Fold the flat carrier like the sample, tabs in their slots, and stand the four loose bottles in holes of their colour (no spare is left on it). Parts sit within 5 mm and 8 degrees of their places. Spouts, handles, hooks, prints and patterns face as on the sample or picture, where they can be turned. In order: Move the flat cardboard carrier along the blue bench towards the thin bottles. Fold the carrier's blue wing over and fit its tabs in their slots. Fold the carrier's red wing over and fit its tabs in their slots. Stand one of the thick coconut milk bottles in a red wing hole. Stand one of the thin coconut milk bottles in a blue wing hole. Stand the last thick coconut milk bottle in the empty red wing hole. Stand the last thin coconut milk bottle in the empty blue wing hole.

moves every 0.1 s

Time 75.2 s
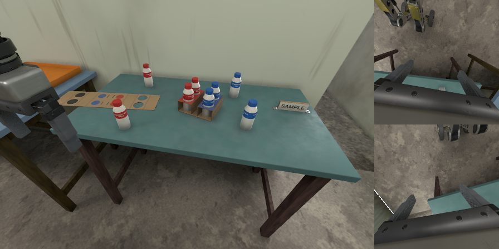C540 R603560285500600500404500529110e626516218 L437552300500600500404500529110e377512263

hold
B502500503
B507500511
B514500521
B522501532
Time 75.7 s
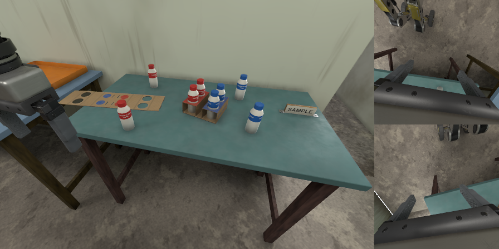C540 R603560285500600500404500529110e626516218 L437552300500600500404500529110e377512264

R500500502 B529501542
R499500502 B534501551
L499500500 B539502559
B544503565
B547503570
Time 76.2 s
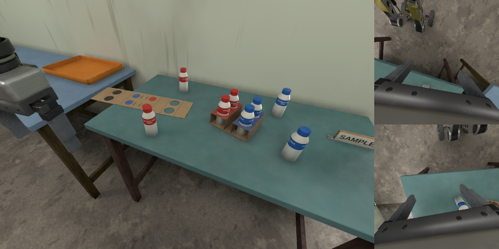C540 R603559286500600500404500529110e625516212 L437552300500600500404500529110e377512264

B550503575
R500500500 B551504577
B552504578
R499500501 L499501500 B552504578
B550504576
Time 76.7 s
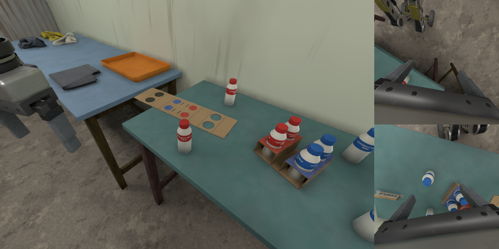C540 R603560286500600500404500529110e625516212 L437552300500600500404500529110e377512264

B548503572
B545503567
B540502561
R500500499 B535502553
B530501545
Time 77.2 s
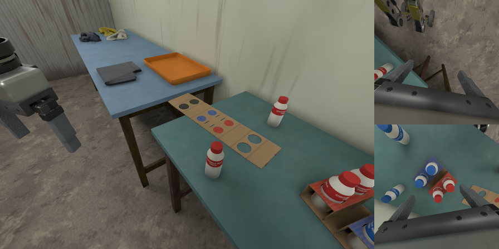C541 R603560286500600499404500529110e625516214 L437552300500600500404500529110e377512264

B524501536
L501500500 B517501526
R500499498 B510500515
R501499498
hold
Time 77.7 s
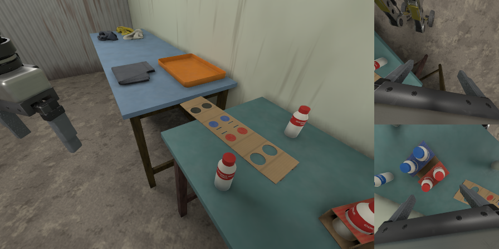C541 R604560285500600500404500529110e626516218 L437552300500600500404500529110e377512263

L500499500
hold
hold
hold
R498504505500505500460
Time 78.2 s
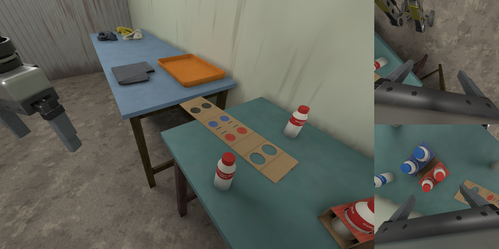C540 R603560286500600500405500530110e626516218 L437552300500600500404500529110e377512264

R494508512499512500460
R490515521498522500460
R486522529498531500479
R482526535498536499500
R480527537498539499500e486493543
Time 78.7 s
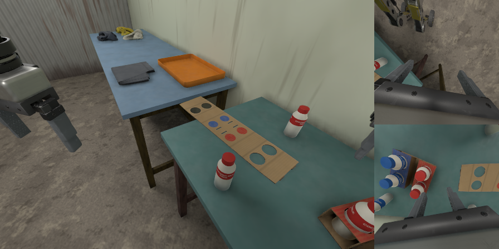C540 R597569298500600496427502569050e623513232 L437552300500600500404500529110e377512263

R480528537499541499500e484496542
R480528537500541499500e482501542
R479529537500540499500e480504541
R478529537500540499500
R478528537501541499500
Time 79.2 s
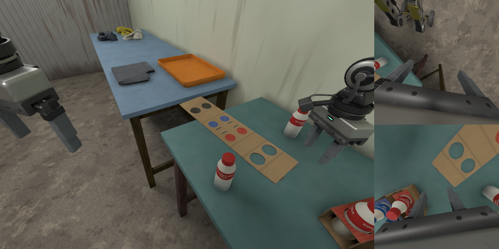C540 R585586321499600495503505600050e613514256 L437552300500600500404500529110e377512263

R478528536501541498500
R478528535501540498500
R478527535502540498500
R480525532503538499500
R483522527503534499500
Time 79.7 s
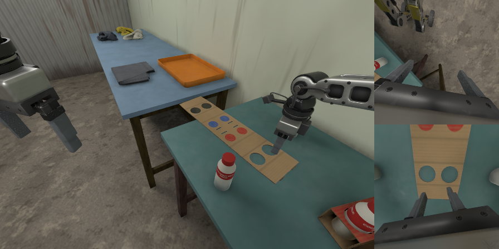C540 R574601339499600498570502571050e597523274 L437552300500600500404500529110e377512263

R488515520502525499500e478509516
R492509512501515499500
R496504506501507500500
hold
hold
hold
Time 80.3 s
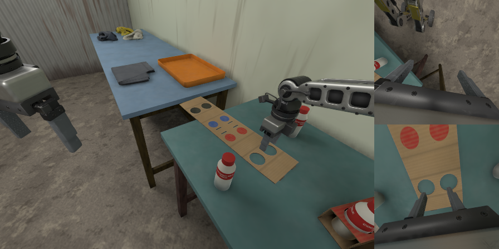C540 R571605344500600500583500556050e590526278 L437552300500600500404500529110e377512264

R500505500
R500511501
R500519502
R499522503
R499519502
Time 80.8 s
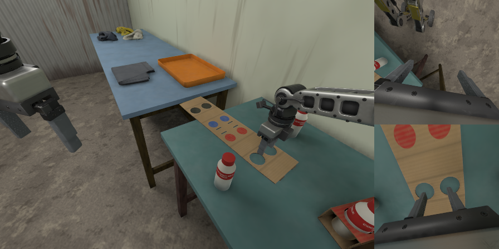C540 R570612344500600500583500556050e589531280 L437552300500600500404500529110e377512264

R500514501
R500509501
R499505501
R500502500
hold
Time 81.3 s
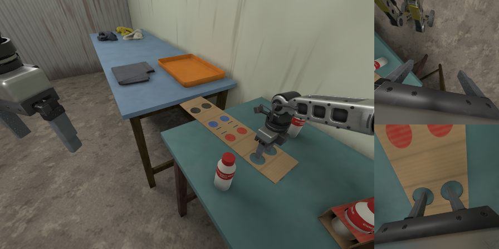C540 R570616345500600500583500556050e587534280 L437552300500600500404500529110e377512263

hold
hold
R500498500
R500497500
R500499501
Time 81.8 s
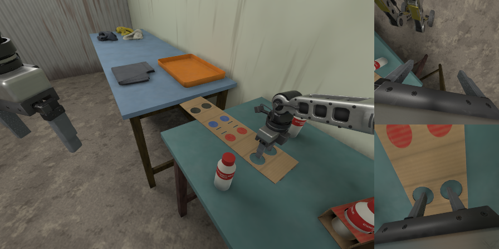C540 R570616345500600500583500556050e588534280 L437552300500600500404500529110e377512264

R500503501500501500500
R500504500
R500503500
R500502500
hold
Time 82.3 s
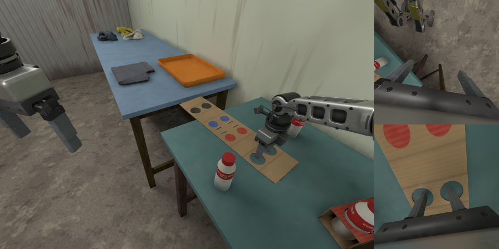C540 R570617345500600500583500555050e587535280 L437552300500600500404500529110e377512264

hold
hold
R500500500500500500464
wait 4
R500501500500500500494
R500499500
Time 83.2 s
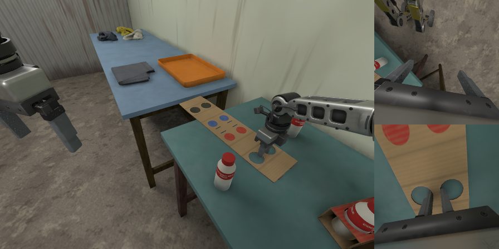C540 R570617345500600500583500556020e587535281 L437552300500600500404500529110e377512264

R500495500502500500500
R501487500505500502500
R500476500508500506500
R500466500509500507500
R500459500507500505500
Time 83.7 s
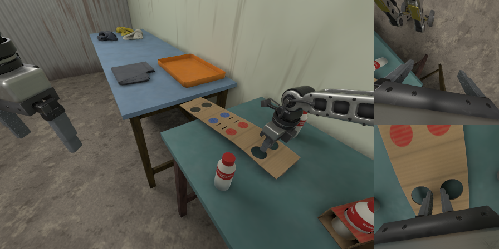C540 R570610345495600508583500556019e596527275 L437552300500600500404500529110e377512264

R500454500504500503500
R500452500e505474492
R500451500e500473494
R499451500
R499458500
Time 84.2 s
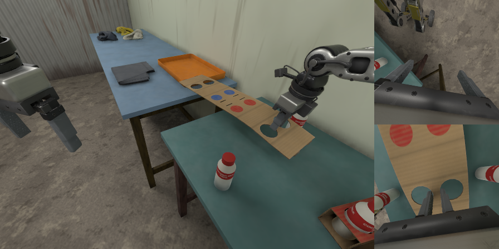C540 R570581345491599514583500555019e599513270 L437552300500600500404500529110e377512263

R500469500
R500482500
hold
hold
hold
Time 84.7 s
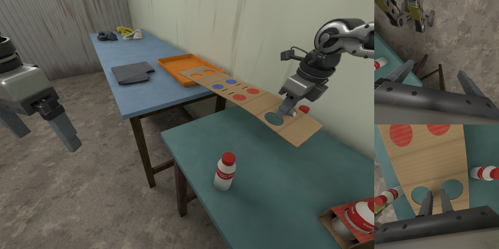C540 R570572345491599513583500555019e598510269 L437552300500600500404500529110e377512263

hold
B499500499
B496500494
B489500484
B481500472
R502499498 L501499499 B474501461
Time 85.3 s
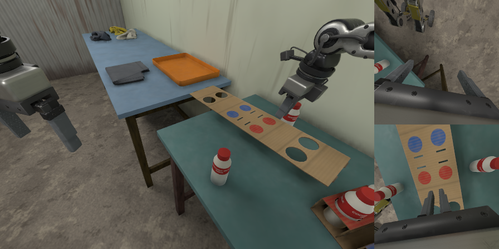C541 R570572345491599513583500555014e599510266 L437552300500600500404500529110e377512263

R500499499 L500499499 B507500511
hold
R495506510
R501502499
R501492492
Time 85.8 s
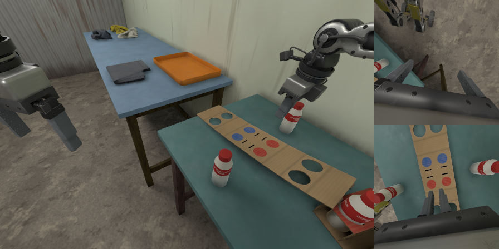C540 R570572345491599514583500555014e598510270 L437552300500600500404500529110e377512264

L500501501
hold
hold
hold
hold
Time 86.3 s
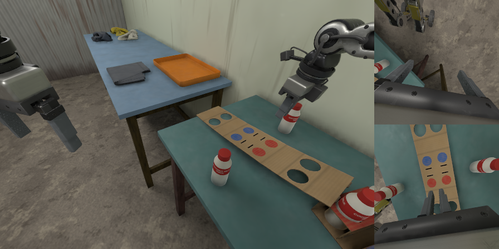C540 R570572345491599514583500555014e598510270 L437552300500600500404500529110e377512264

hold
hold
hold
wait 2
R504506495498500499537
R509513488496500497500
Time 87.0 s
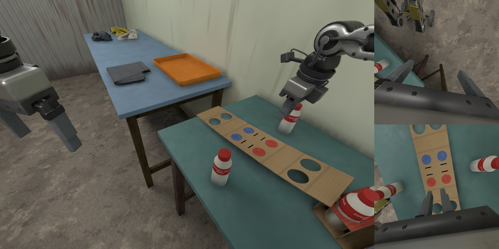C540 R572574343492599512583500555035e599510269 L437552300500600500404500529110e377512264

R515522480493500495500
R518528474491501494500
R521531472490501494500
R521532471490500494500
R521532471490500493500
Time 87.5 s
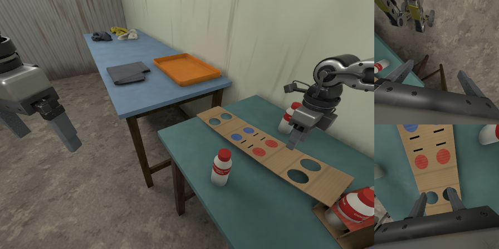C540 R582590329503600494584500555051e603514267 L437552300500600500404500529110e377512264

R520529473490500493500
R515522480492500495500
R510514487495500497500
R505506493
R501502498
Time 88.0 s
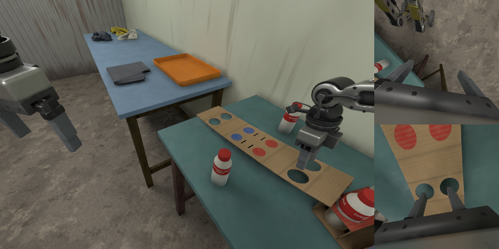C540 R588598321510598484584500555051e605517266 L437552300500600500404500529110e377512264

hold
hold
R501504499
R501508498
R502513497
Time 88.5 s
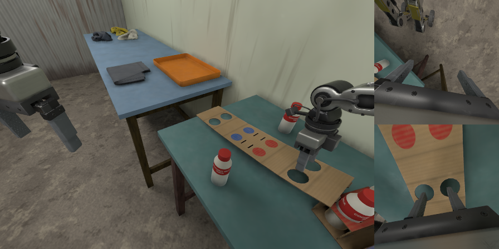C540 R588601320510598484584500555051e605518266 L437552300500600500404500529110e377512264

R502516497
R502516497
R501513497
R501509499
R501505499e503507498
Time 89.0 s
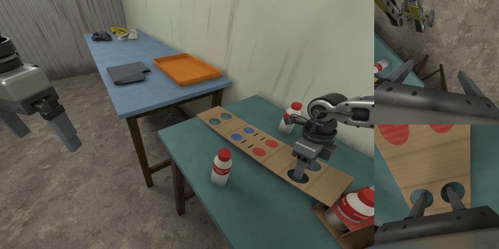C540 R589608319510598484584500555051e605522266 L437552300500600500404500529110e377512264

R500502500
R500501500
hold
hold
R500500500500500500464
hold
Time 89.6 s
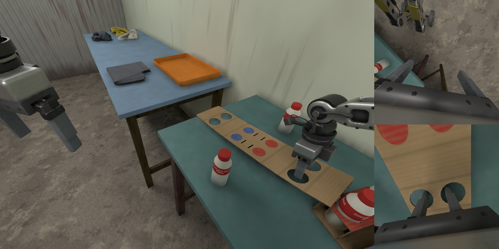C540 R589608319510598484584500555026e606523266 L437552300500600500404500529110e377512264

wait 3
R500500500500500500494
hold
hold
R500499500
R499498501
R498495502501500501500
R497489504502500501500
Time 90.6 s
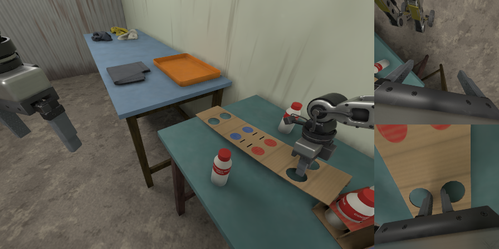C540 R589607319510598485584500555020e606523266 L437552300500600500404500529110e377512263

R497481505504500503500
R497472505507500505500
R499465503509500506500
R499459502510500507500
R499457501511500507500
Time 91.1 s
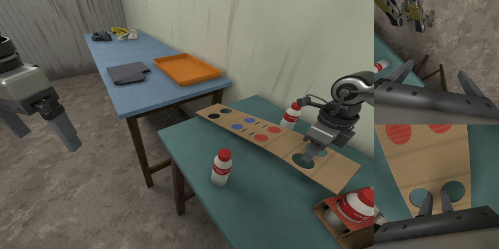C540 R587591321501600499584500555020e612516257 L437552300500600500404500529110e377512264

R499457501511501507500
R499463501509500506500
R500474501506500505500
R500485500504500503500
hold
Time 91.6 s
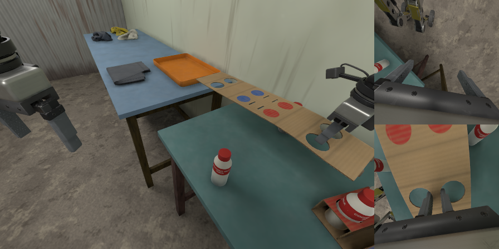C540 R587574322491599513584500554020e617512247 L437552300500600500404500529110e377512264

hold
hold
hold
hold
B496500494
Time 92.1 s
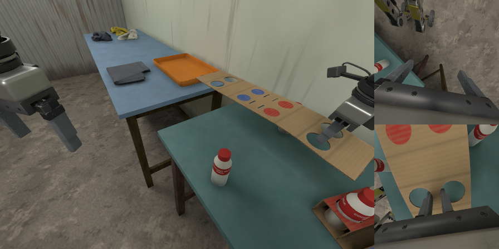C540 R587574322491599514584500555020e617512247 L437552300500600500404500529110e377512264

B489500483
B480500471
B472501460
R501499499 B466502450
L501500500 B460502442
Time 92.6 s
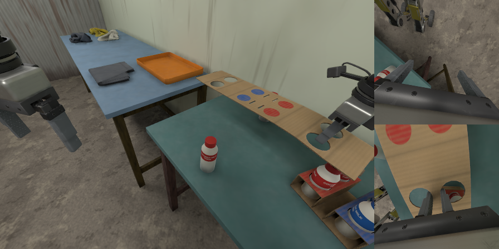C541 R587574322491599514584500555020e617512242 L437552300500600500404500529110e377512264

B456502435
B452503429
R500499499 B449504425
B448504424
B449504424
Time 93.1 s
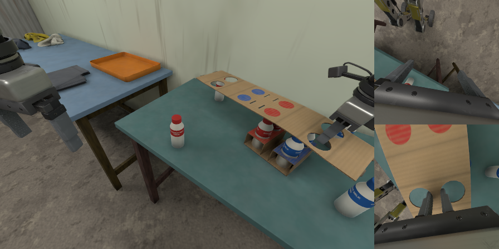C540 R587574321491599514584500555020e618512246 L438552300500600500404500529110e377511264

B450504426
B453503430
B457502436
B462502443
B467502452
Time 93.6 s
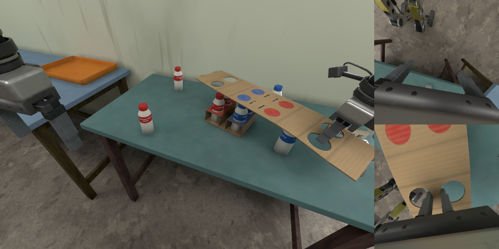C540 R587574321491599514584500555020e617512246 L437552300500600500404500529110e377511264

R499500501 B474501462
L499500500 B482500473
R500501502 B490500485
R499501502
hold
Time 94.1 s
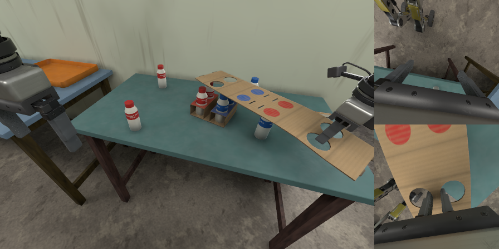C540 R587574322491599514584500555020e617512247 L437552300500600500404500529110e377511264

hold
L500500500
hold
hold
R499500500500498500500 L509496499500500497460
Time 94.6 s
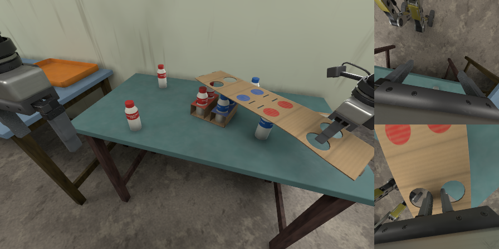C540 R587574322491599514584500555020e617512247 L438552300501600500404501529110e377512264

R498500500500496500500 L520490497501499492460
R496500501500494500500 L534482494501499486460
R494500502500491500500 L547474490500499480468
R492500502501488500500 L551464483498497474500
R491500502501486500500 L547457475496494470500
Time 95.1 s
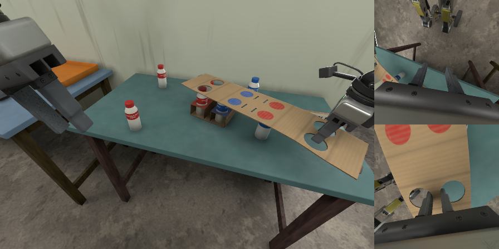C540 R584574322489599512573500568020e616513248 L459538294535594500409534525044e378506263

R490499502500485500500 L533456470491488470500
R491499503500485500500 L520460468485483473500
R491500503500485501500 L509471474478479479500
R491500502500485501500 L502482481472477486500
R491501502500486500500 L499492489467477491500
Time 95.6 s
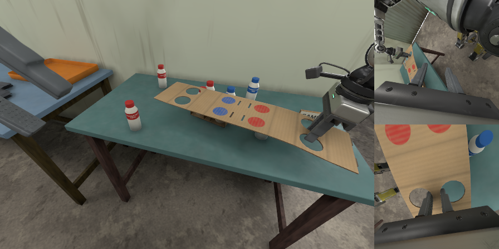C540 R579574324486599508550500586020e615514252 L467521280570571491429566473044e377530273

R491501502500486500500 L498498494464478494500
R492505502500487500500 L497503499462480496500
R493512501500489500500 L497506502462481498500
R495522501501492500500 L498509504461482498500
R497532501501494500500e499511505 L498511506461484498500e509537491
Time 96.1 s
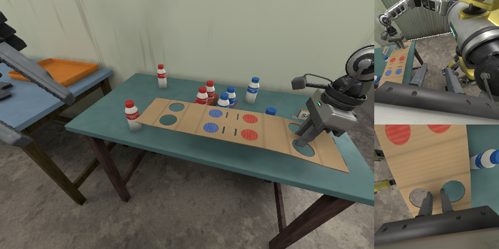C540 R575581325485599506531499595020e613517256 L465524281581552473454526415044e384553280

R498541501e498514506 L499512508461486498500e507535484
R499546500e499518506 L499513509460487498500
R500547500499500499500 L499514510460488497500
R500544500499500497500 L499515511460488496500
R500539501499500495500 L499517512460489495500
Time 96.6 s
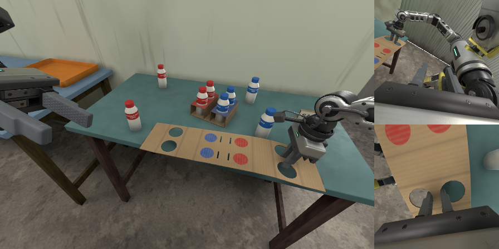C540 R575603325487599504530500596020e611526260 L465531286590525464473465410044e389573268

R501533502498500493500 L499518513460491494500
R501525504498500493500 L500519514460492493500
R502517507499500493500 L500520515460493492500
R503511509499500495500 L500520514463494491500
R503507509 L500518513466495491500
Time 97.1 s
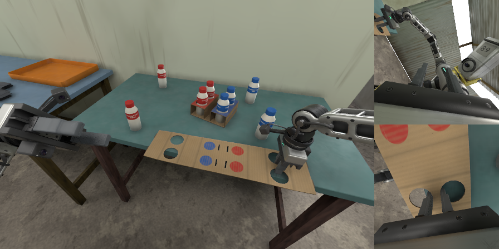C540 R576616328499600501529500596020e605531268 L465543294595483475473412461044e394584248

R502505507500500499500 L500514510475497494500
R501504505 L500510506485498496500
R501503503 L500505503493499498500
R501504502500500500500
hold
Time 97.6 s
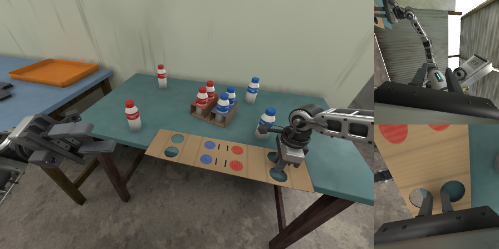C540 R576617330500600500529500596020e603533270 L465546296594473482469407479044e396586241

hold
hold
hold
L501500502
hold
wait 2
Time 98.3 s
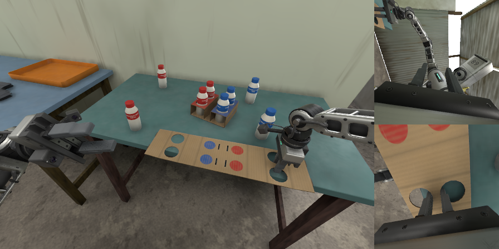C540 R576617330500600500530500596020e603533270 L465546297595473482470407479044e396586241

R501504502500500500515 L501503504495499498500
R501503502 L501507507489499496500
R501501502 L501513511480498493500
R502496502 L502519515471498491500
R500487502501501500500 L502523517466497488500
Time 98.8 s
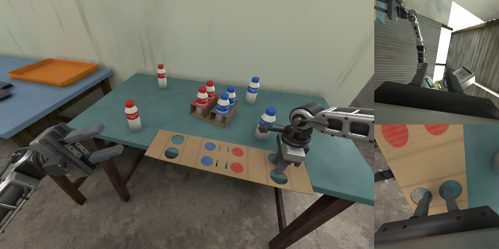C541 R577616330500600500530500595035e603532269 L465553302591458497459410511044e399587235

R495479502502502502500 L502526519465497487500
R484478506506506507500 L501527519464497486500
R471481512510512512500e506493494 L501529519464498485500
R457485519514517518500e505499495 L501530519465498484500
R448491523516520523500e505507495 L500531519465498483500
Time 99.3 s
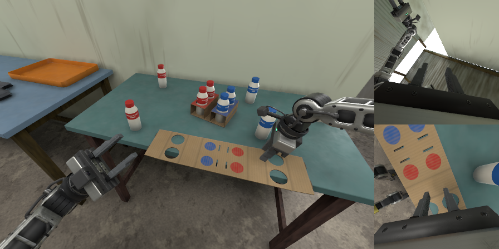C540 R561606337481596520550492586035e606529267 L466568313575445535436451559044e406590225

R446498523516521527500e503515497 L500532518465498482500
R450504521515519527500 L499533518466498481500
R462510516511513522500 L499534518467498480500
R475516510507508515500 L499535517467499479500
R488519505504504507500 L499535516468499478500
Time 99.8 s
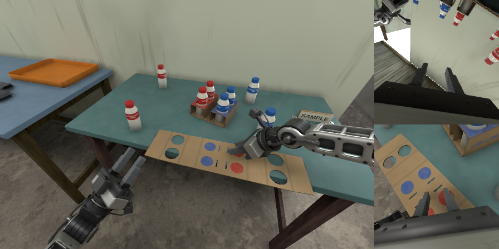C540 R541611345456577546572500569035e605539267 L466588322554455571429522567044e414592218

R497518501 L499535515469498477500
R501513500500500500500 L499535515469497476500
R500508500 L499535515469497475500
R500504500 L500536515470497474500
R500504500 L500535516472496474500
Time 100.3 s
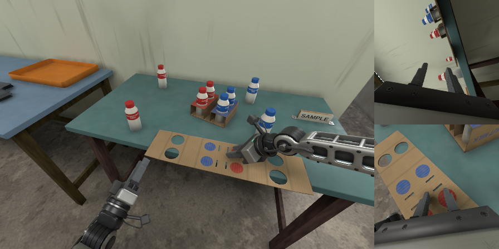C540 R541615346456576547572500569034e604543267 L465605330536480591449578537044e422594215

L502531518474496476500
L504526519479497479500
L505515522488498487500
L506505523
L505500522499500500500
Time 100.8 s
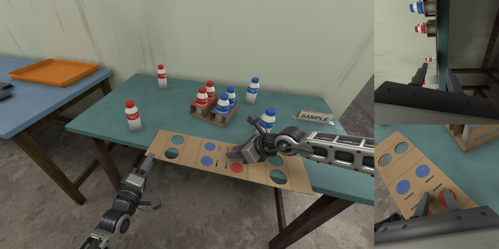C540 R541615346455576547572500569034e604543267 L468616342528499596476597508044e430600221

L504499518
L503499512
L502500507
hold
L501500501
hold
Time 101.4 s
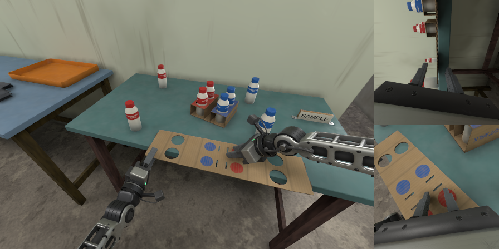C540 R541615346455576547572500569034e604543267 L470616347528500596475597508044e432602227

L500500501
hold
hold
hold
L499501500
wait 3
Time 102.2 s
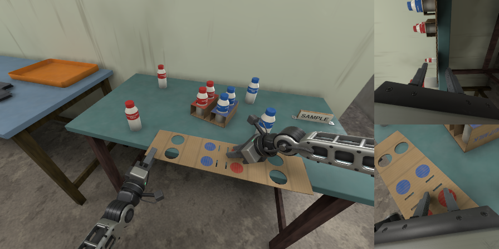C540 R541615346455576547572500569034e604543267 L469616347528500596475597508044e432602227

L500500500500500500460
L500500500500500500460
L500500500500500500474
hold
hold
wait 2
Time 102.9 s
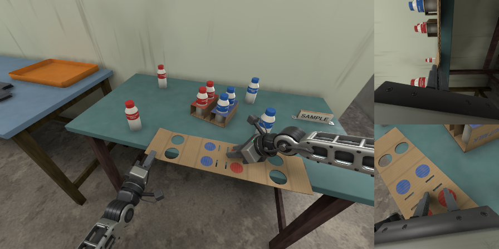C540 R541615346455576547572500569034e604543267 L469615347528499596476597508001e432602227

hold
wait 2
Le504501499
L500504500499500501500
L499505500499500499500
L500501500500500503500
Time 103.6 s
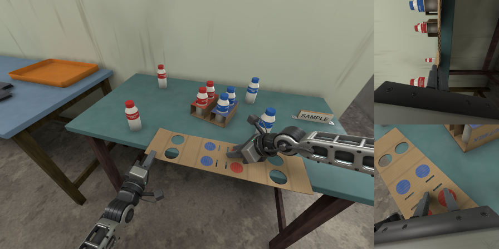C540 R541615346455576547572500569034e604543267 L469615347528499596477597508001e433602226

L502490500503500515500
L505479499507500527500
L508472498509500535500
L512469497510500539500
L515470496511500540500
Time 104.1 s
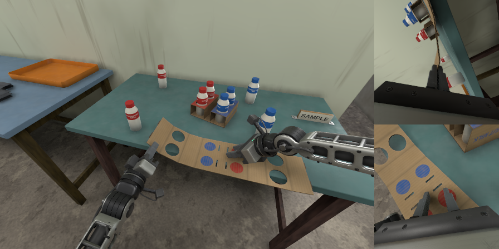C540 R541615346456576547572500569035e604543267 L472603346528501596434573519001e437602224

L518473495511500540500
L521475495511500540500
L524477495510500540500e503502505
L525479494510500540500e501503507
L526483494511500539500
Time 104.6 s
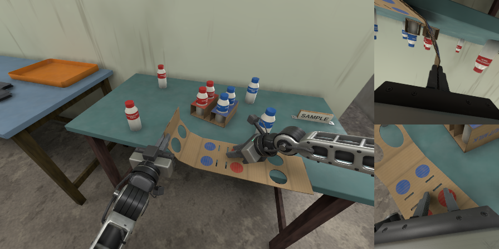C540 R541615346455576547573500569035e604543267 L485588342527501596404495527001e440602225

R500504499 L527486493510501539500e496504513
L528489493510500540500e487504522
L528493493511500540500e485504527
L528497493510500539500e487504530
L528501494510500539500e491503531
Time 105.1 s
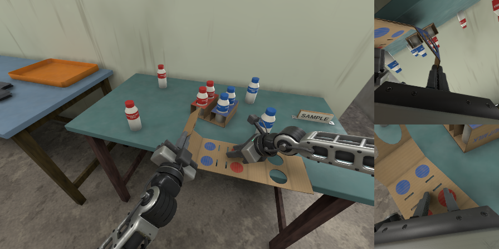C540 R541615346456576547573500569035e604543267 L499584338527500596429433520001e436604236

L527504494511500540500e496502528
L526507494511500540500e502502523
L525509495510500540500e503501523
L523512496510500539500e504501521
L520515496510500539500e506501516
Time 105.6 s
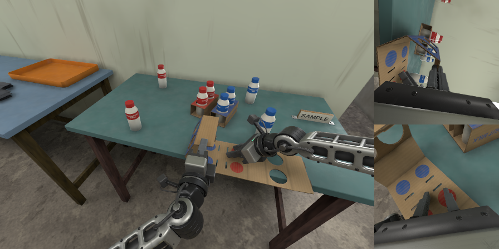C540 R541615346456576547573500569034e604543267 L513587334527500596495400501001e437605248

L518516497510500540500
L516517497511500540500
L514518498511500539500
L512518499511500539500
L509517499511500540500
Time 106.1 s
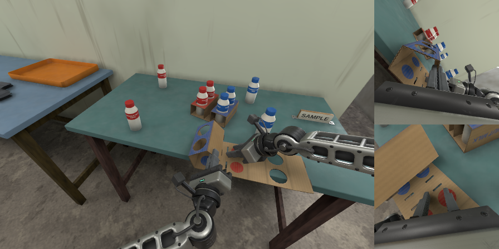C540 R541615346456576547573500569034e604543267 L522597331527499596569431480001e440605254

L506516500511500540500
L504516501511500539500
L503516501510500537500
L502514501510500534500
L500512501508501526500
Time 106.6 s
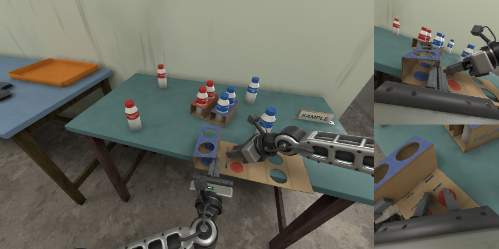C540 R541615346456576547573500569034e604543267 L524605331527499596596495473001e440605257

L500510502504501513500
L501508501
L500505501500500499500
L500503501500500498500
hold
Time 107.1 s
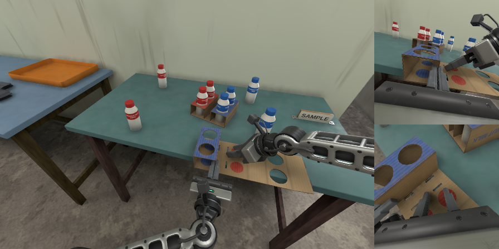C540 R541615346456576548573500569034e604543267 L524608331527499596596501473001e440605258

hold
L501503501
hold
L501504501
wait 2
L503502501
L504502500
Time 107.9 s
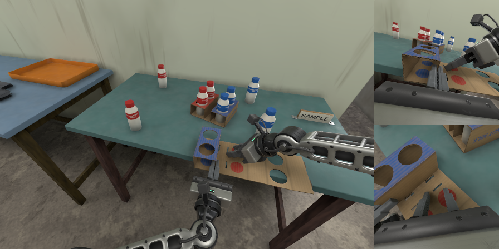C540 R541615346456576548573499569034e604543267 L524608331527499596596501473001e440605258

L506501500
L506501500
L505501500
L503501500
L503502500
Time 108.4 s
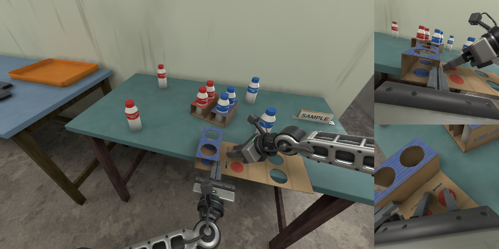C540 R541615346456576547573499569034e604543267 L525609330527499596596501473001e442605257

L502503501
L501506501
L500508501
hold
L500508502
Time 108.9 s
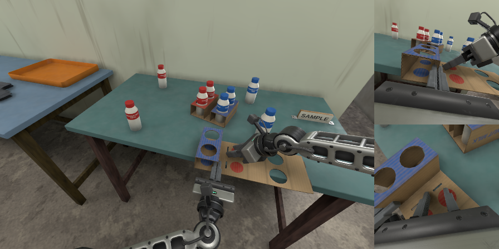C540 R541615346456576548573499569035e604543268 L525609331527498596596501473001e441605258

hold
hold
R500501498498500500510 L499507502498500499513
R500498498 Le498499505
R500496500 L501502501e496496516
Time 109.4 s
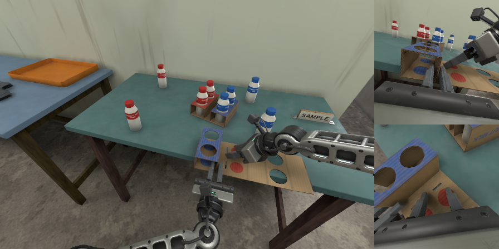C541 R541614345456577547573500569045e604542267 L525611331527499596596501473014e441605258

Le495493524
L500500500e495492528
Le496491528
Le497490528
R500496499500501501500 L499500498e498492522
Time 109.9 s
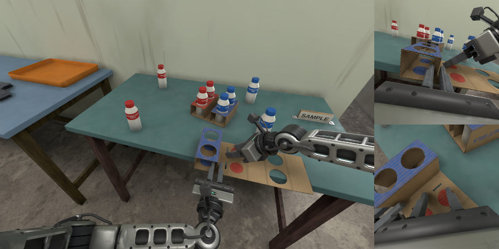C540 R541614346456577547573500569045e604542267 L525611331527499596596500473014e439600273

R500487499500501502500 L499500495
R500480498498506509500 L497499489
R501481494493515521500 L494498481
R502486491490521531500 L497495477499503500500
R502488492490522534500 L505491479497511502500
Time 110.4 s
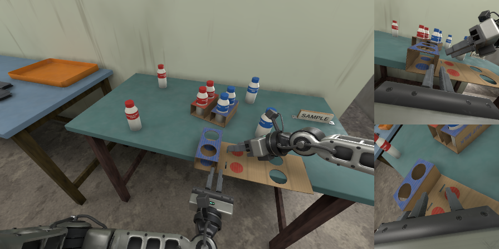C540 R541605343445566551581528552045e611544260 L524610323529500596596500471014e436600273

R501490491490522534500 L513486486495519504500
R501491491489522534500 L519483493494525505500
R503491490488521534500 L520482499494527506500e476476533
R505492490488520533500 L517483504495526507500
R506493489487520533500 L513485508495522507500
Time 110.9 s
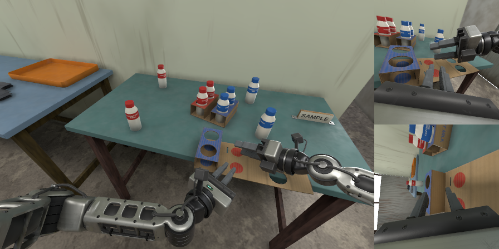C540 R543600338435538565556582509045e616557245 L532601320566514574574504433014e424590286

R506493488486519534500 L509488512495519507500
R507494488486518534500 L506490515494516509500
R509495488486517534500 L502492517494514510500
R510496487485516534500 L500493518493513511500
R512498486485515535500 L498494520492511512500
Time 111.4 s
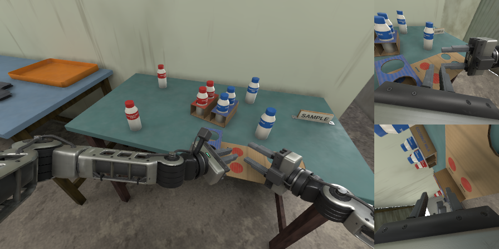C540 R548597331443516581485594471045e614572226 L535595329581536546547506412014e419570304

R513499485485514535500 L496494521492509512500
R513501485486513536500 L494495521492507512500
R514503485487513537500 L492496522492506513500
R516505484487512537500 L490498521492505514500
R517505484489512537500 L490499520492504514500
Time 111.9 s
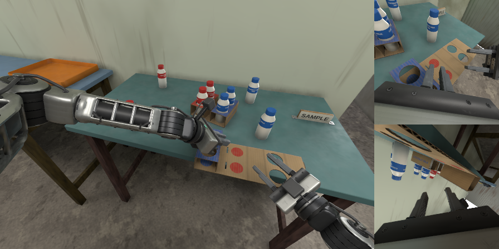C540 R556598322458503591422551462045e603586206 L531593341574560530535503406014e421541316

R518507484490512538500 L489503518491503513500
R519509483491512539500 L491508515493501510500
R520509482493512538500 L495514508497500505500
R520510482494512538500 L498517501
R521511483495513539500 L499515499
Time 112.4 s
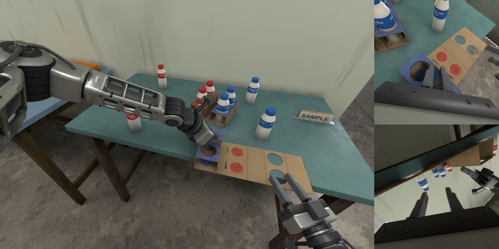C540 R567603312482494598404478481045e585594188 L528599346567571523533500406014e428527319

R522513483497514539500 L501509500
R522514483498514538500 L501505500
R522516485499514538500
R522517487500514539500
R522518490500514538500
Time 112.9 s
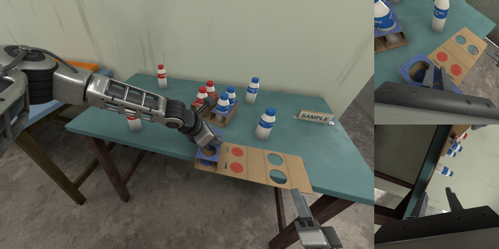C540 R579612304514494599444417503045e564597180 L528600346567570524533501406014e428529319

R521517495501513536500
R518514502501511528500
R512506513501506514500
R508501520
R507500521500500500500
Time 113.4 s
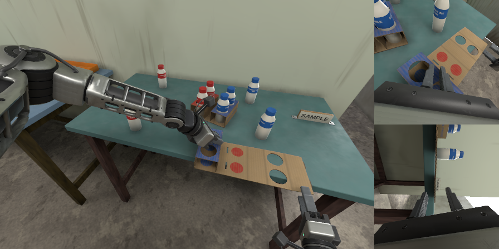C540 R587616309527500596475403507045e555600186 L528600346568570524533501406014e428529319

R505500518
R503500512
R501500506
hold
R500500501
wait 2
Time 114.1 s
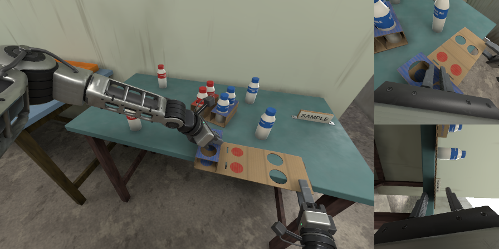C540 R588616313527500596475403507045e556602191 L528600346568570524533501406014e428529319

hold
R500500500500500500460
R500500500500500500460
R500500500500500500471
hold
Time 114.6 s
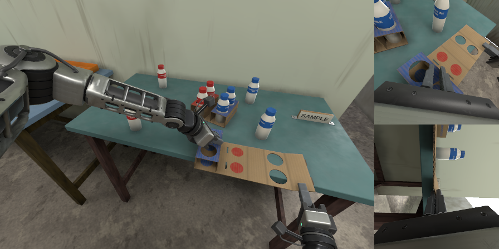C540 R588615313527499596475403506002e556602191 L528600346568570524533501406014e429529319

hold
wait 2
R501503500500501501500
hold
R499494500497500490500
R497483501493500477500
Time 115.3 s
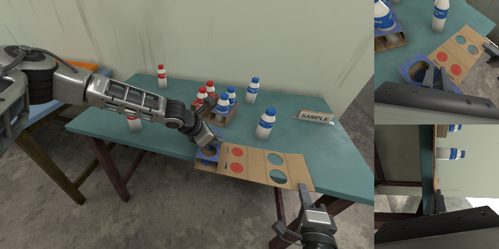C540 R587614313527500596471405508002e555602191 L528600346568570524533501406014e428529319

R494474502491500468500
R491471502490500462500
R487470503489501460500
R484471504489501460500
R481474506489500460500
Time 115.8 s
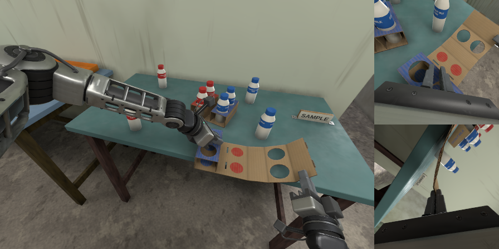C540 R582598315527500596418447523002e547602192 L528600346567570524533501406014e428529319

R479476507489500461500
R477479507489500461500e497501505
R476482507489500461500
R475485508489500461500e504503507
R474487509489500461500e518504508
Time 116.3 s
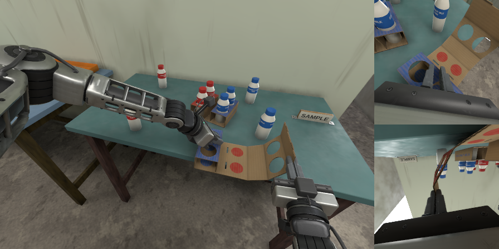C540 R569587318527499596406522527002e545603195 L528600346567570524533501406014e428529319

R473491509489500460500e528504510
R473495508489500460500e526503513
R473498508489500461500e523503516
R474501509489500461500e518503518
R475505509489500461500e517502520
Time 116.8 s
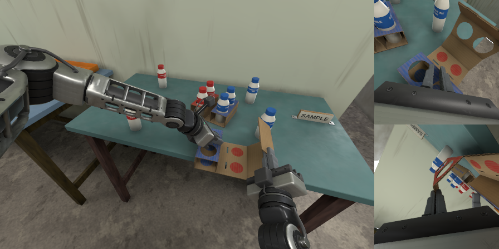C540 R554584322527499596448584515002e557605202 L528600346567570524533501406014e428529319

R476508508489501460500e514501520
R478510508489501460500
R480512508489500461500
R482514507489500461500
R484515507489500461500
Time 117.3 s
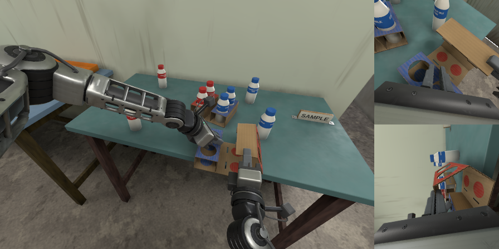C540 R542590326527500596520598495002e562605211 L528600346567570524533501406014e428529319

R486516506489500461500
R488517505489500460500
R491517504489500460500
R493516504489500461500
R495516503490500461500
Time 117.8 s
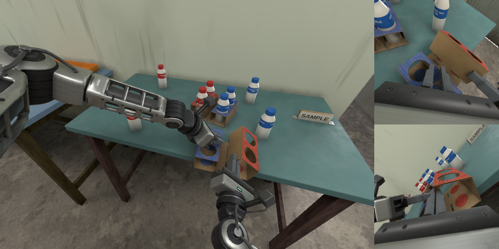C540 R535599327527501596580555477002e563605216 L528600346567570524533501406014e428529319

R496516503490500461500e501500504
R498514503490500464500
R499512502492500470500
R500511501496500483500
R500509501
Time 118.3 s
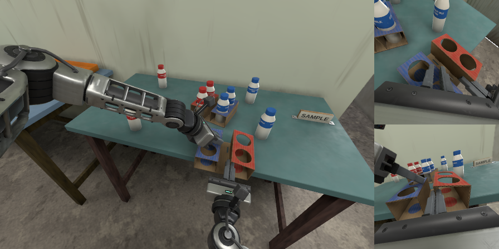C540 R534606328528501596596499472002e563605218 L528600346567570524533501406014e428529319

R500506501
R500504501501499501500
hold
R500501501501500500500
hold
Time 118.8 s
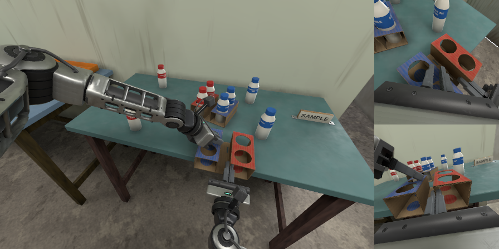C540 R534608328527501596596500473002e564605218 L528600346567570524533501406014e428529319

hold
R500501501
R499503501
hold
R499502501
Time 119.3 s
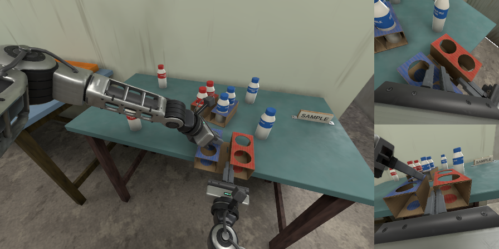C540 R534608328527500596596500473002e563605218 L528600346567570524533501406014e428529319

hold
hold
R497501502
R496501502
R496501502
R496501502
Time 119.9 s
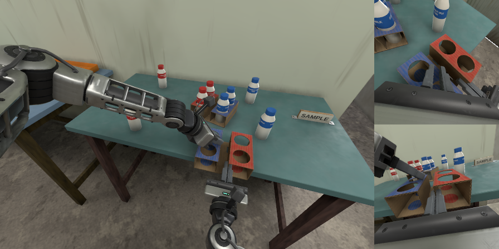C540 R533608328527500596596500473002e562605219 L528600346567570524533501406014e428529319

R495501502
R496501502
R499502501
R500503501
R501505501
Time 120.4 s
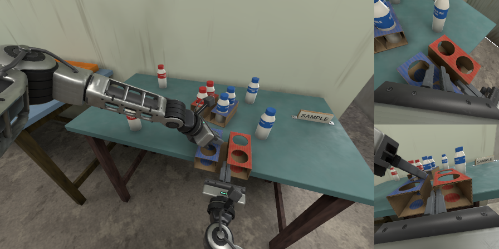C540 R532609329527500596596500473002e562605219 L528600346567570524533501406014e428529319

R502508501
hold
hold
hold
R502510501 L499511500
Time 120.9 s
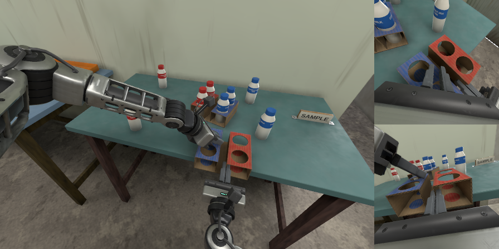C540 R532609329527499596596500473002e562605220 L528600346568570524533501406014e428529319

R502513501 L499515499
R502514501 L498516499498500502500
hold
R502508501 L497512500
R502503502 L497507500
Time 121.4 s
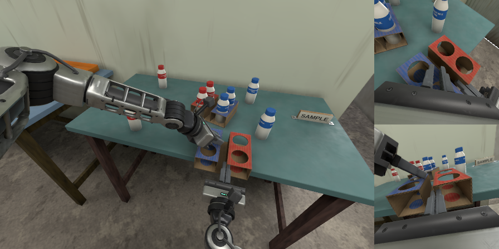C540 R532609329527499596596500473002e562605220 L529600346568569524532501405014e428530319

R503501505 L497501499
R504501509 L495495498
R506501516 L494485499
R506501520 L494477498
R507501522 L494474497
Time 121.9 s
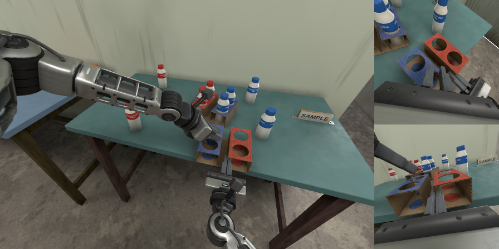C540 R534609336527500596596500473002e562605224 L526592345567571523533500406014e426524318

R506501522 L494476498
R506501522 L495483499
R506501521 L497490499
R504501516 L499495500
R502501509
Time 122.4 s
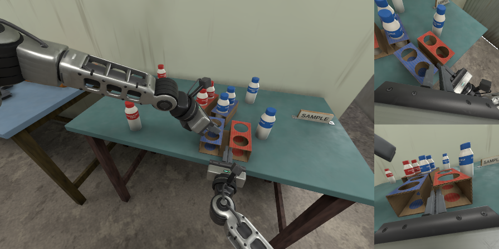C540 R537609346527500596596500473002e561603232 L524585344567571523533500405014e423518316

R501501504
hold
hold
R500501500500500500515 L494500507500497500540
L487499516500493501540
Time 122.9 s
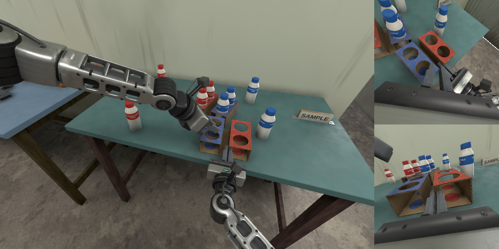C540 R537609347527500596596500473004e561603233 L523585346566571524534500406014e422518316

R499500497 L476498530499488502540
R498498492 L467496541499483502540
R496497484 L459495547499480502538
R494496478 L456494549499478502500e489496494
R495494478501493499500 L455494549499478501500e491496495
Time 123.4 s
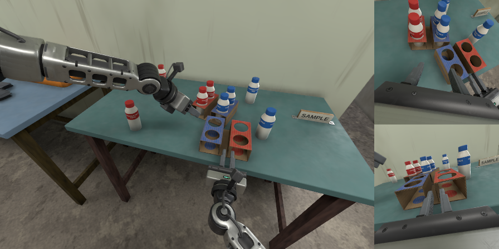C540 R535608339526500597597500474017e561604228 L502583370551574544566500425062e416517313

R497491482502484497500 L454493548500478501500e493498496
R502488488503475495500 L452493547500478502500e495499497
R506486493502468493500 L451492546500478501500e496501498
R509484496500466492500 L451492544501478500500e499500500
R510484496497466491500 L450492543501478500500e502500501
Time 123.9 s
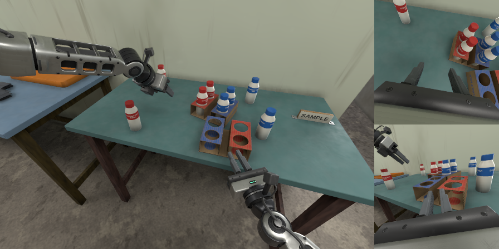C540 R537601334473498596596489527017e590596221 L475579396528574561591501458062e413517311

R512484494495468490500 L449491542502478500500e504501502
R514484492493471490500 L448491540502478500500e506502503
R515483491491473489500 L450490536502479500500e508502504
R516482490490475488500 L454491531503481499500e509503506
R517482487489477488500 L467493522503486499500
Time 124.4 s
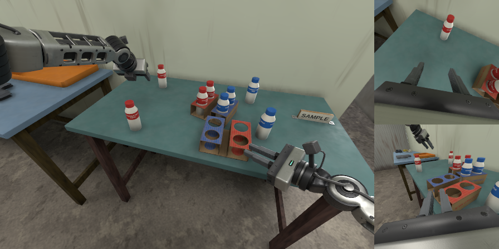C540 R545592329433519572569480569017e614573226 L451574414505572569600500492062e416518313

R518482485489478487500 L479496513502491500500
R519482484488478486500 L491497506
R521481483488479486500 L498499502500499500500
R522479481487481486500
R524479479487482485500
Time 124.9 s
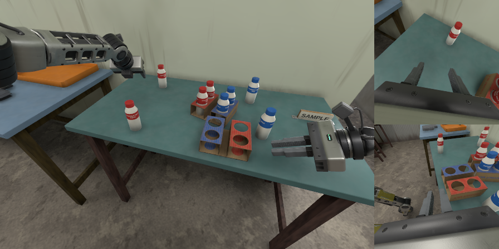C540 R556581320421550535533486594017e621556232 L445572418500571571600500501062e418519314

R523480480487483485500
R520483482489485486500
R514487486492490490500
R509492491495494494500
R504497496497497497500
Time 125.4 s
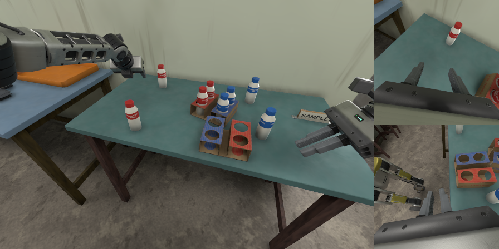C540 R566572312429570507509499600017e622547239 L445572418500571571600500501062e418519314

hold
hold
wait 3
R499501501
hold
hold
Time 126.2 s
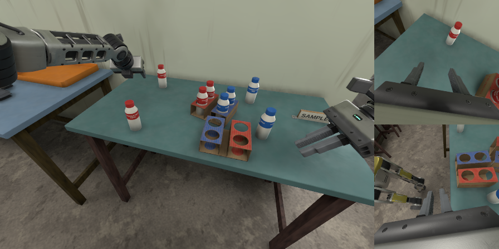C540 R566573312430571506508500600017e621547239 L445572418500571571600500501062e418519314

hold
B504500500
B513500500
B526500501
B538500501
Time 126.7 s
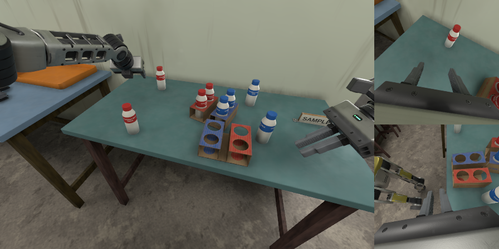C540 R566572312430571506508500600017e621547238 L445572418500571571600500501062e417519312

B549500501
B556500501
B560500501
B561500500
B559500500
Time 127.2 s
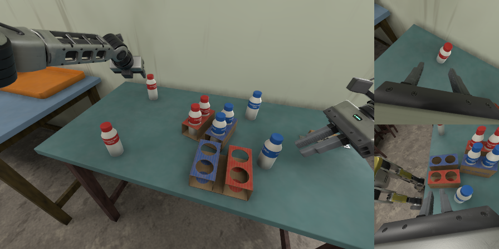C540 R566573312430571506508500600017e620547236 L445572418500571571600500501062e417519311

B552500501
B543500501
B533500501
R500499499 B520500500
B507500500
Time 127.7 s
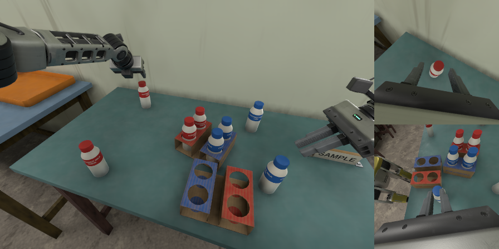C541 R566573312429571505508500600017e621547239 L445573418500571570600500501062e418519313

hold
hold
hold
hold
hold
R499501500500500500540 L500501501
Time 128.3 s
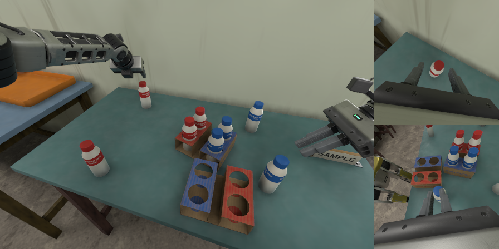C540 R566573312430571506508500600017e621547240 L445572418500571571600500501062e418519314

R497509501500500500540 L503509505
R493519501500500500540 L505518510
R487526502500500500512 L506526516
R484527502 L505528519
R486521501 L503521516
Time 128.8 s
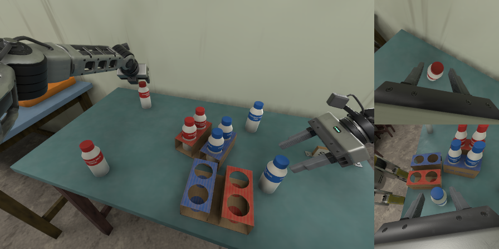C540 R561583313429571506508500600062e620551240 L448583424500571570600500501062e427528318

R491512501 L501512511
R495504500
R499501500
hold
L500500500
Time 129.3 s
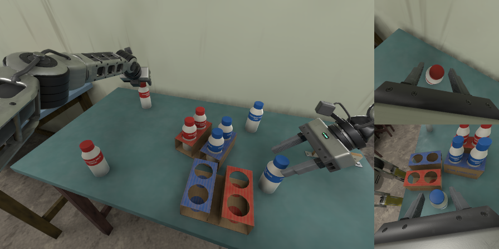C540 R558586313430571506508500600062e619553241 L448586427500571571600500500062e432532319

hold
hold
hold
R501499499 L500500499
hold
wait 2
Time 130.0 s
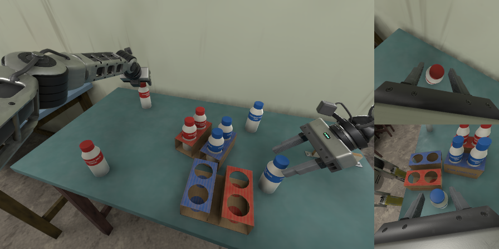C540 R559586312430571506508500600062e619552241 L448586427500571571600500501062e431532319

L500500500500501500468
hold
L500500500500500500500
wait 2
L500500500500500500496
hold
L500496500
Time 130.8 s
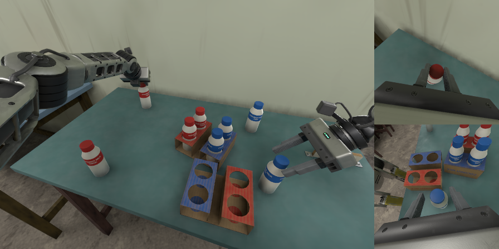C540 R559586313430571506508500600062e619552241 L448586427500571571600500500032e431532319

L500490500
L504481499500501500500
L512476496500503500500
L528475491499507499500e497480499
L543477486499511499500
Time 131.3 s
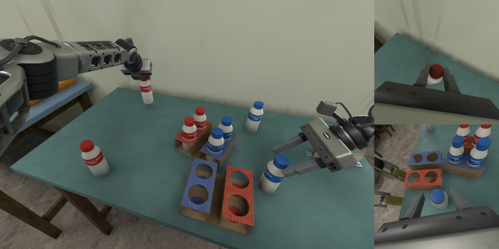C540 R559586312430571506508500600062e620552241 L452577425502571570600500497032e429525319

R500500500 L554481481499514499500
L559484478499515499500
L560487475500516498500e503487499
L560489473501516498500
L559490472501516498500
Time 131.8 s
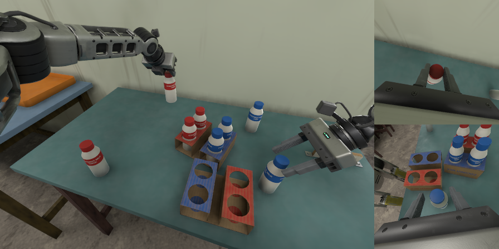C540 R559586313430571506508500600062e619552241 L482568414523571566595498470032e430518318

L559491470501516499500
L558492468502516498500e510492501
L556492466502516498500e510492500
L554492464502516498500e511494501
L553493462502516497500e511496501
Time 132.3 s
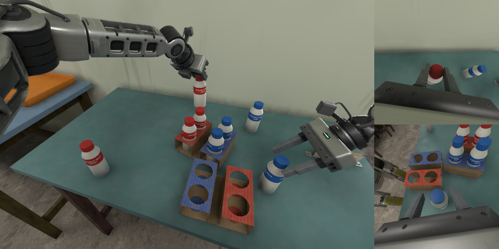C540 R559586313430571506508500600062e619552241 L517564394546568557580497440032e436514318

L552493459503516497500e512496501
L549494456503516498500e510497500
L545494452502517498500e510496500
L541495449502518498500e508496500
L532497444502517498500e503495499
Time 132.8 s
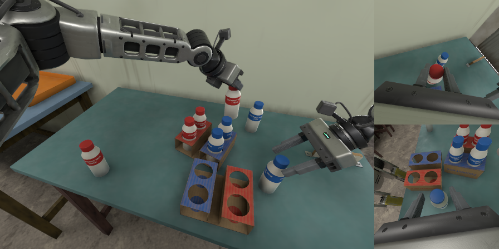C540 R559586313430571506508500600062e619552241 L543560368565564542557497418032e441512318

L523500440501517499500e499496499
L511504438500517502500e493496498
L500506436499517503500e489494497
L490508436500516504500
L484508438500515505500
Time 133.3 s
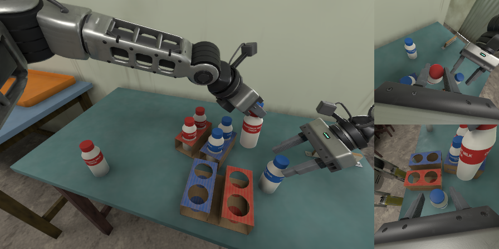C540 R559586313429571506508500600062e619552241 L547563334573565521528499404032e437509317

L481509443499514505500
L481509450500512504500e486496496
L486507464500509503500e491496497
L491504478499506502500e495498498
L495502490
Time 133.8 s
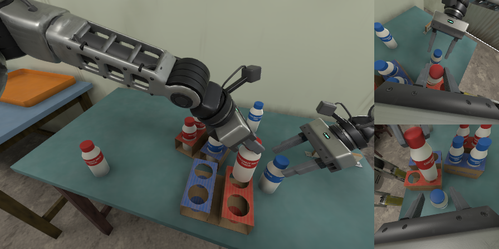C540 R559586313430571506508500600062e619552241 L539566310571570506509500400032e431507315

L498500498500500501500
L500500501
hold
L500500500
L499498500
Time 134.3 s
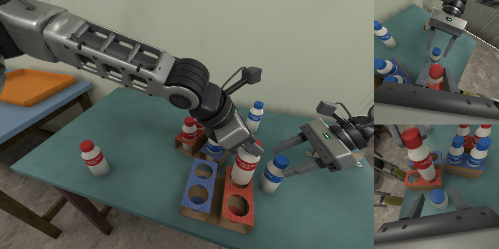C540 R559586313430571506508500600062e619552241 L538567310570571506509500400032e431507315

L499497499500500499500
L498497499
L498499499
L498501499
L498503499
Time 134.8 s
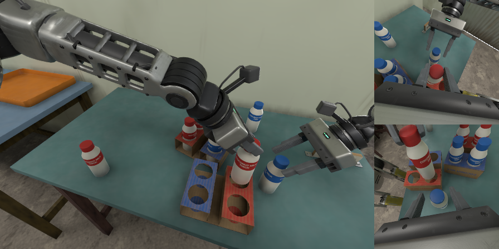C540 R559586313430571506508500600062e619552241 L537566309571570506509500400032e430507315

hold
hold
hold
L500505500
L499511500
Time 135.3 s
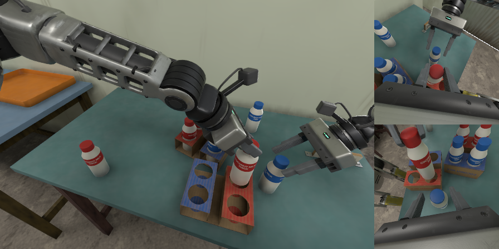C540 R559586313430571506508500600062e619552241 L537567309571570506509500400032e430508315

L499518500
L500524500
L499534500
L497547500
L494551498
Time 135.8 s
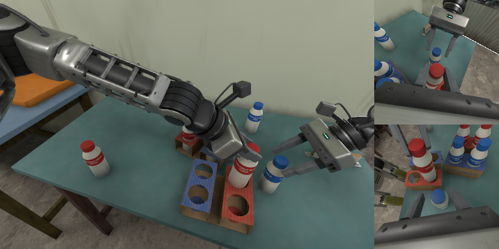C540 R559586313430571506508500600062e620553241 L539572311577564507508501400033e429515318

L501501502500500500500
hold
hold
hold
hold
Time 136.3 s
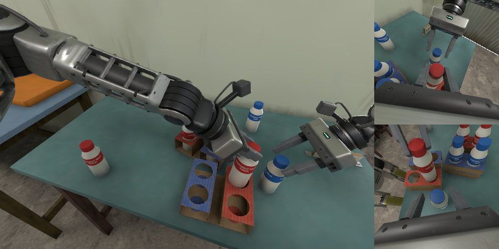C540 R559586313430571506508500600062e619552241 L539571310577564507508501400033e429515317

L499498500
L498495499500500499500
L497491498500500495500
L496489498500500493500
L496492499500500493500
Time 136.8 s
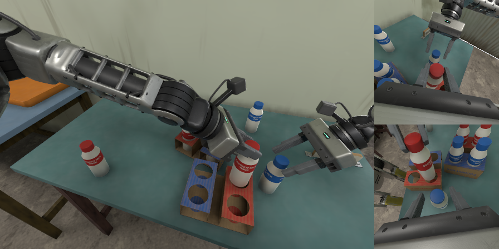C540 R559586313430571506508500600062e619552241 L538569310580559507508500400033e425517316

L498494499500500495500
hold
hold
hold
L500505502
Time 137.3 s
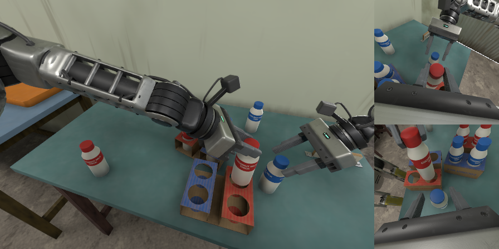C540 R559586313430571506508500600062e619552241 L537567309583556507508500400033e423519316

L500511503
L500519502
L500525501
L500531501
L500532500
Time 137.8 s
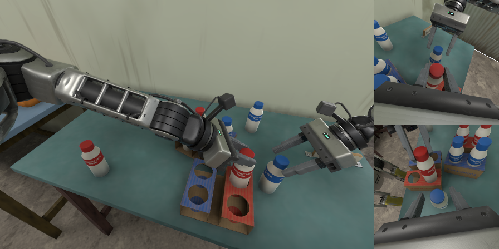C540 R559586313430571506508500600062e619552241 L537577311583556507508500400033e423528317

L499525499
L499514500
L500506500
hold
hold
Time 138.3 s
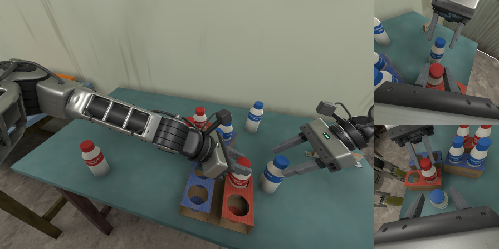C540 R559586313430571506508500600062e619552241 L537586310583556507508500400033e424535317

R500500500500500500467 L500502500500499500529
R500500500
hold
hold
hold
L499499500
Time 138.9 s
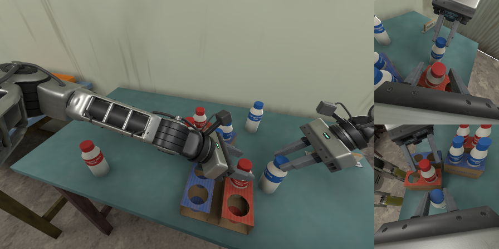C540 R559586312430571506508500600032e619552241 L537586310583556508509500400062e423536317

L497498500
R500496500 L491495499
R500490500 L485491499
R498480503501500499500 L478487500499498500500
R494472507503499499500 L472485503496494502500
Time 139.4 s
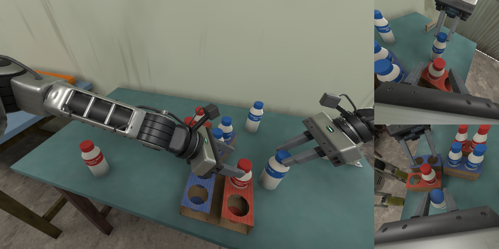C540 R558581313430571506508499600032e619551241 L531582310583556508510499401062e417531315

R482468515505498498500 L465490511490484506500
R470469521506498497500 L460495520484474509500
R456475520505496498500 L457499524482468509500
R446481515503495500500 L456500523482465509500
R440487506501494501500 L456501522483464509500
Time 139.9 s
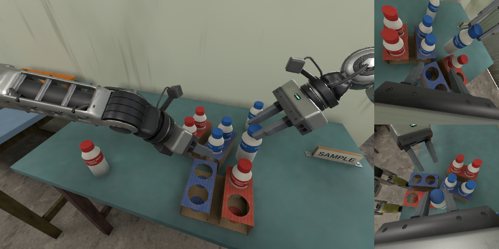C540 R540567322432573508501491600033e612547258 L509579320565572527557478421062e403525306

R439493496498493502500 L455502520484464509500
R444499488495492502500 L454502517486463508500
R451502484494493502500 L452501515487463507500
R466502486495495501500 L451500512489462507500
R480502490497497501500 L450500508490462507500
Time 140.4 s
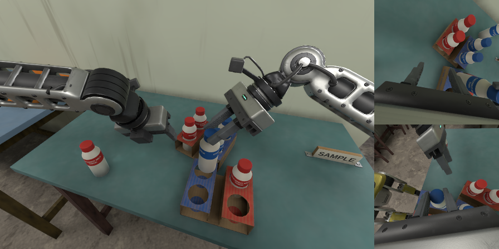C540 R511566316430571493488499599033e599548271 L480580330525589539597477491062e396523300

R492501496 L449499505492462506500e490495489
R498500499 L448499503493461507500
L448499501494461507500
R500500500 L448498499495461507500
L448497497496460507500
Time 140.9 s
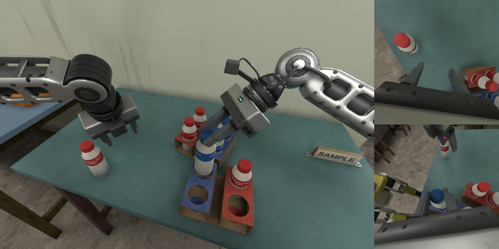C540 R509566316430571492488499599033e597548272 L452579330486594532578490561062e390523294

L450497495497461508500
L454497495498464508500
L459497495498467507500
L471498495498476505500
L483498497499485503500
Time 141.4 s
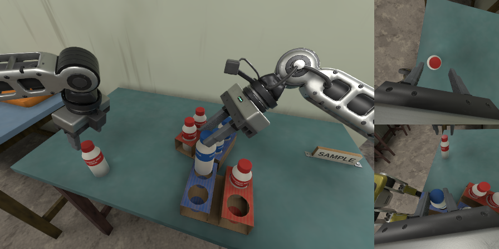C540 R509566316430571492488499599033e598548272 L431578327462592513532500595062e386525290

L492499499500493502500
hold
hold
hold
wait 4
R500505500 L498506501e498498498
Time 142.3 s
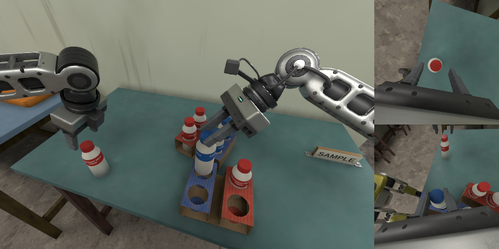C540 R509566316430571492488499599033e597548272 L430577327461591512529500596062e386525290

R501511500 L495513501
R501519500 L493518501
R500525500 L492520501
R500530501 L493515502
R501531501 L496509501
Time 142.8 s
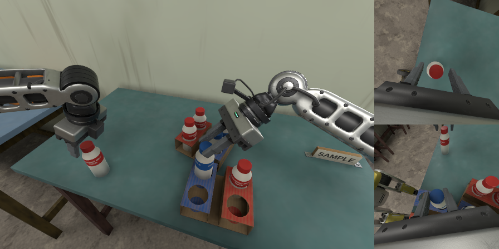C540 R509578316430570492488499599033e598554269 L426586328461591512529500596062e385527288

R501525500
R500515499
hold
R500501500
hold
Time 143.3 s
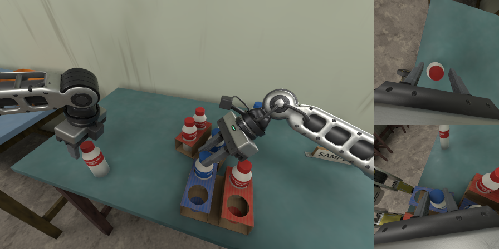C540 R510585316430570492488499599033e597558268 L426587328461591512529500596062e385527287

hold
R500500500500500500529 L500500500500500500467
hold
hold
hold
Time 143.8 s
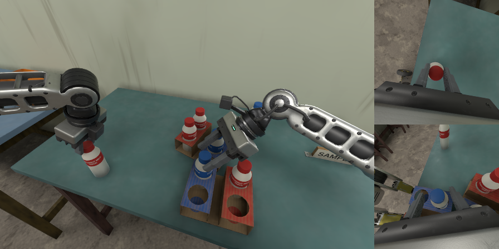C540 R510585316430570492488499599062e597558268 L426587328461591512529500596033e385527287

hold
R501499500 L500500500500500500496
R503497500
R508491501 L500496501
R514486503 L500491501
R521482507499502499500 L503482500500501500500
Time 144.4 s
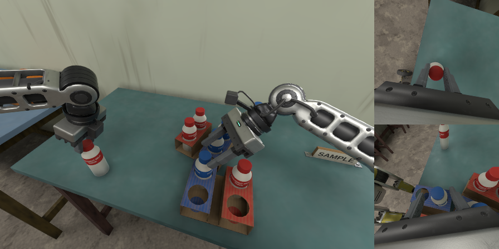C540 R513582316429570492488499599062e599556267 L426585328461591512529500596033e385527287

R528482513499505499500 L509475498499505500500
R535486526499511499500 L524473496498515500500
R541493540499517499500 L539476493497524500500
R543498548499521500500e506489499 L551480490496530500500e522481525
R545501551499524500500 L557484488496534499500e529479527
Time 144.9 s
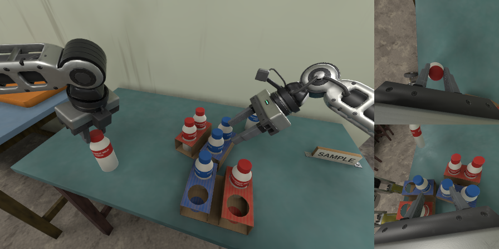C540 R533576333430571508513502599062e604550266 L442573325466592520559504581033e391521295

R546502551499525499500 L560487487497535499500e531479527
R546503551500525499500 L561490485497536498500
R546504551501525499500 L562492483497536498500
R547504550501526500500 L562494482498535498500
R545504546502526500500 L562495481499534498500e543487521
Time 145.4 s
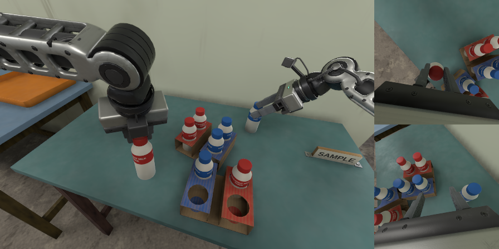C540 R559577361442572538557502582062e602546269 L475567316486594532596506526033e411511309

R541504541502523500500 L561496480499534497500e545488516
R530503530502517499500 L561497479500534497500
R518502518502511499500 L561498478501533496500
R508501508 L562499476501533496500
R502501502501502500500 L561501476502532496500
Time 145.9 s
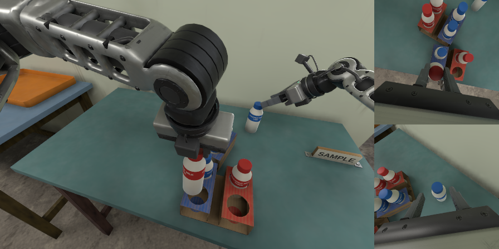C540 R573578374455571554577500564062e598544272 L508566304511594533593502464033e437507316

R500500501 L557503477502530497500e545501503
L550505480502526497500e538502501
L537505485502519497500
L523504491501512498500
L511502496501506499500
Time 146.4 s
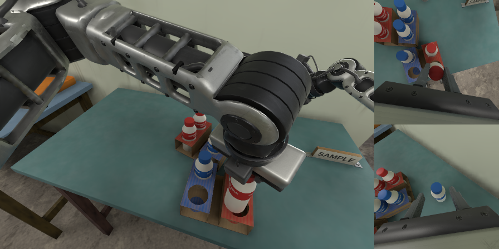C540 R573579374455570555577500563062e598544272 L531568294528592528570500429033e455509317

L504500499
hold
hold
L501497501
L502496502
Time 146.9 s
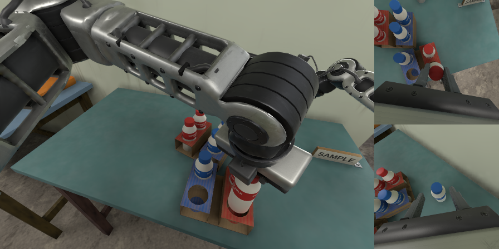C540 R573579374455570555577500563062e598545272 L532568294529591528569500428033e456509317

L502497502
L502499502
L502502502
L501503501
L500502500
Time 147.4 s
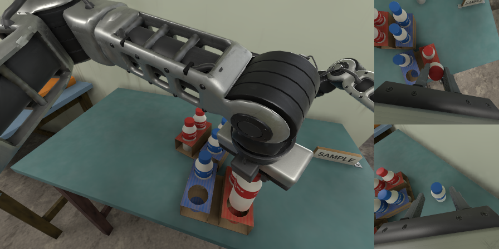C540 R573579374455570555577500563062e598545272 L533568295529591528569500428033e456509317

hold
hold
L500500500
R499501500 L500501500
R496504504 L500505500
R493509508 L500510500
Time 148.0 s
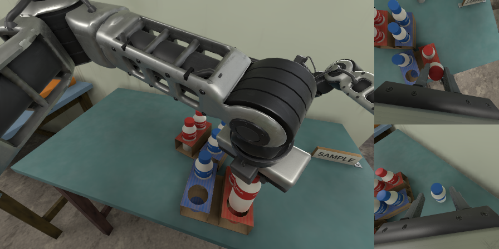C540 R572580376455570555577500563062e597545273 L533570295529591528569500428033e456510317

R490514512 L500518500
R489516513 L500525500
R491512510 L500530500
R495507506 L500531500
L500524500
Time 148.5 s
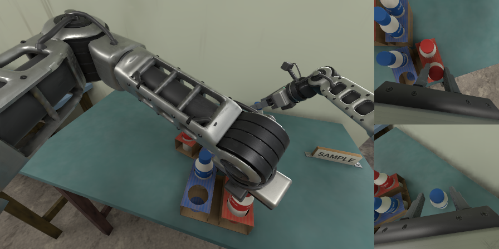C540 R568586381455570555577500564062e589546278 L533585295529591528569500428033e459518319

R499501501 L500514500
R500500500 L499505500
hold
hold
L500501500
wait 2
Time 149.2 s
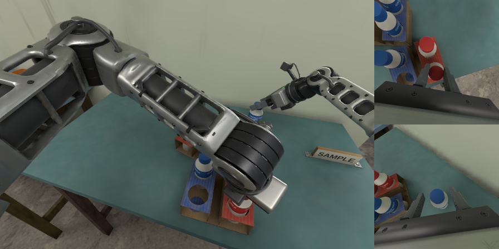C540 R568586381455570555577500563062e588546278 L533586295529591529569500428033e459520319

R501500501
hold
hold
hold
R500500500500500500468 L500502500499500500529
hold
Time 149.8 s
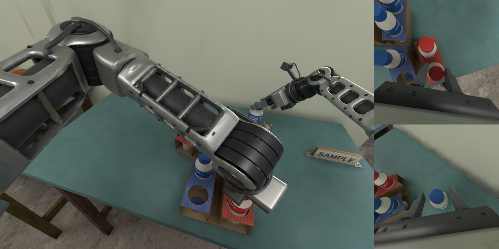C540 R568586381455570555577500563059e588546278 L533587295529591528569500428039e459520319

hold
hold
hold
R500500500499500500496
hold
R500496500500500500500
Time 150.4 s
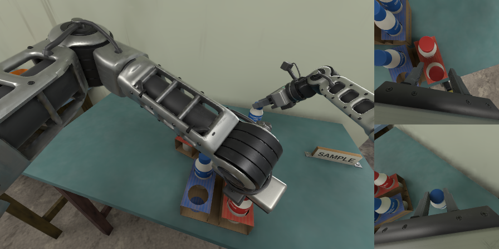C540 R568586381455571555577500563033e588545279 L533587295529591528569500428062e459520319

R500491500 L500499500
R497482500501499500500 L499498500
R490476499501497500500 L499496499
R474472497502491500500 L497491497
R458471493504486500500 L494484495
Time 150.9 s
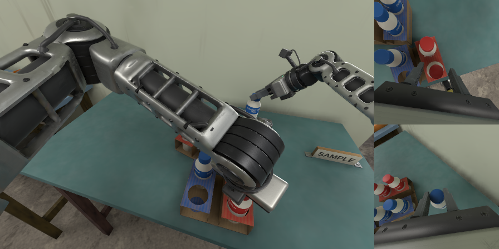C540 R560575380450569552571498570033e588542279 L532584294529591528569500428062e458519319

R448471489506482501500 L490479496
R446472485507479501500 L487476499500500501500
R446475481507477499500 L476476512501499502500
R449479475506476497500 L465478527501497503500
R452487467504476497500 L459481537502496503500
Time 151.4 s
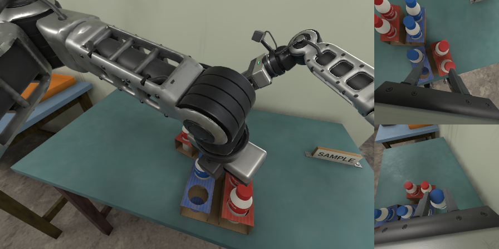C540 R531561369433566535536488592033e585539281 L519571301526592530571503430062e445512318

R455495458501475498500 L457484543502496503500
R459502450496475499500 L458486546502496502500e443500487
R461506445493476501500 L459488548503496501500e448501483
R462508443492477503500 L462492550503496500500
R464508444494477503500 L465494552503496499500
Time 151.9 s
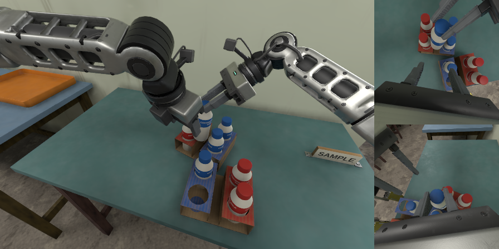C540 R511563344425566501496494600033e584544281 L499565325522591535575507435062e415513311

R466506445497476504500 L471498555504496497500
R469504445499476504500 L478501558505496495500
R480501442499474502500 L492504562506497493500
R489502438499471500500 L508507564508497490500e505512506
R509503449500475496500 L523514555509498490500e518510513
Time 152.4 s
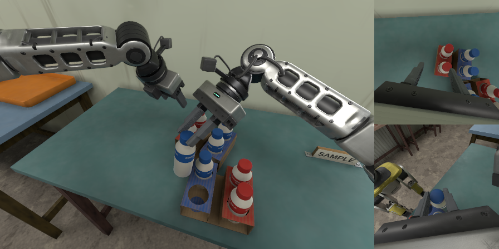C540 R498565310434564462447496585033e582550280 L492567360531583545580503440062e407520308

R521504457501478493500 L534516548509499490500
R521504471501484493500 L541517540509500491500
R515503484501490495500 L542517532508500493500
R508502493 L534513521506500495500
R503501498500499499500 L524508511504500496500
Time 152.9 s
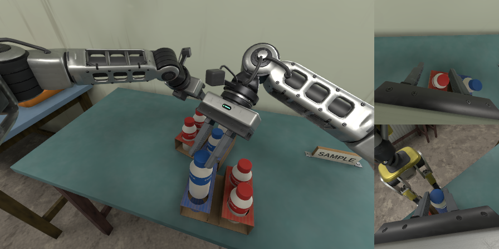C541 R506566299449570451430500572033e585548279 L509575377540573555580501440062e422527316

L513503504
L505501500501501499500
hold
hold
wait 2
R500498500
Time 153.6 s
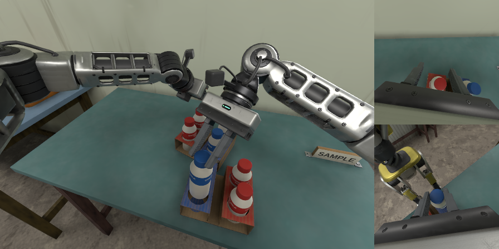C540 R506566299449571451430500572033e585548279 L513576378542571556580500440062e424528317

R499497499
R498497498
R498499498
R498501498
R499502499
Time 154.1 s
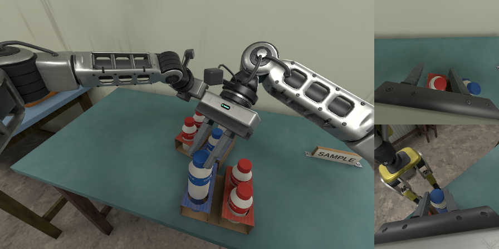C540 R505566298449571451430500572033e585548280 L513576378542571556580500440062e424528317

R500502499
R500501500
hold
hold
R501504500
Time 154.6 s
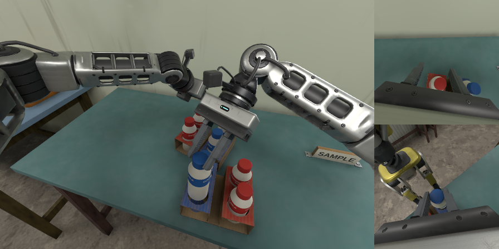C540 R505566298449571451430500572033e585549279 L513576378542571556580500440062e424528317

R502511499
R502519499
R501525500
R500529501
R500532500
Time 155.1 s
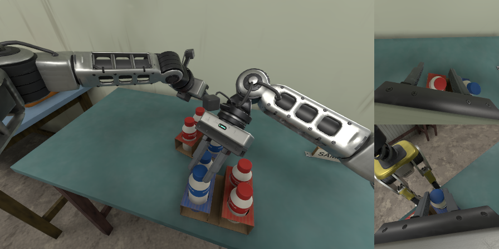C540 R505579298449570450430500572033e585554277 L513576378542571556580500440062e424528317

R500524500
R500514500
R500506500
hold
hold
R500500500500500500529
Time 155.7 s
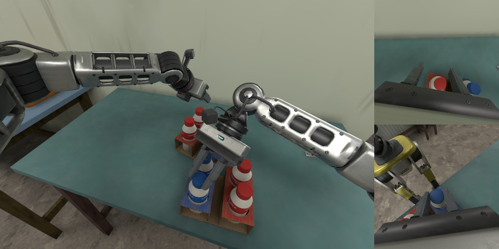C540 R505585298449570450430500572033e585558276 L513576378542571556580500440062e424528317

hold
hold
hold
R501500501
R501499501
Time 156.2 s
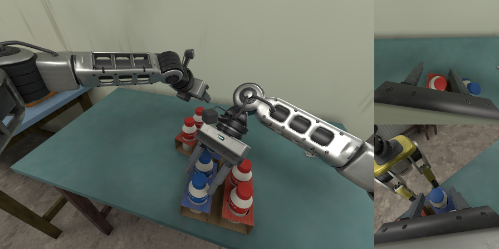C540 R505585298449570450430500572062e585558276 L513576378542571556580500440062e424528317

R503495503
R507490507
R511483511
R514476514
R515471514
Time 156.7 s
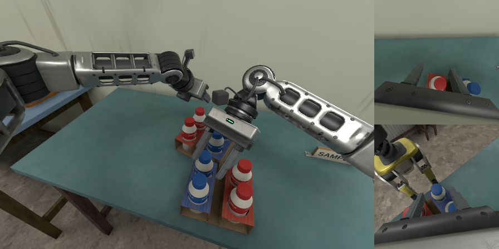C540 R511576303449570451430500572062e586553277 L513576378542571556580500440062e424528317

R513469512
R510473509
R506482506
R503491504
R501496501
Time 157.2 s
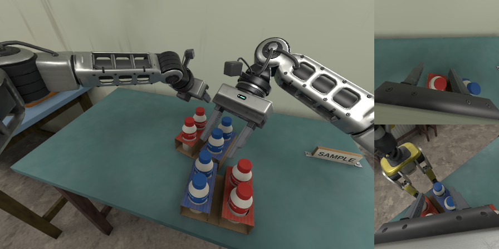C540 R515566307449570451430500572062e586546279 L513576378542571556580500440062e424528317

hold
hold
hold
hold
hold
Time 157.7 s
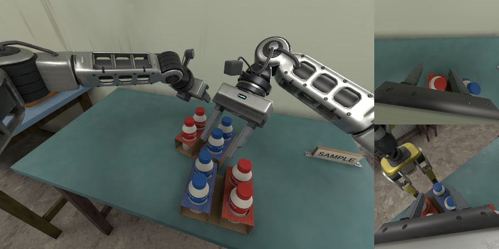C540 R515565307449570451430500572062e586546279 L513576378542571556580500440062e424528317

hold
hold
hold
hold
hold
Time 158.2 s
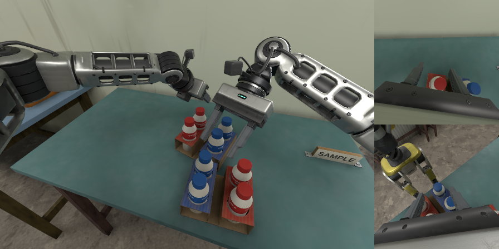C540 R515565307449570451430500572062e586546279 L513576378542571556580500440062e424528317

done
